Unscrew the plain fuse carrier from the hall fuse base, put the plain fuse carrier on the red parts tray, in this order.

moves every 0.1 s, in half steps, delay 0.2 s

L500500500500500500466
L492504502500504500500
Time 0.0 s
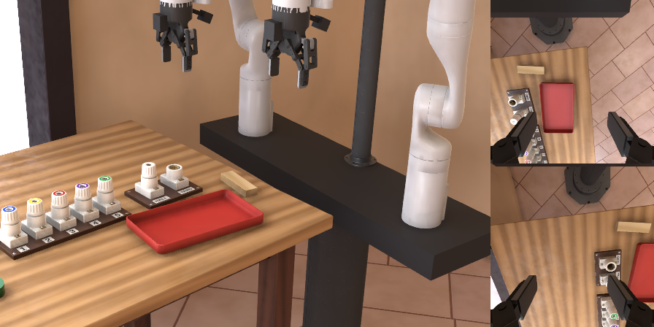C524 R463648717500600500559500419085e485553791 L525632646500600500559500419085e604551652

L479508506500510500500
L461516510500514500500
L446522515500516500500
L430528517500516500500
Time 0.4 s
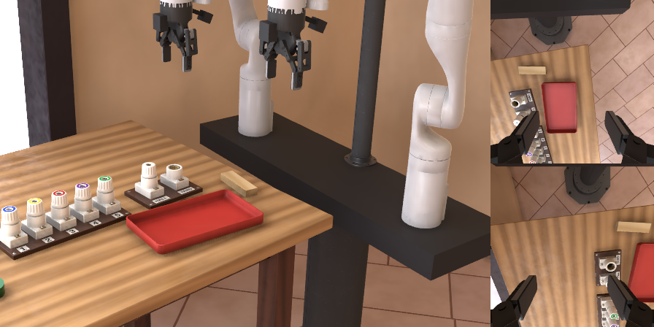C524 R463648717500600500559500419085e485553791 L523633646500600500556500417080e602552649

L417534521500516500500
L409538524498516501500
L408540526499514502500
L406542527501516502500
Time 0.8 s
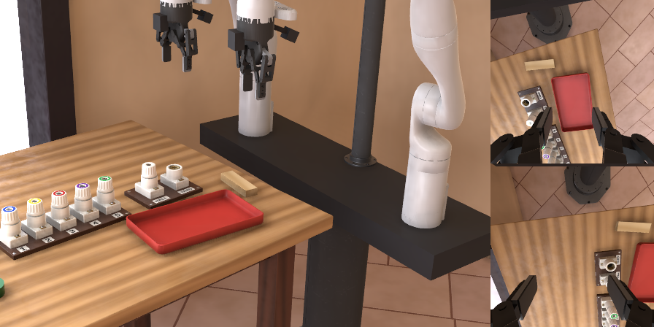C524 R463648717500600500559500419085e485553791 L506640651501600500544500410051e586558639

L407544524501516502500
L409546524499516502500
L409546524499514502500
L411550523498514501500
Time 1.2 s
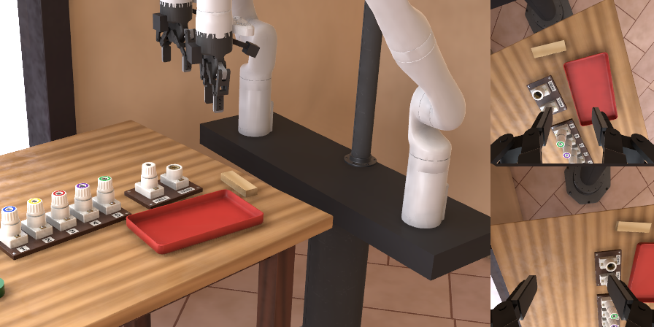C524 R463648717500600500559500419085e485553791 L485650656501600501533500406051e563568635

L413552523498516501500
L419554523499516502500
L426558518499516502500
L441556514501516502500
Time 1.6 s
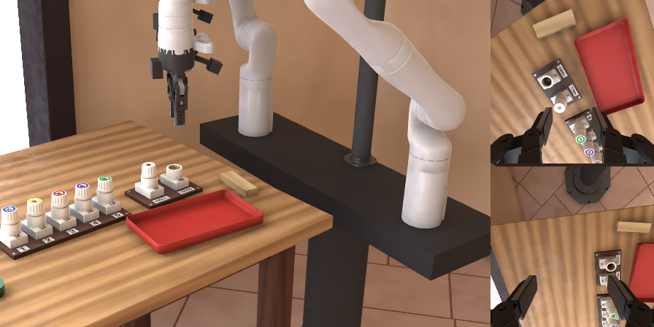C524 R463648717500600500559500419085e485553791 L468659661501600500524500403051e543581638

L459548510501514502500
L476536503499514502500
L488526502499516502500
L496514501501512502500
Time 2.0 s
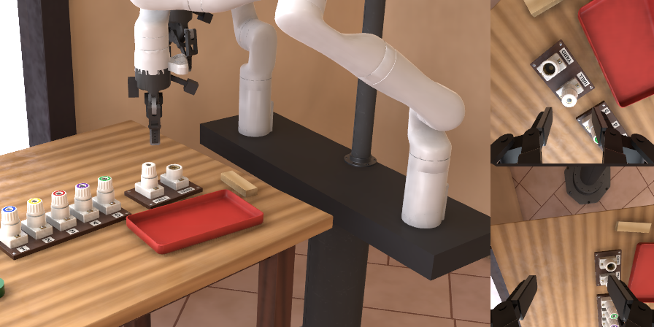C524 R463648717500600500559500419085e485553791 L455672664501600500511500401051e530593643

hold
L499500498
hold
hold
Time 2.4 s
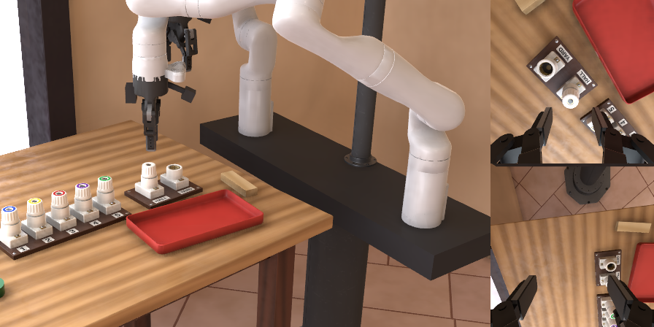C524 R463648717500600500559500419085e485553791 L454675665501600500504500400051e529595642

L496506501
L492520502
L491538505
L495548504
L498546501
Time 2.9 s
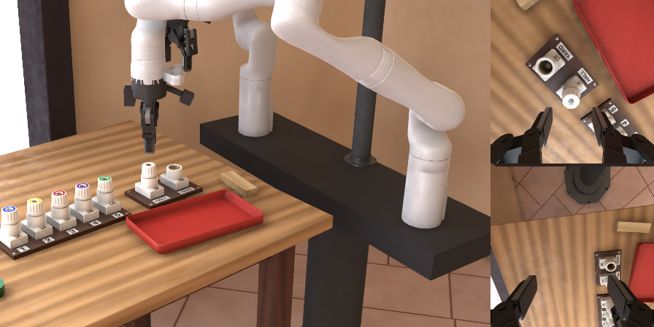C524 R463648717500600500559500419085e485553791 L453677665500600500504500400051e528596642

L499542498
L499532498
L501522502
L500514500
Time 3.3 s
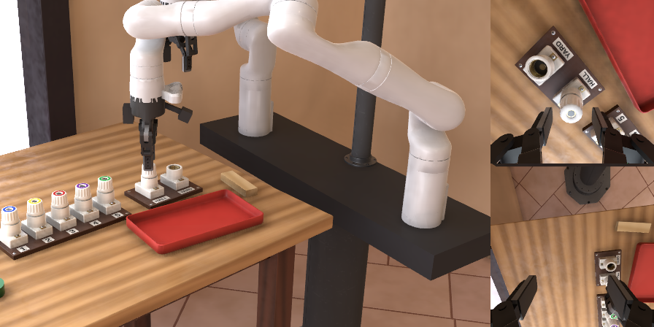C524 R463648717500600500559500419085e485553791 L452687665501600500504500400051e526600641

hold
L500502500
hold
hold
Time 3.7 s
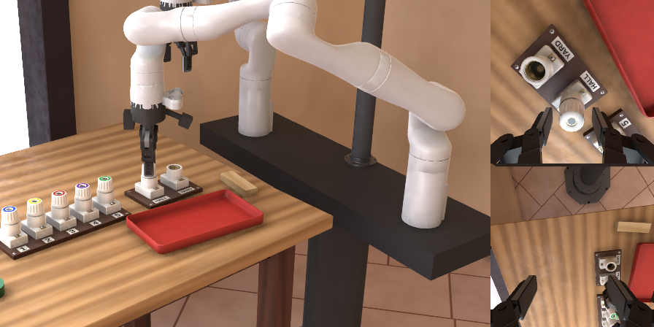C524 R463648717500600500559500419085e485553791 L452691665500600500504500400051e526601640

L498502501500500500468
hold
L498502501
hold
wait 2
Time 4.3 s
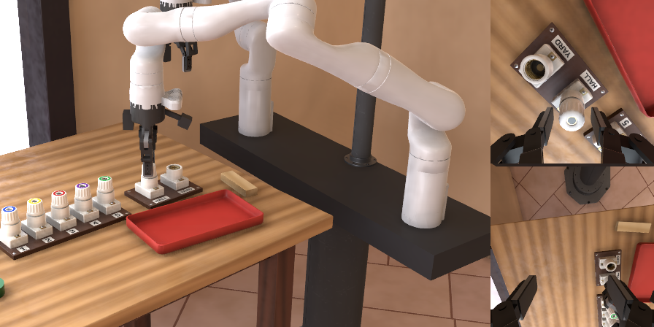C524 R463648717500600500559500419085e485553791 L452691665500600500504500400043e525601640

hold
hold
L499502498500476500500
L499502498500454500500
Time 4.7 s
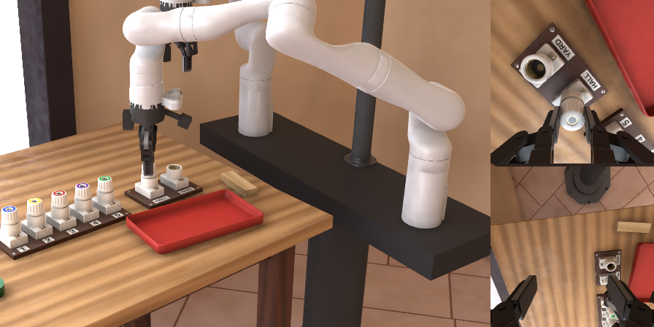C524 R463648717500600500559500419085e485553791 L452691665500600500504500400030e525601641

L502502499500444500500e508476525
L502502499500442500500e509464541
L502502499500442500500e506466548
L500502500500442500500e506472548
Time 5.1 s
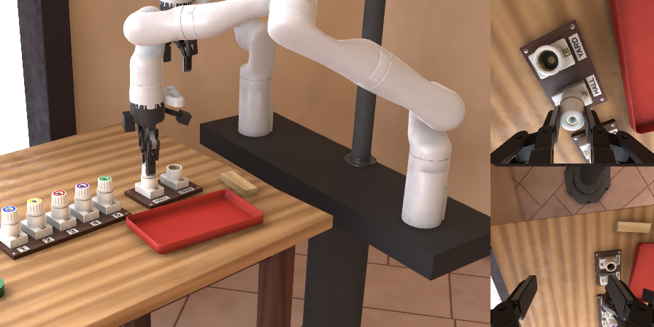C524 R463648717500600500559500419085e485553791 L452691665500600500537500407030e526598643

L500502500498442501500e503480537
L500502500498444501500e503488522
L499502498500446500500
L499502498500446500500
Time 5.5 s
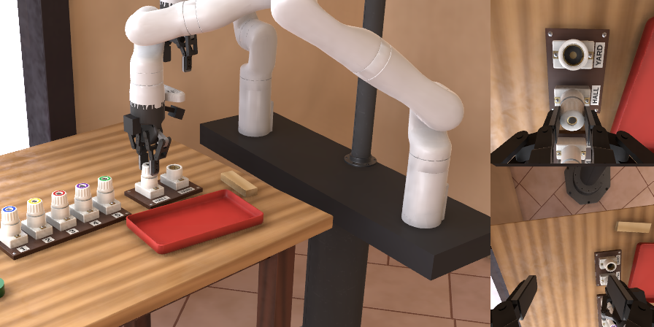C524 R463648717500600500559500419085e485553791 L452691665500600500570500428030e527593653

L500502500500446500500
L500502500500446500500
L500502500500446500500
L500502500500446500500
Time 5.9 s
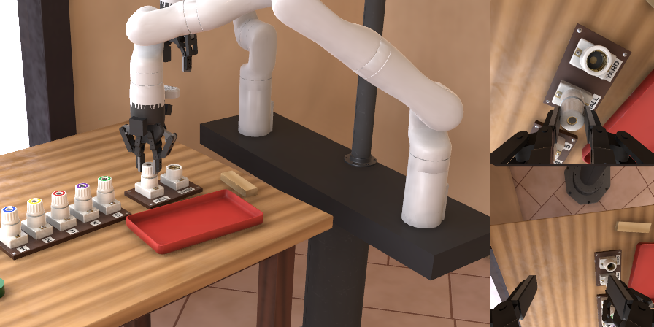C524 R463648717500600500559500419085e485553791 L452691665500600500595500468030e527591656

L500502500500446500500
L500502500500446500500
L500502500500446500500
L500502500500446500500
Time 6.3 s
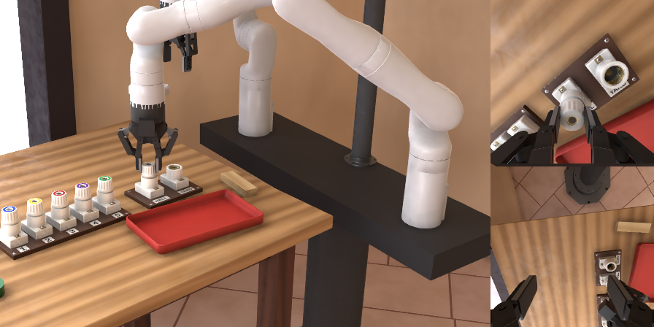C524 R463648717500600500559500419085e485553791 L452691665500600500600500504030e527590658

L500502500500446500500
L499502498500446500500
L499502498500446500500
L499502498499446498500
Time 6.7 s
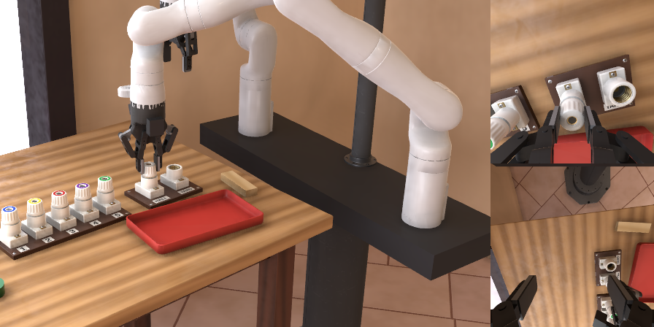C524 R463648717500600500559500419085e485553791 L452691665500600500587500550030e528589661

L499502498499446498500
L499502498500446500500
L499502498500446500500
L499502498500446500500
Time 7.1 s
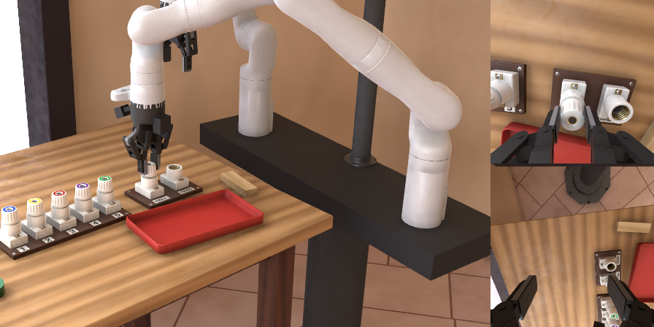C524 R463648717500600500559500419085e485553791 L452691665500600500559500581030e527589664

L499502498500446500500
L499502498500446500500
L499502498500446500500
L499502498500446500500
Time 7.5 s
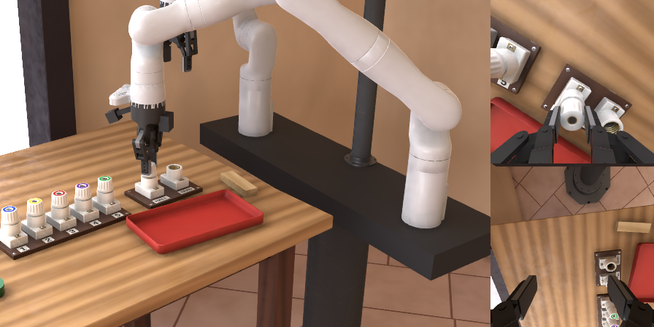C524 R463648717500600500559500419085e485553791 L452691665500600500521500598030e527589667

L499502498500446500500
L499502498500446500500
L499502498500446500500
L499502498500446500500
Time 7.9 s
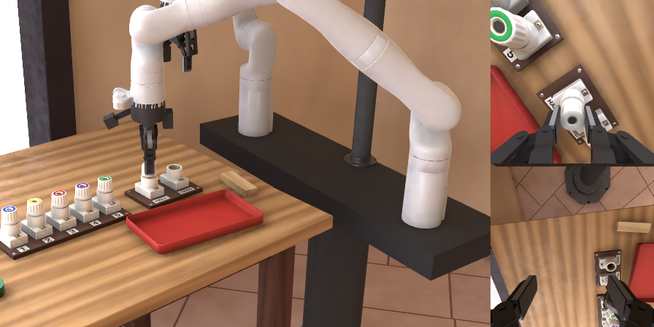C524 R463648717500600500559500419085e485553791 L452691665500600500479500598030e527588670

L499502498500446500500
L499502498500446500500
L499502498500446500500
L499502498500446500500
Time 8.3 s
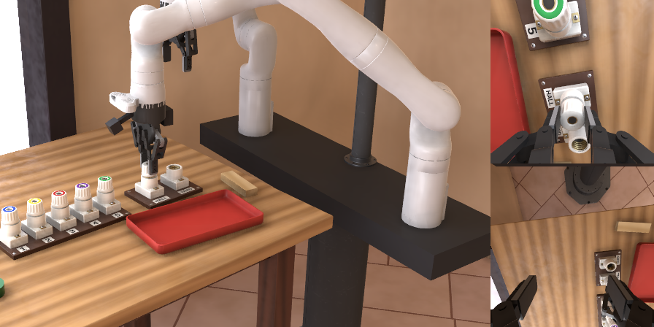C524 R463648717500600500559500419085e485553791 L452690665500600500441500581030e527589673

L499502498500446500500
L499502498500446500500
L499502498500446500500
L499502498500446500500
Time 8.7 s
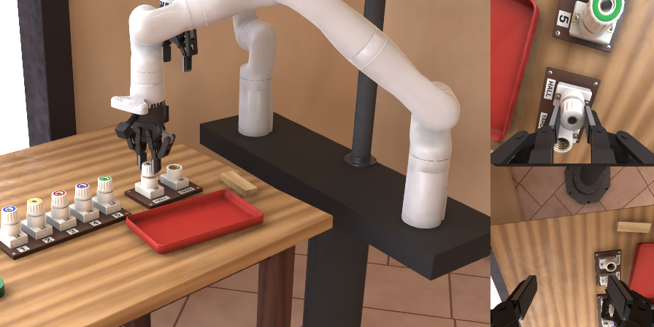C524 R463648717500600500559500419085e485553791 L452690665500600500416500554030e527589676

L499502498500444500500
L499502498500446500500
L499502498500446500500
L499502498500446500500
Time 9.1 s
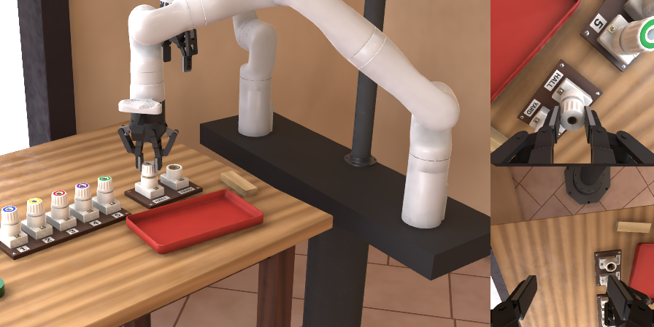C524 R463648717500600500559500419085e485553791 L452690665500600500400500509030e526590679

L499502498500446500500
L499502498500446500500
L499502498500446500500
L499502498500446500500
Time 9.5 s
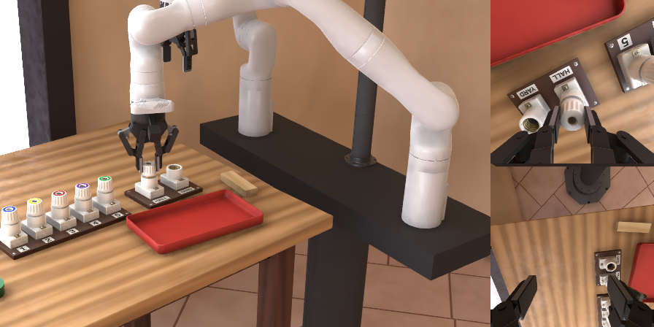C524 R463648717500600500559500419085e485553791 L452690665500600500405500468030e526591682

L499502498500446500500e496508520
L499502498500446500500
L499502498499446498500
L499502498499446498500e492514523
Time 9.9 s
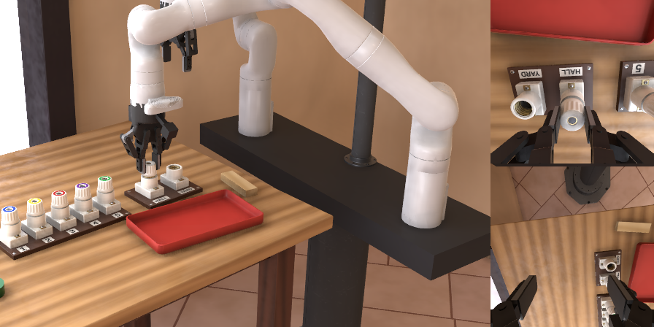C524 R463648717500600500559500419085e485553791 L452690665500600501427500432030e526592685

L501502498499444498500e491522538
L501502498499444498500e489530545
L501502498499444498500e485538546
L501502498499442498500e484542545
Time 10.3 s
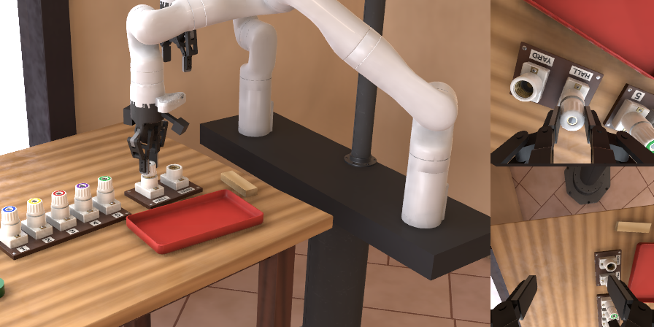C524 R463648717500600500559500419085e485553791 L452690665500600500462500407030e524594691

L501502498500442500500e484546543
L501502498500444500514e483550539
L499502498499454498500e487540525
L499502498499470498500e492520509
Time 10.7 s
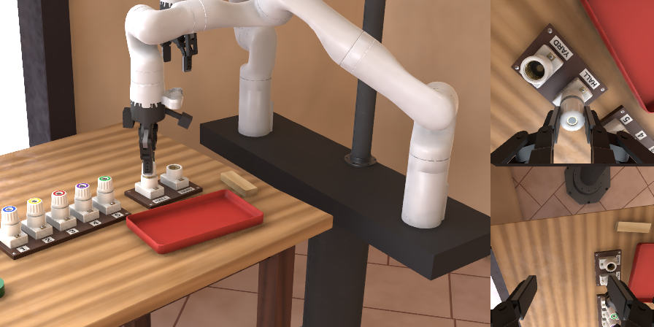C524 R463648717500600500559500419085e485553791 L452690665499600500505500400030e522603701

L499502498500484500500e497506503
L501500502
hold
hold
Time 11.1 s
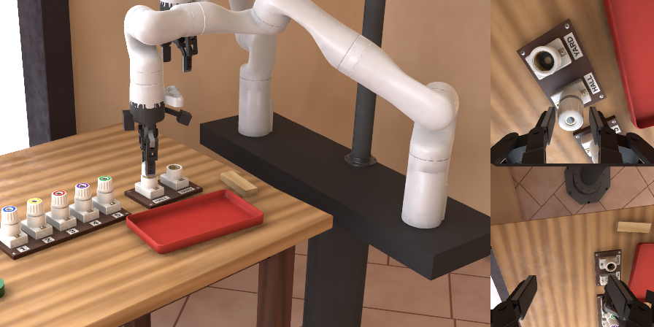C524 R463648717500600500559500419085e485553791 L452690665500600500526500403044e520608704

hold
hold
L500500500500524500500e505480484
L500500500500550500500e511460469
L500498500500558500500e515454460
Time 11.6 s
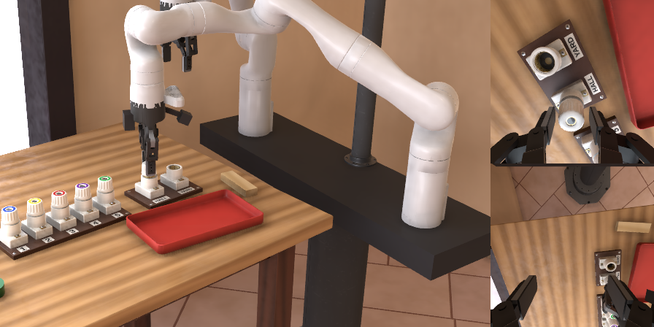C524 R463648717500600500559500419085e485553791 L452690665500600500523500403044e520608705

L501498502500558500500e514456458
L500498500500558500500e514460456
L500498500500556500500e513464452
L500498500500556500500e512468450
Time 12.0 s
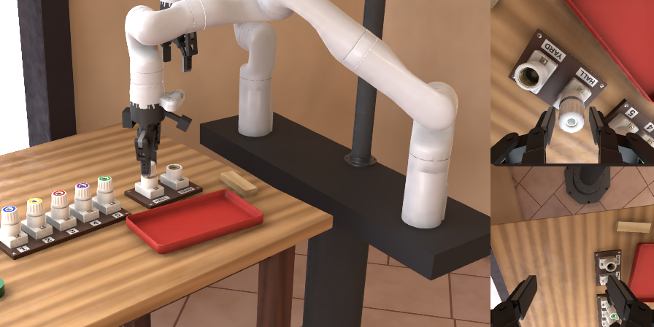C524 R463648717500600500559500419085e485553791 L452690665500600500479500402044e523599697

L500498500498554501500e510476459
L500498500498554501500
L501500502500554500500
L500500500500554500500
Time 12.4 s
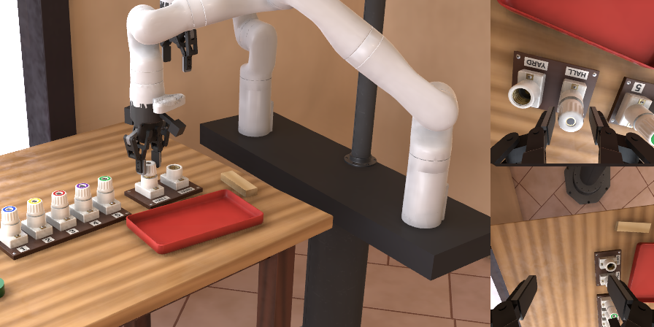C524 R463648717500600500559500419085e485553791 L452690665500600500445500417044e525592686

L499502498500554500500
L500500500500554500500
L500500500500554500500
L501500502500554500500
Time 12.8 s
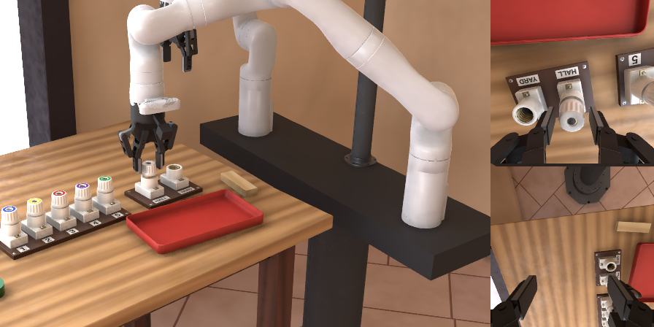C524 R463648717500600500559500419085e485553791 L452690665500600500412500452044e526591683

L500500500500552500500
L499500498500552500500
L500500500500554500500
L501500502500554500500
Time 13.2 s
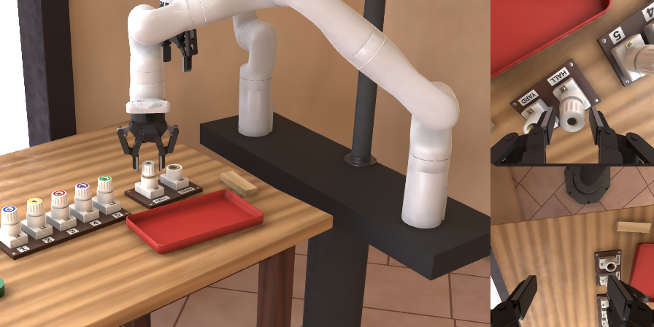C524 R463648717500600500559500419085e485553791 L452690665500600500400500491044e526590680

L500498500500554500500
L499500498500554500500
L500500500500554500500
L500500500500554500500
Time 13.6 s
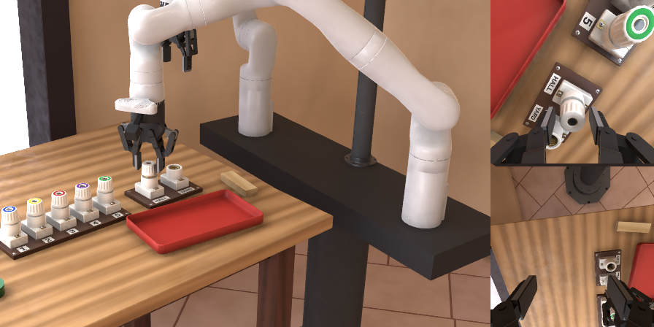C524 R463648717500600500559500419085e485553791 L452690665500600500406500533044e526590677

L500500500500554500500
L500500500500554500500
L500500500500554500500
L500500500500554500500
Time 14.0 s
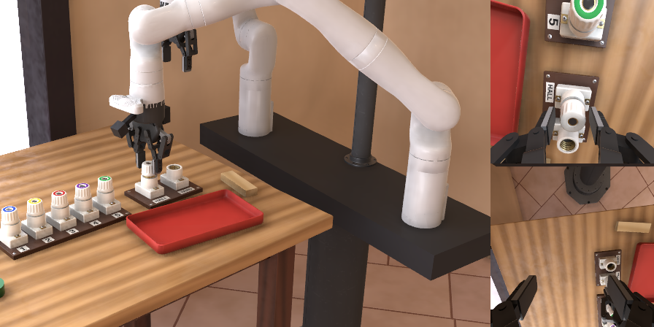C524 R463648717500600500559500419085e485553791 L452690665500600500427501569044e527589674

L500500500502554499500
L500500500502554499500
L499500498501554502500
L500500500500554500500
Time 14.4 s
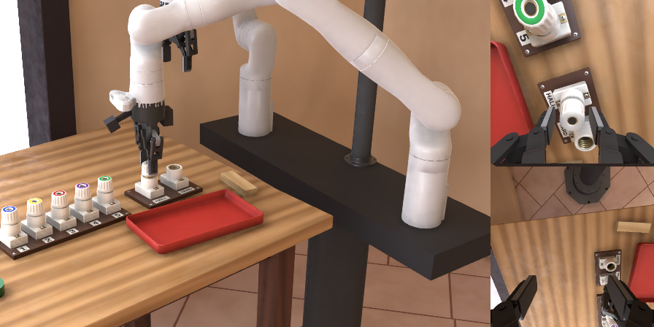C524 R463648717500600500559500419085e485553791 L452690665500600500457500591044e527589671

L501498502500554500500
L500502500500554500500
L499502498500554500500
L500500500500554500500
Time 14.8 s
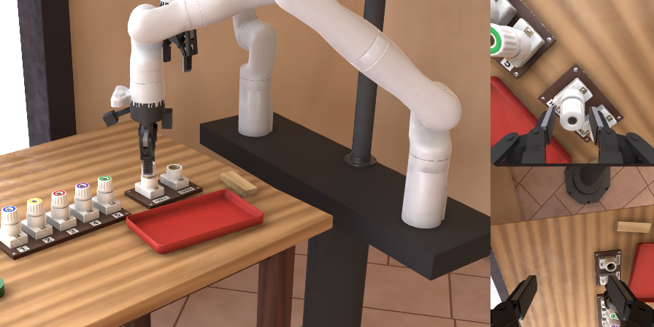C524 R463648717500600500559500419085e485553791 L452690665500600500504500600044e527589668

L500500500500554500500
L500500500500554500500
L500500500500554500500
L501500502502554499500
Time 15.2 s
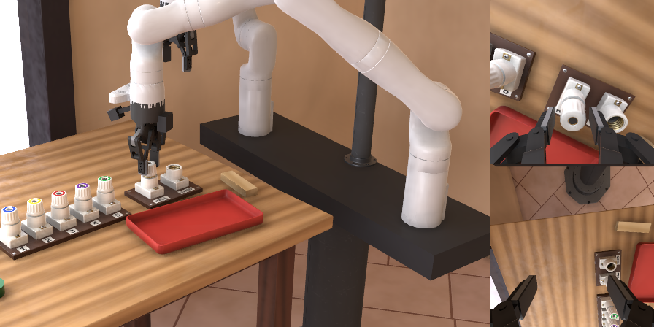C524 R463648717500600500559500419085e485553791 L452690665500600500544500590044e527589665

L500500500502552499500
L499500498500552500500
L501500502500554500500
L500500500500554500500
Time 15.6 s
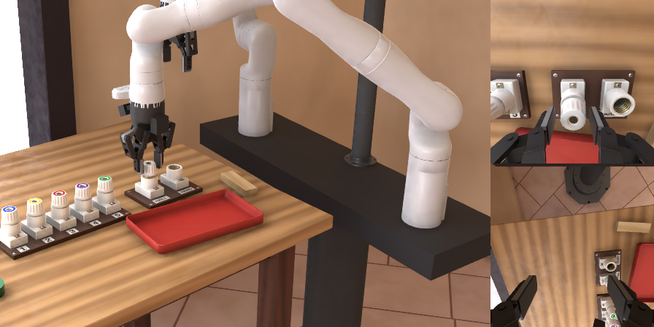C524 R463648717500600500559500419085e485553791 L452690665500600500577500564044e527590662

L501502498500554500500
L500500500500554500500
L501500502500554500500
L500500500500554500500
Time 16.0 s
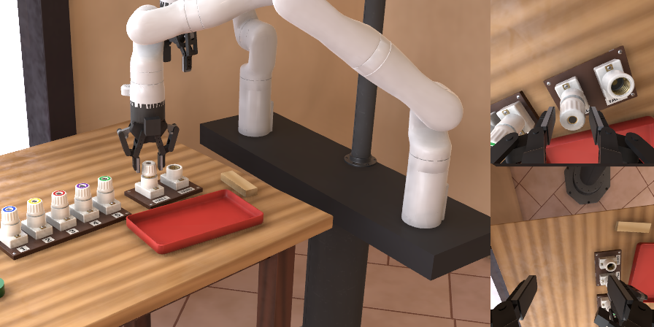C524 R463648717500600500559500419085e485553791 L452690665500600500596500527044e528590659

L499502498500554500500
L500500500500554500500
L500500500500554500500
L500500500500554500500
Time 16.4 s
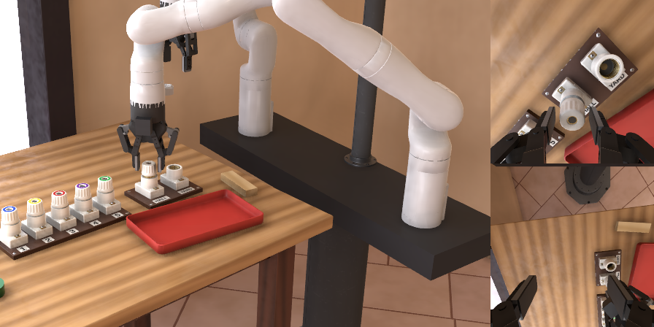C524 R463648717500600500559500419085e485553791 L452690665500600500599500485044e528591656

L500500500499554498500
L501500502500554500500
L500500500500554500500
L499500498500554500500
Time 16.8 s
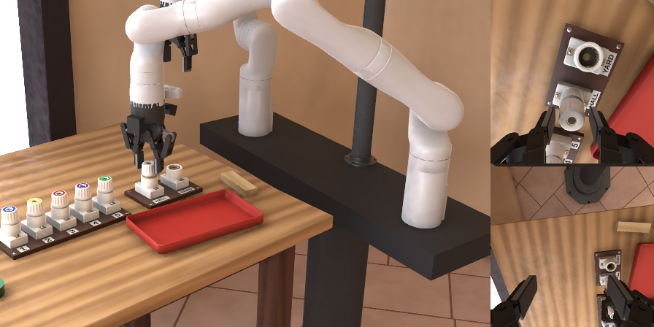C524 R463648717500600500559500419085e485553791 L452690665500600500587500450044e527592653

L498500501500554500500
L501500502500554500500e497516476
L501502502500556500500e494526460
L501500498500556500500e494534454
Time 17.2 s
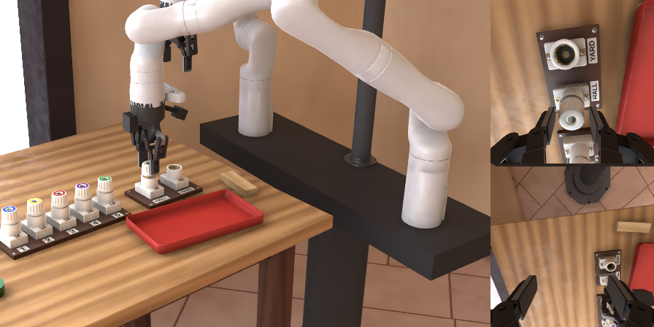C524 R463648717500600500559500419085e485553791 L452690665500600500554500416044e527593650

L500500500500556500475e490538455
L500500500500546500500e493530469
L499502498500530500500e496516487
L500502500500516500500e497506497
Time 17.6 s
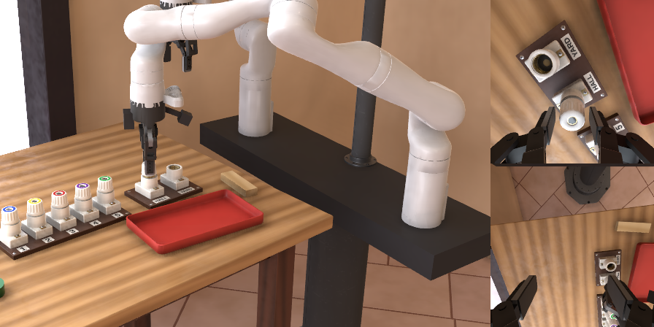C524 R463648717500600500559500419085e485553791 L452690665500600500514500401044e526600641

Le498502501
hold
hold
hold
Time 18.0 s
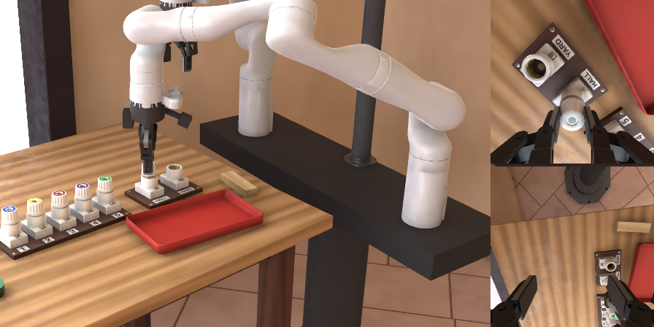C524 R463648717500600500559500419085e485553791 L452690665500600500504500400030e525602639

hold
L502500499500476500500
L502500499499452498500e503480522
L502500499499444498500e505468538
L502500499500444500500e506464546
L502500499498444501500e506466548
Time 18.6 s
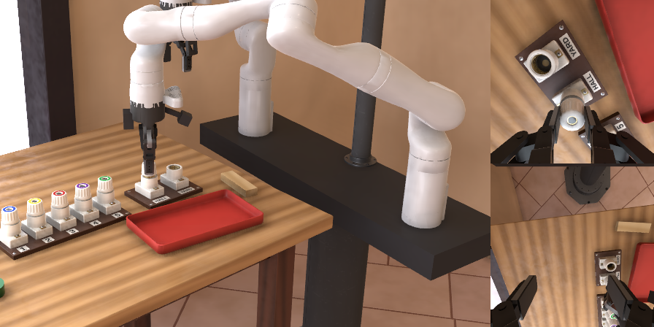C524 R463648717500600500559500419085e485553791 L452690665500600500521500402030e526600641

L502500499498444501500e505474544
L502500499500444500500e501484531
L502500499499444498500
L500500500499444498500
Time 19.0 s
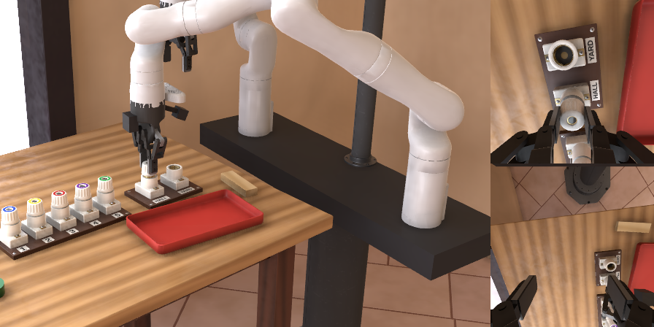C524 R463648717500600500559500419085e485553791 L452690665500600500560500420030e527593650

L500500500500444500500
L500500500500446500500
L500500500500446500500
L500500500500446500500
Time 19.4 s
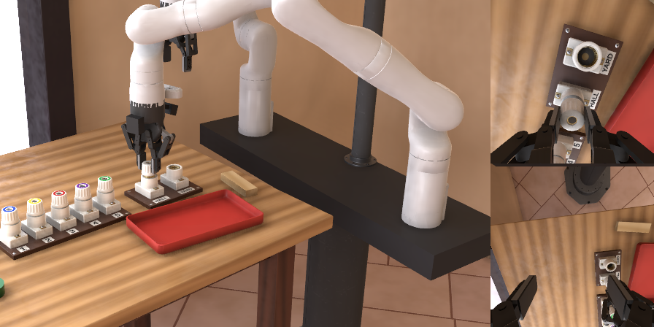C524 R463648717500600500559500419085e485553791 L452690665500600500588500452030e527592654

L500500500499446498500
L500500500500446500500
L500500500500446500500
L500500500499444498500
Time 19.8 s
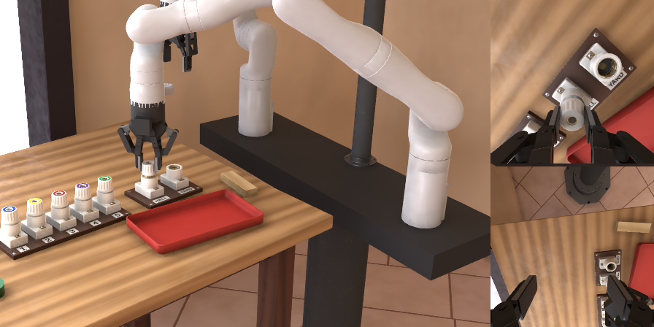C524 R463648717500600500559500419085e485553791 L452690665500600500600500492030e528591656

L500500500499446498500
L500500500500446500500
L500500500500446500500
L500500500500446500500
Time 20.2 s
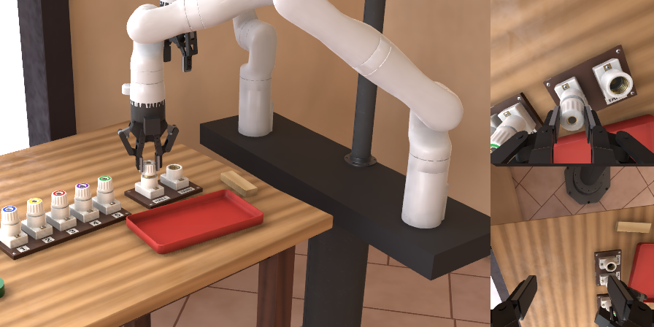C524 R463648717500600500559500419085e485553791 L452690665500600500594500534030e528590659

L500500500500446500500
L498500501499446498500
L498500501500446500500
L498500501500446500500
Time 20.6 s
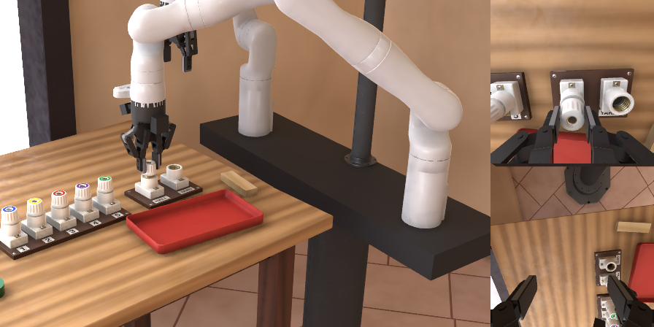C524 R463648717500600500559500419085e485553791 L452690665500600500572500570030e528589662

L499500498500446500500
L498500499500446500500
L498500499500446500500
L498500499500444500500
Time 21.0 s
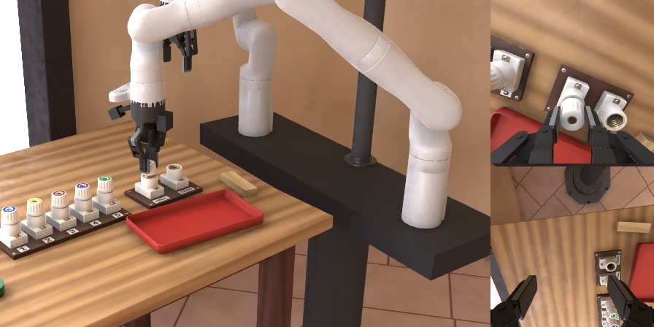C524 R463648717500600500559500419085e485553791 L452690665500600500542500591030e528589665

L498500499500444500500
L498500499501446502500
L499500498501446502500
L499500498500446500500
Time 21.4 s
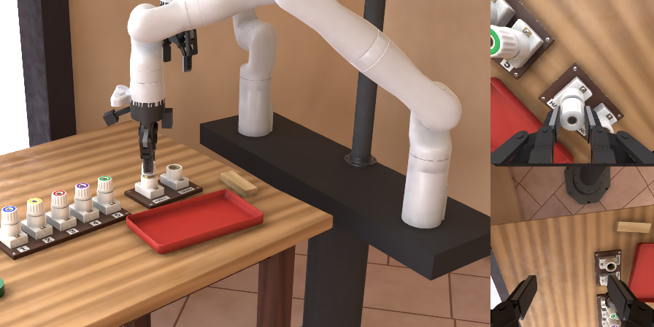C524 R463648717500600500559500419085e485553791 L452690665501600500495500600030e527589668

L498500499500446500500
L499500498500446500500
L499500498500446500500
L499500498500446500500
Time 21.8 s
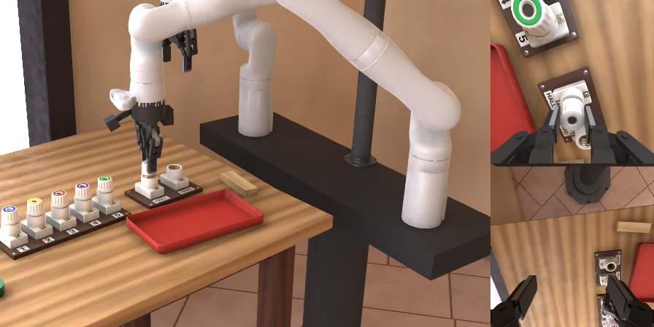C524 R463648717500600500559500419085e485553791 L452690665500600500455500589030e527589671

L499500498500446500500
L499500498500446500500
L499500498498446501500
L499500498498446501500
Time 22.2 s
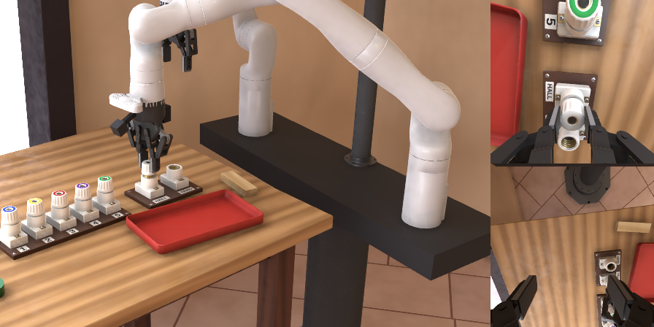C524 R463648717500600500559500419085e485553791 L452690665500600500422500563030e527589674

L499500496500446500500
L499500496500444500500
L499500496498444501500
L499500498498446501500
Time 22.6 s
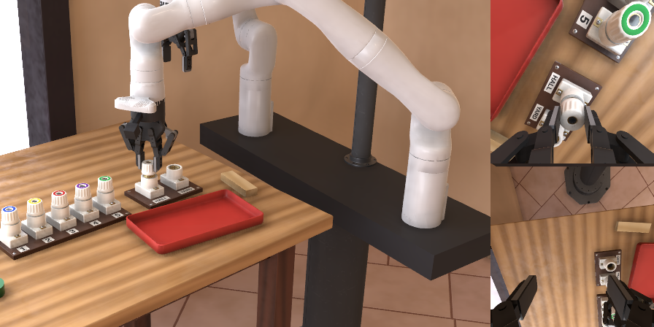C524 R463648717500600500559500419085e485553791 L452690665500600500403500526030e527589677

L499500496500446500500
L499500496500446500500
L501500498498446501500
L501500498498446501500
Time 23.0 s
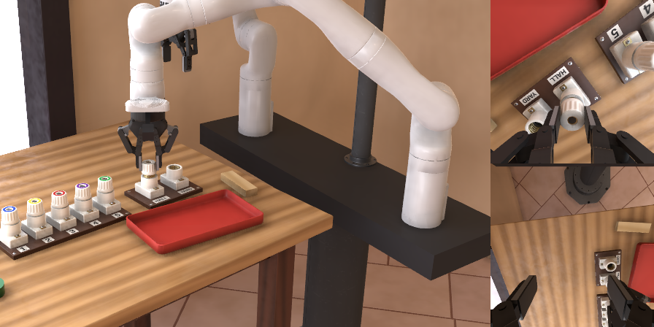C524 R463648717500600500559500419085e485553791 L452689665500600501401500484030e526590680

L501500498500446500500
L501500498499446498500
L501500498499444498500
L501500498500446500500
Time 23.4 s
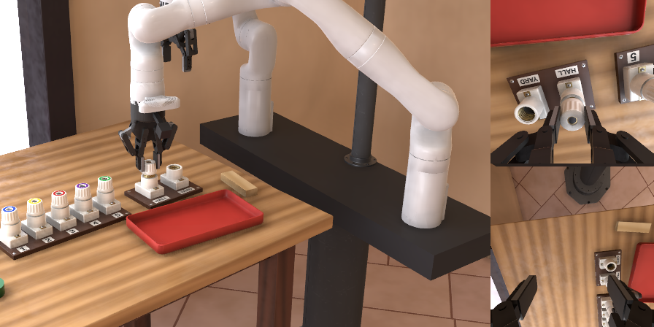C524 R463648717500600500559500419085e485553791 L452689665500600500416500445030e526590683

L501500498500446500500
L501500498499444498500e493514525
L501500498499444498500e490524541
L501500498499444498500e487530548
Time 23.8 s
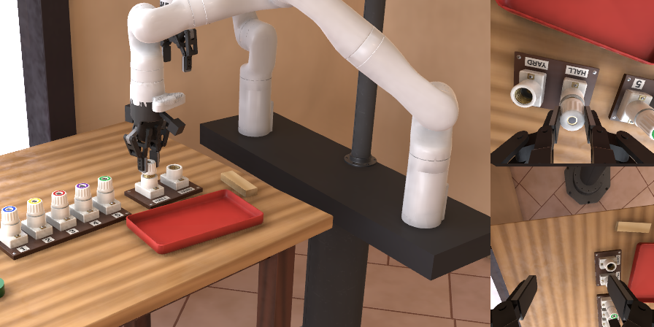C524 R463648717500600500559500419085e485553791 L452689665499600500442500419030e526591685

L501500498500442500500e486536548
L501500498500442500500e485540546
L501500498499444498500e484544543
L501500498499452498514e486536529
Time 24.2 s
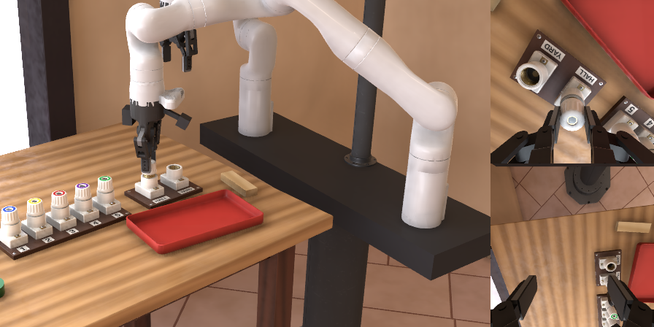C524 R463648717500600500559500419085e485553791 L452689665500600500488500401030e523597695

L501500498500468500500e494520514
L501500498500484500500
hold
hold
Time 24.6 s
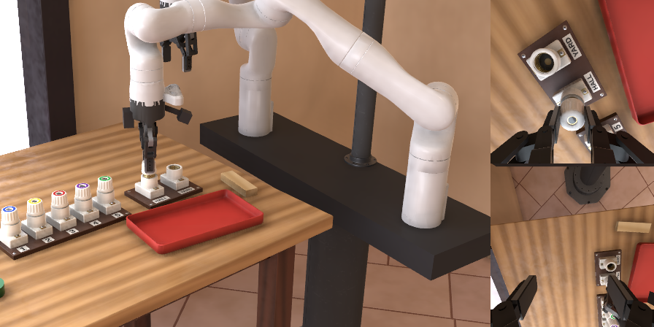C524 R463648717500600500559500419085e485553791 L452689665500600500523500403030e521604702

L500500500500500500500
hold
hold
hold
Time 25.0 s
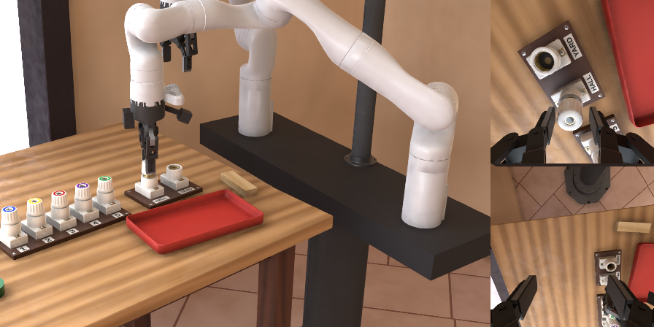C524 R463648717500600500559500419085e485553791 L452689665500600500525500403044e521604702

L500500500500524500500e503490491
L500500500500546500500e504486486
L500500500500554500500e505482484
L501502502499554498500e509472474
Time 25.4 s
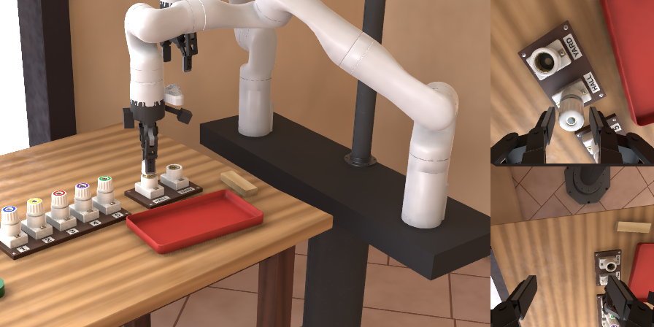C524 R463648717500600500559500419085e485553791 L452689665500600500518500402044e521604701

L501500502500554500500e514464462
L500498500500556500500e514462456
L500498500500554500500e510474465
L501498502500554500500
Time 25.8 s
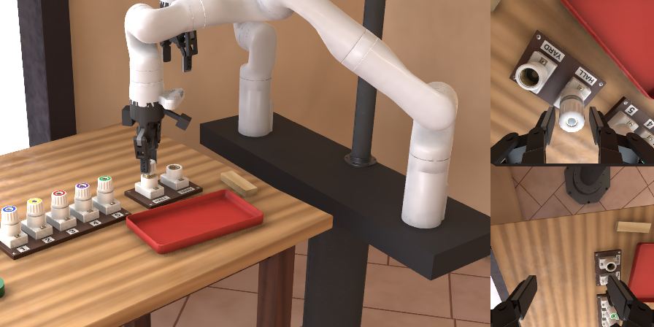C524 R463648717500600500559500419085e485553791 L452689665500600500477500403044e523598695

L500498500500554500500
L500502500500552500500
L499502498500552500500
L502498499500554500500
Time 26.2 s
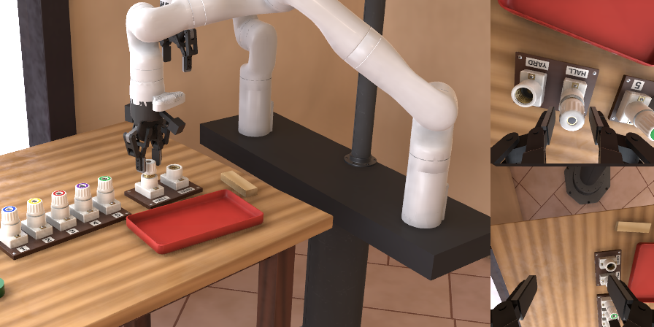C524 R463648717500600500559500419085e485553791 L452689665500600500439500421044e525594690

L500498500500554500500
L501500502500552500500
L500500500500552500500
L500500500501554502500
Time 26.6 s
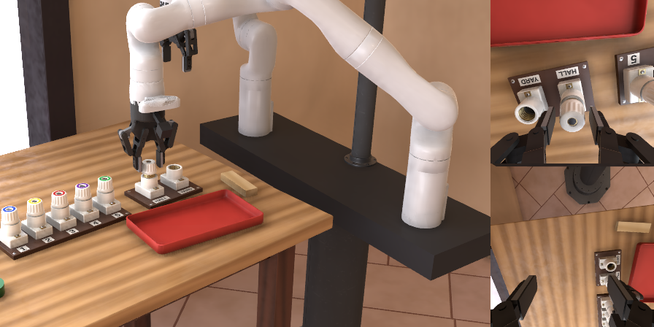C524 R463648717500600500559500419085e485553791 L452689665500600500412500453044e525593687

L498500501501554502500
L500500500500554500500
L500500500500556500500
L499500498500556500500
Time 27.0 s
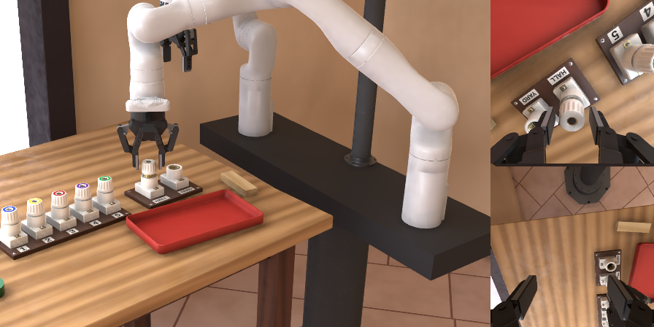C524 R463648717500600500559500419085e485553791 L452689665500600500400500492044e526591684

L500500500500556500500
L500500500500556500500
L500498500500556500500
L500500500500556500500
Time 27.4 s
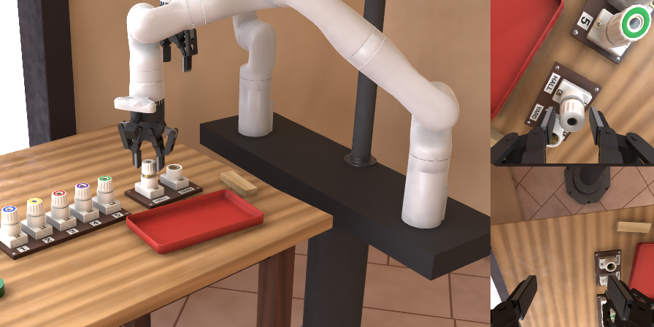C524 R463648717500600500559500419085e485553791 L452689665500600500405500530044e526591681

L500500500501556502500
L499500498501554502500
L500500500500554500500
L501500504500556500500
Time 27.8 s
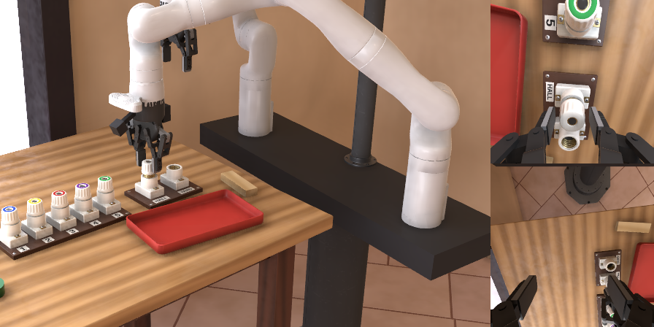C524 R463648717500600500559500419085e485553791 L452689665500600500430500571044e527590678

L502500499500556500500
L499500498500556500500e500498494
L498500501500556500500
L501500502500556500500
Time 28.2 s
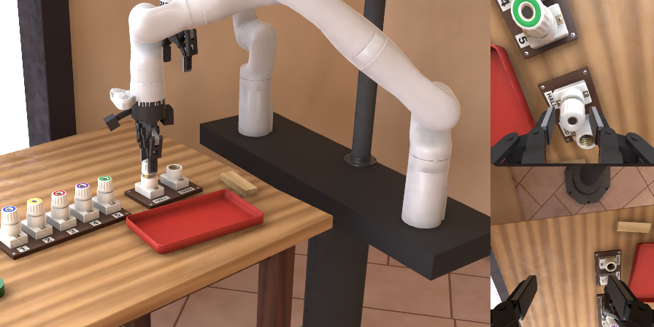C524 R463648717500600500559500419085e485553791 L452689665500600500466500594044e527589675

L501500498500556500500
L499500498500556500500
L498500501500556500500
L501500502500556500500
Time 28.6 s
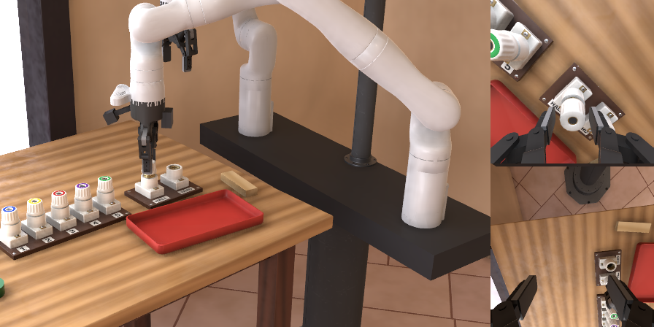C524 R463648717500600500559500419085e485553791 L452689665500600500510500600044e527589673

L502500499500556500500
L499500498500556500500
L498500501500556500500
L500502500500554500500
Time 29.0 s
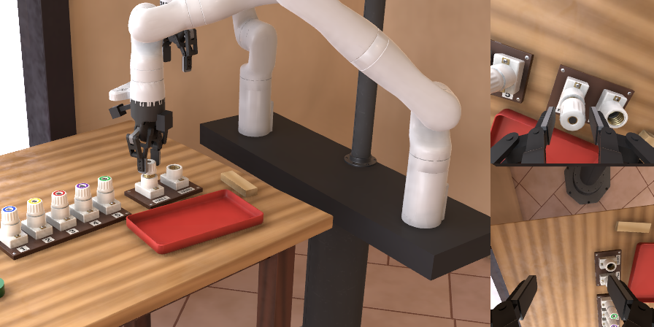C524 R463648717500600500559500419085e485553791 L452689665500600500546500589044e527588670

L502500499500554500500
L500500500502556499500
L499498502502556499500
L499502498500556500500
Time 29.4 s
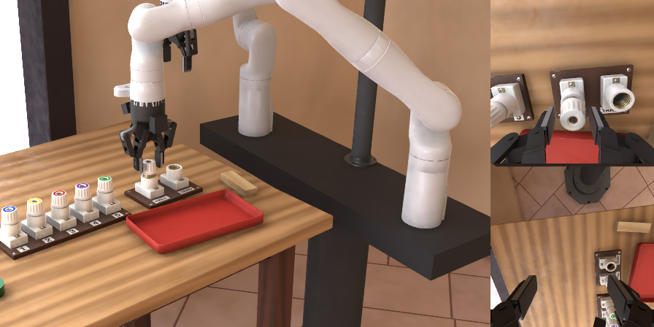C524 R463648717500600500559500419085e485553791 L452689665500600499579500561044e528588666

L501500502500556500500
L500500500500556500500
L499500498500556500500
L500500500500556500500
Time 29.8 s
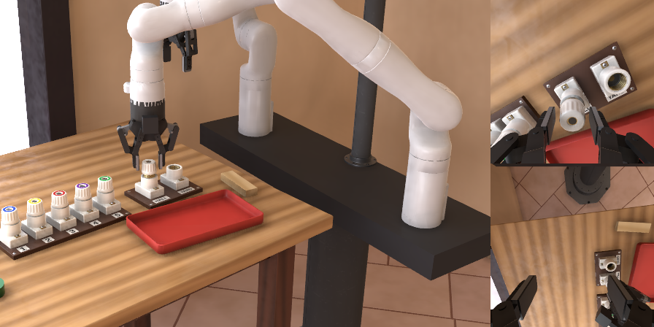C524 R463648717500600500559500419085e485553791 L452689665500600500599500517044e528589663

L501500502500556500500
L502500499500556500500
L501502498500556500500
L500500500500556500500
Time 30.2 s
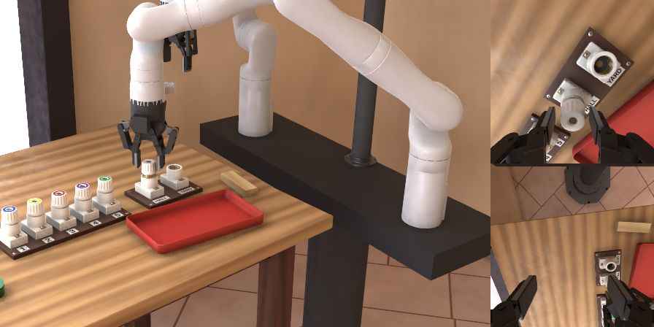C524 R463648717500600500559500419085e485553791 L452689665500600500596500473044e528589660

L500500500499556498500
L500500500500556500500
L501500502500556500500
L500500500500554500500
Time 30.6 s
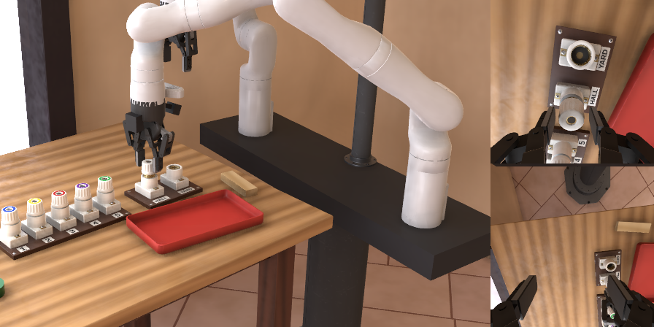C524 R463648717500600500559500419085e485553791 L452689665500600500576500435044e528590657

L498500501500554500500
L499502498500556500500
L500500500500550500475
L500500500500534500500
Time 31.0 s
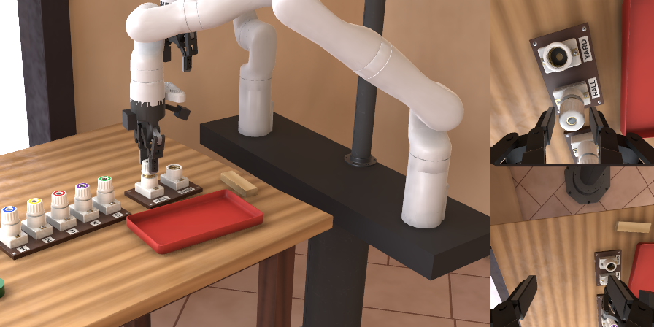C524 R463648717500600500559500419085e485553791 L452689665500600500542500409044e528592654

L500500500500520500500
hold
hold
hold
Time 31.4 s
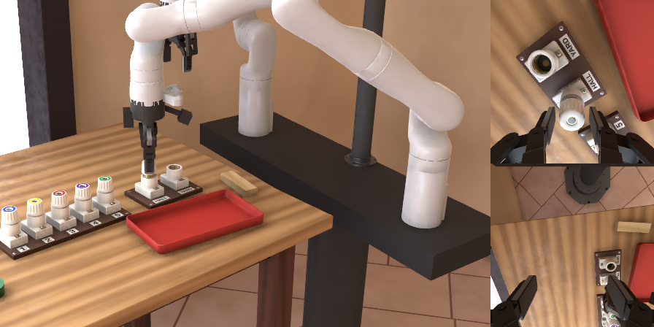C524 R463648717500600500559500419085e485553791 L452689665500600500515500401043e527592652

hold
hold
L502500499499476498500
L502500499499452498500
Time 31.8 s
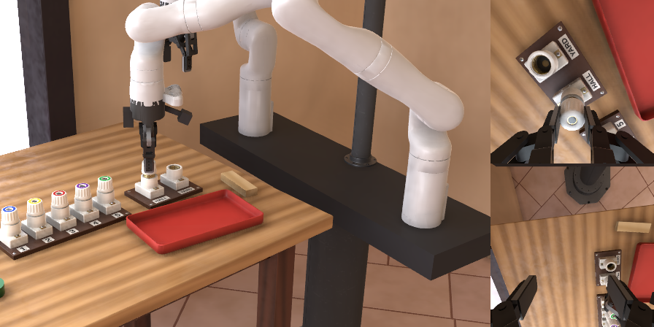C524 R463648717500600500559500419085e485553791 L452689665500600500514500401030e527592652

L502498499500444500500
L502498499500444500500
L502498499500442500500
L500496500500442500500
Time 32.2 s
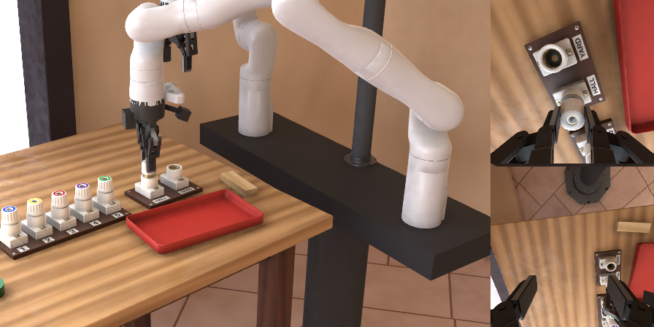C524 R463648717500600500559500419085e485553791 L452689665500600500541500409030e528592653

L500496500499442498500
L500496500500444500500
L500494500500444500500
L500494500498444501500
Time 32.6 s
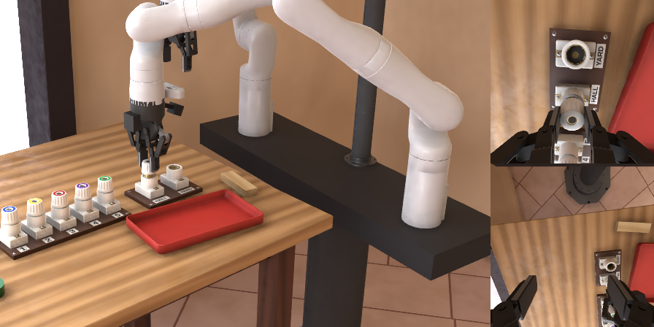C524 R463648717500600500559500419085e485553791 L452689665500600500576500435030e528591656

L500494500498444501500
L500494500500444500500
L500494500500444500500
L500494500500444500500
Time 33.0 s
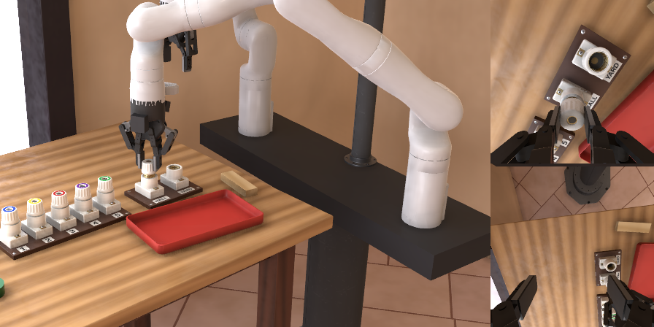C524 R463648717500600500559500419085e485553791 L452689665500600500595500468030e528590659

L500494500500444500500
L500494500500444500500
L500494500500444500500
L500494500500444500500
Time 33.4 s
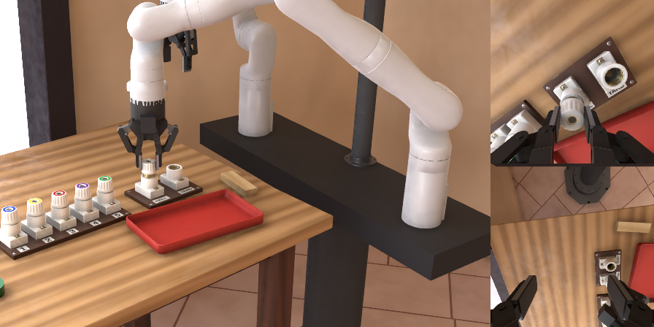C524 R463648717500600500559500419085e485553791 L452689665500600500599500511030e528589662

L500494500500444500500
L500494500500444500500
L500494500500444500500
L500494500500444500500
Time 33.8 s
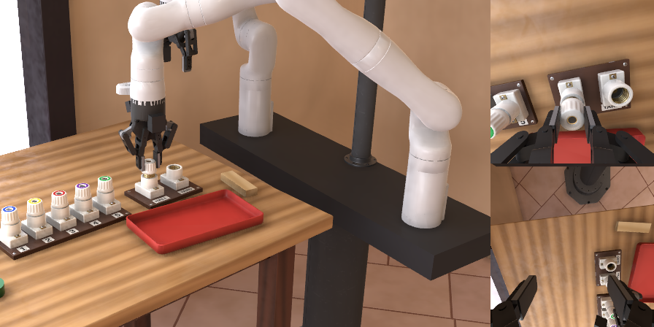C524 R463648717500600500559500419085e485553791 L452689665500600500582500557030e528588665

L500494500500444500500
L499494498500444500500
L499494498500444500500
L499494498500444500500
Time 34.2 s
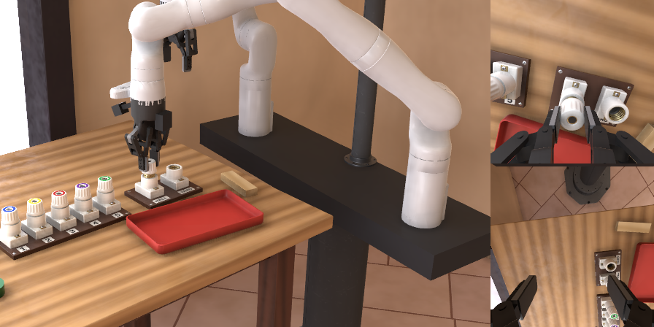C524 R463648717500600500559500419085e485553791 L452689665500600500550500586030e528588668

L499494498500444500500
L499494498500444500500
L499494498500442500500
L499494498500442500500
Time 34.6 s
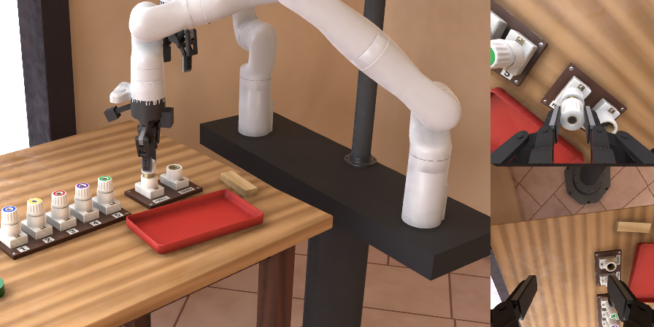C524 R463648717500600500559500419085e485553791 L452689665500600500509500600030e528588671

L499494498500444500500
L499494498500444500500
L499494498500444500500
L499494498500444500500
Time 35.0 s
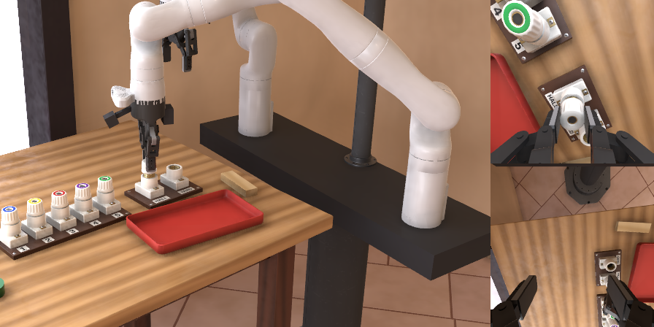C524 R463648717500600500559500419085e485553791 L452689665500600500466500594030e527588674

L499494498500444500500
L499494498500444500500
L499494498500444500500
L499494498500444500500
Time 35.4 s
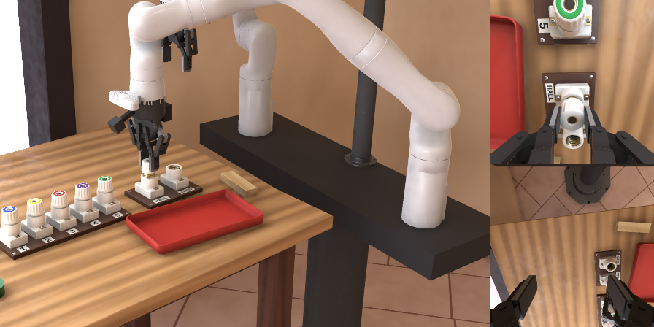C524 R463648717500600500559500419085e485553791 L452689665500600500429500571030e527589677

L499494498498444501500e498504521
L499494498498444501500
L499494498498444501500
L499494498500444500500
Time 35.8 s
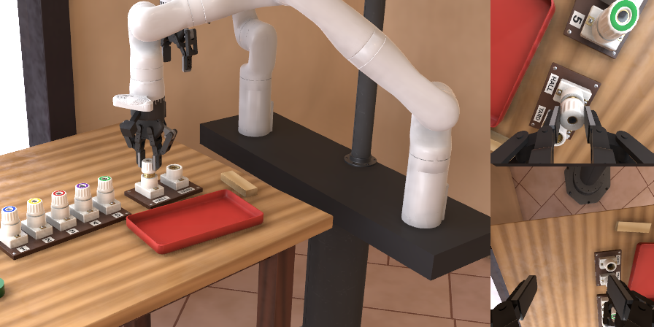C524 R463648717500600500559500419085e485553791 L452688665500600500406500534030e527590680

L499494498500444500500
L499494498498446501500
L499494498498448501500
L499494498500446500500
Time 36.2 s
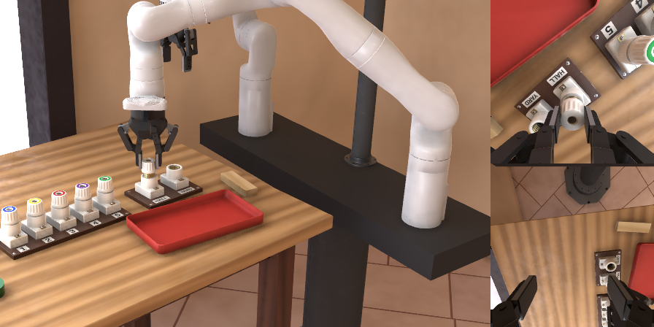C524 R463648717500600500559500419085e485553791 L452688665500600501400500491030e526590683

L501494498500446500500
L501494498500446500500
L501494498500446500500
L501494498499446498500
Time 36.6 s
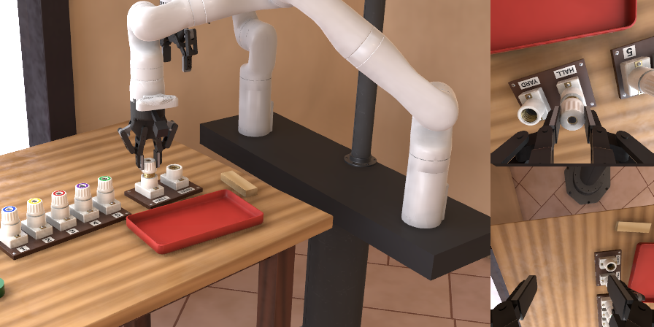C524 R463648717500600500559500419085e485553791 L452688665500600500412500452030e526591686

L501494498499448498500
L501494498500448500500
L501494498500446500500
L501494498500446500500
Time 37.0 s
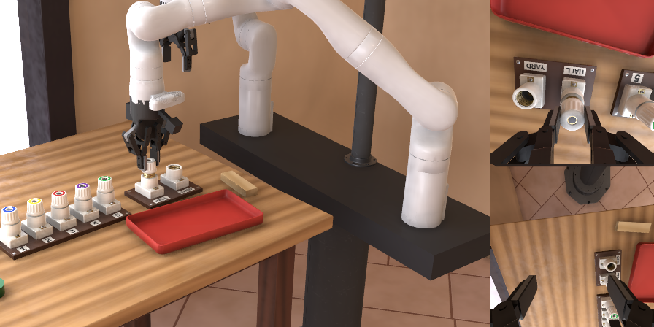C524 R463648717500600500559500419085e485553791 L452688665500600500439500421030e525593688

L501494498499446498500e494514523
L501494498499444498500e490526536
L501494498500444500500e488534543
L501500498499444498500e484540545
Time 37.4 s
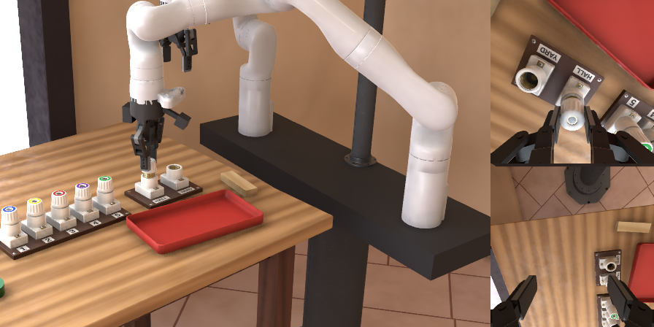C524 R463648717500600500559500419085e485553791 L452688665500600500476500403030e525594691

L504514505499452498500e484540536
L502510506499468498500e492524521
L503506503502482499500e496510507
Le498504501
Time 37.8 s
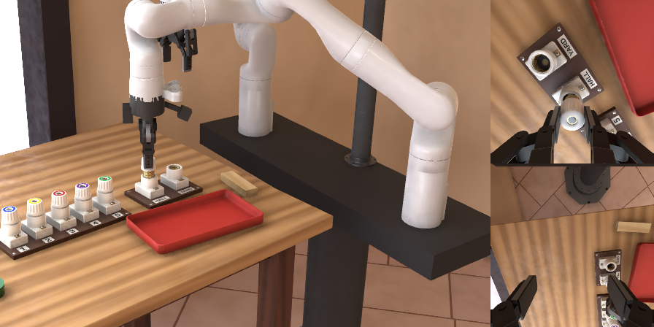C524 R463648717500600500559500419085e485553791 L451687665499600500518500402030e522601700

hold
L500502500
hold
L500496500
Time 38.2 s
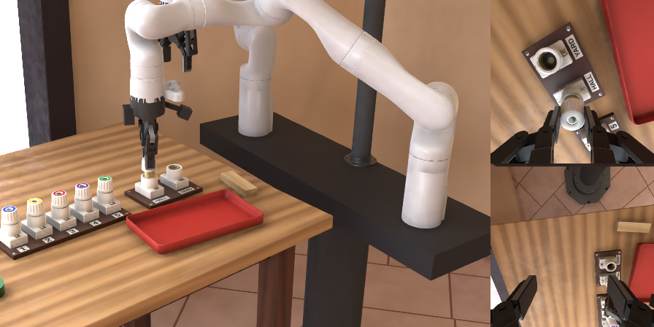C524 R463648717500600500559500419085e485553791 L452687665500600500525501403030e522603701

L500486500
L503468497
L508452491
L518450478
L540466454499500498500
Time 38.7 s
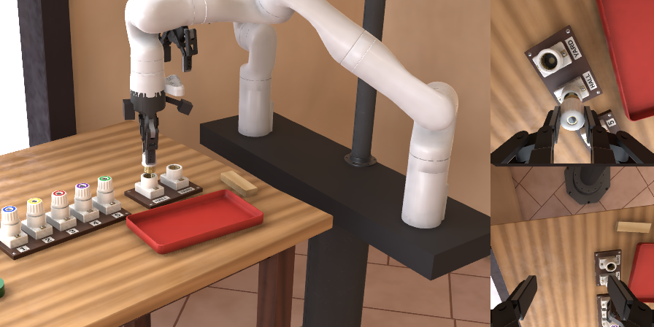C524 R463648717500600500559500419085e485553791 L452684665500600500525500403030e522601700

L559482434
L568492427
L568500427
L567508425e515476487
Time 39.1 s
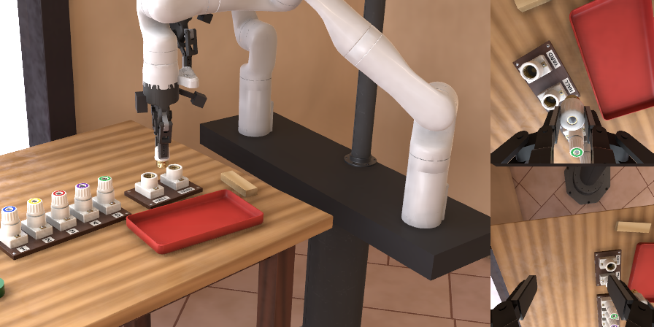C524 R463648717500600500559500419085e485553791 L460676656500600500525500403030e526594697

L562520431
L553542442
L538558459
L522558476
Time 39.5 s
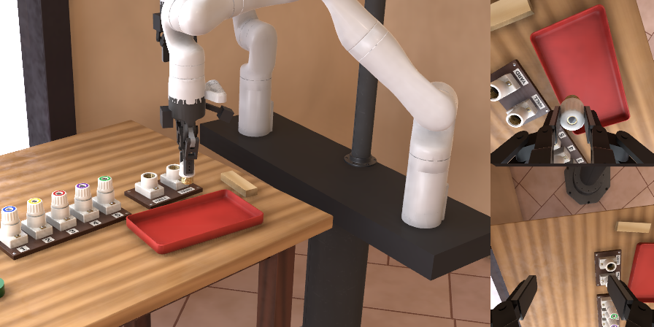C524 R463648717500600500559500419085e485553791 L475678639500600501525501403030e530588694

L508546491
L503532497
L502520499
L500508500
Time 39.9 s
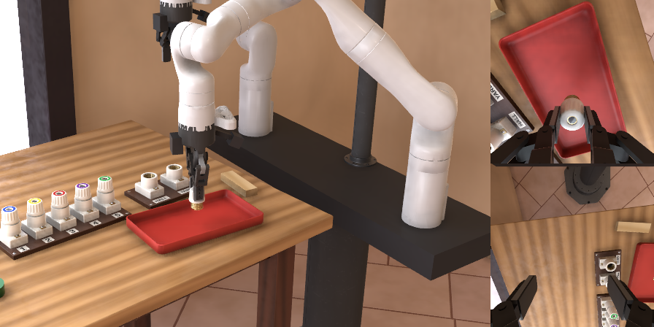C524 R463648717500600500559500419085e485553791 L480690634500600500525500403030e528590692

hold
hold
L500514500
L500526500
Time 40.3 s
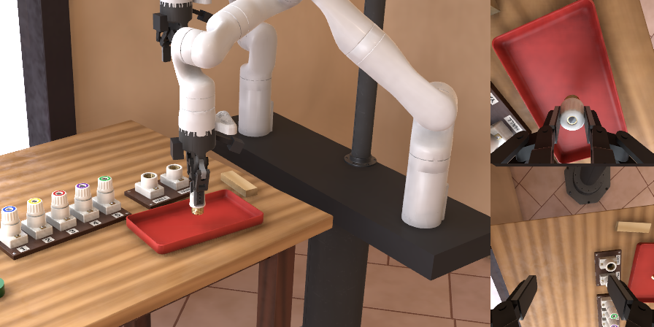C524 R463648717500600500559500419085e485553791 L480693633500600500525500403030e527591692

L500530500
L500522500
L500518500
L500510500
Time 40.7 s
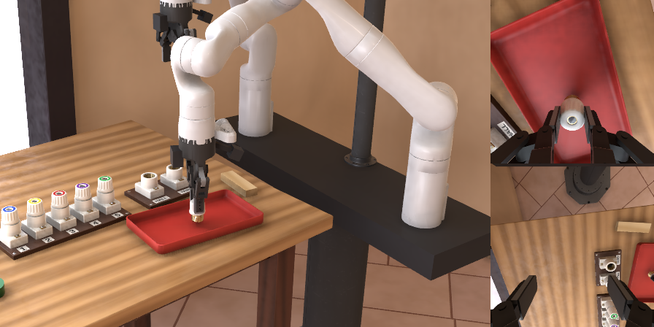C524 R463648717500600500559500419085e485553791 L480698633500600500525500403030e526592692

hold
hold
L500500500
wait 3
L500500500500500500517
hold
hold
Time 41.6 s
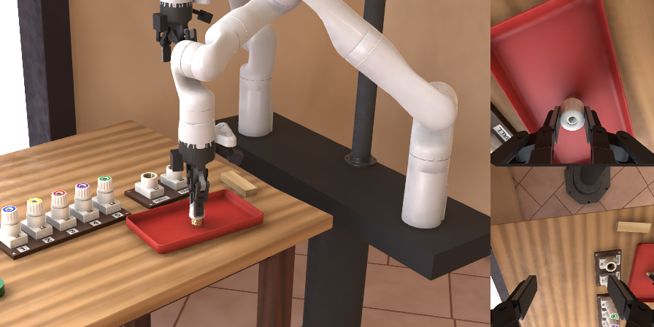C524 R463648717500600500559500419085e485553791 L480699633500600500525500403030e525593692

hold
hold
hold
L500496500500500500513
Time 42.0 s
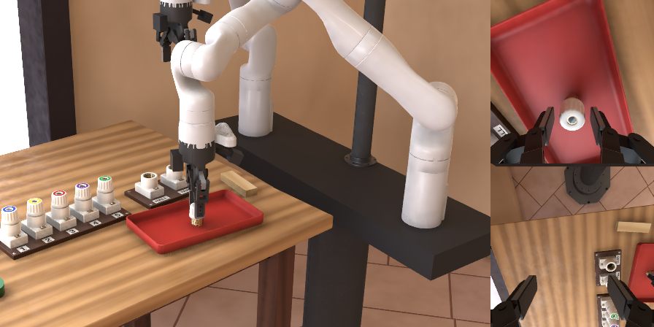C524 R463648717500600500559500419085e485553791 L480699633500600500525500403047e525593692

L500484500
L500464500500500500531
L501444502
L498430501
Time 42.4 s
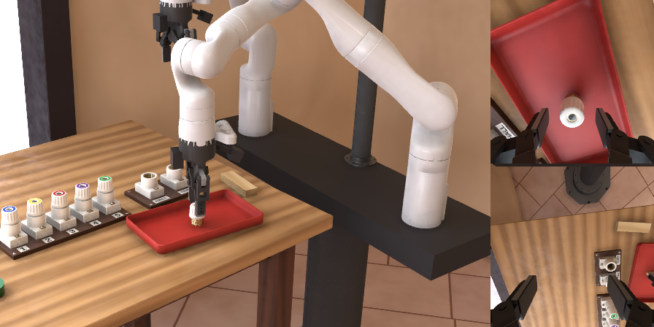C524 R463648717500600500559500419085e485553791 L480697633500600500525500403062e526593692

L500422500
L500428500500500500500
L500444500
L500466500
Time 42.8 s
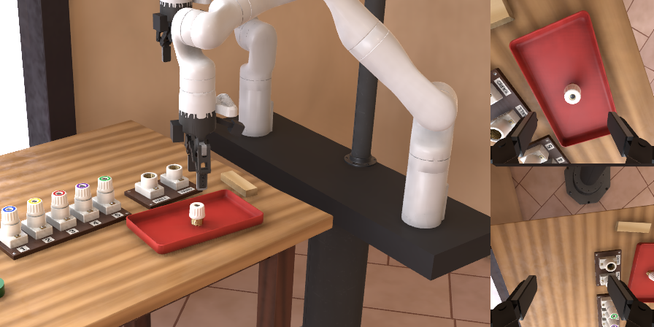C524 R463648717500600500559500419085e485553791 L480681633500600500525500403085e531586691

L500486500
hold
hold
hold
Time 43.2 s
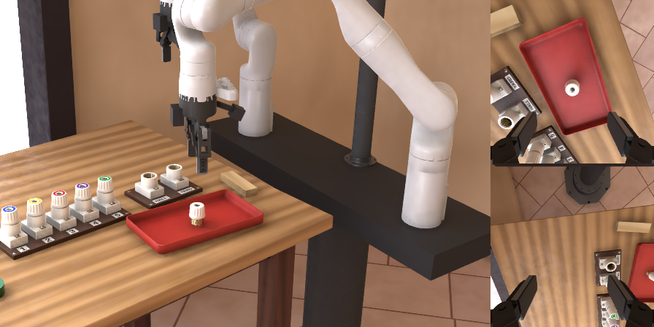C524 R463648717500600500559500419085e485553791 L480675633500600500525500403085e533583691

hold
hold
hold
hold
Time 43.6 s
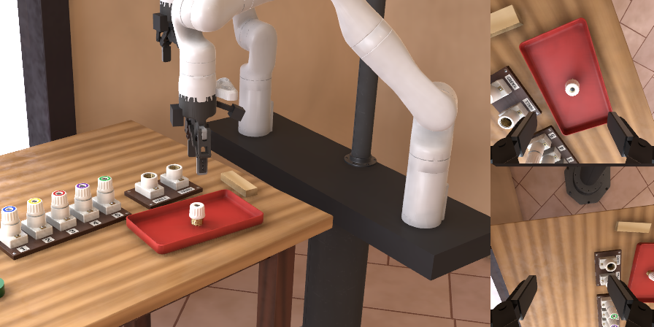C524 R463648717500600500559500419085e485553791 L480675633500600500525500403085e533583690

hold
hold
hold
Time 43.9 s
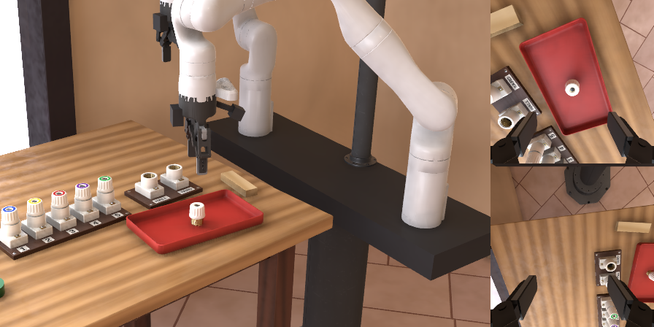C524 R463648717500600500559500419085e485553791 L480675633500600500525500403085e533583690

hold
hold
hold
hold
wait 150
done
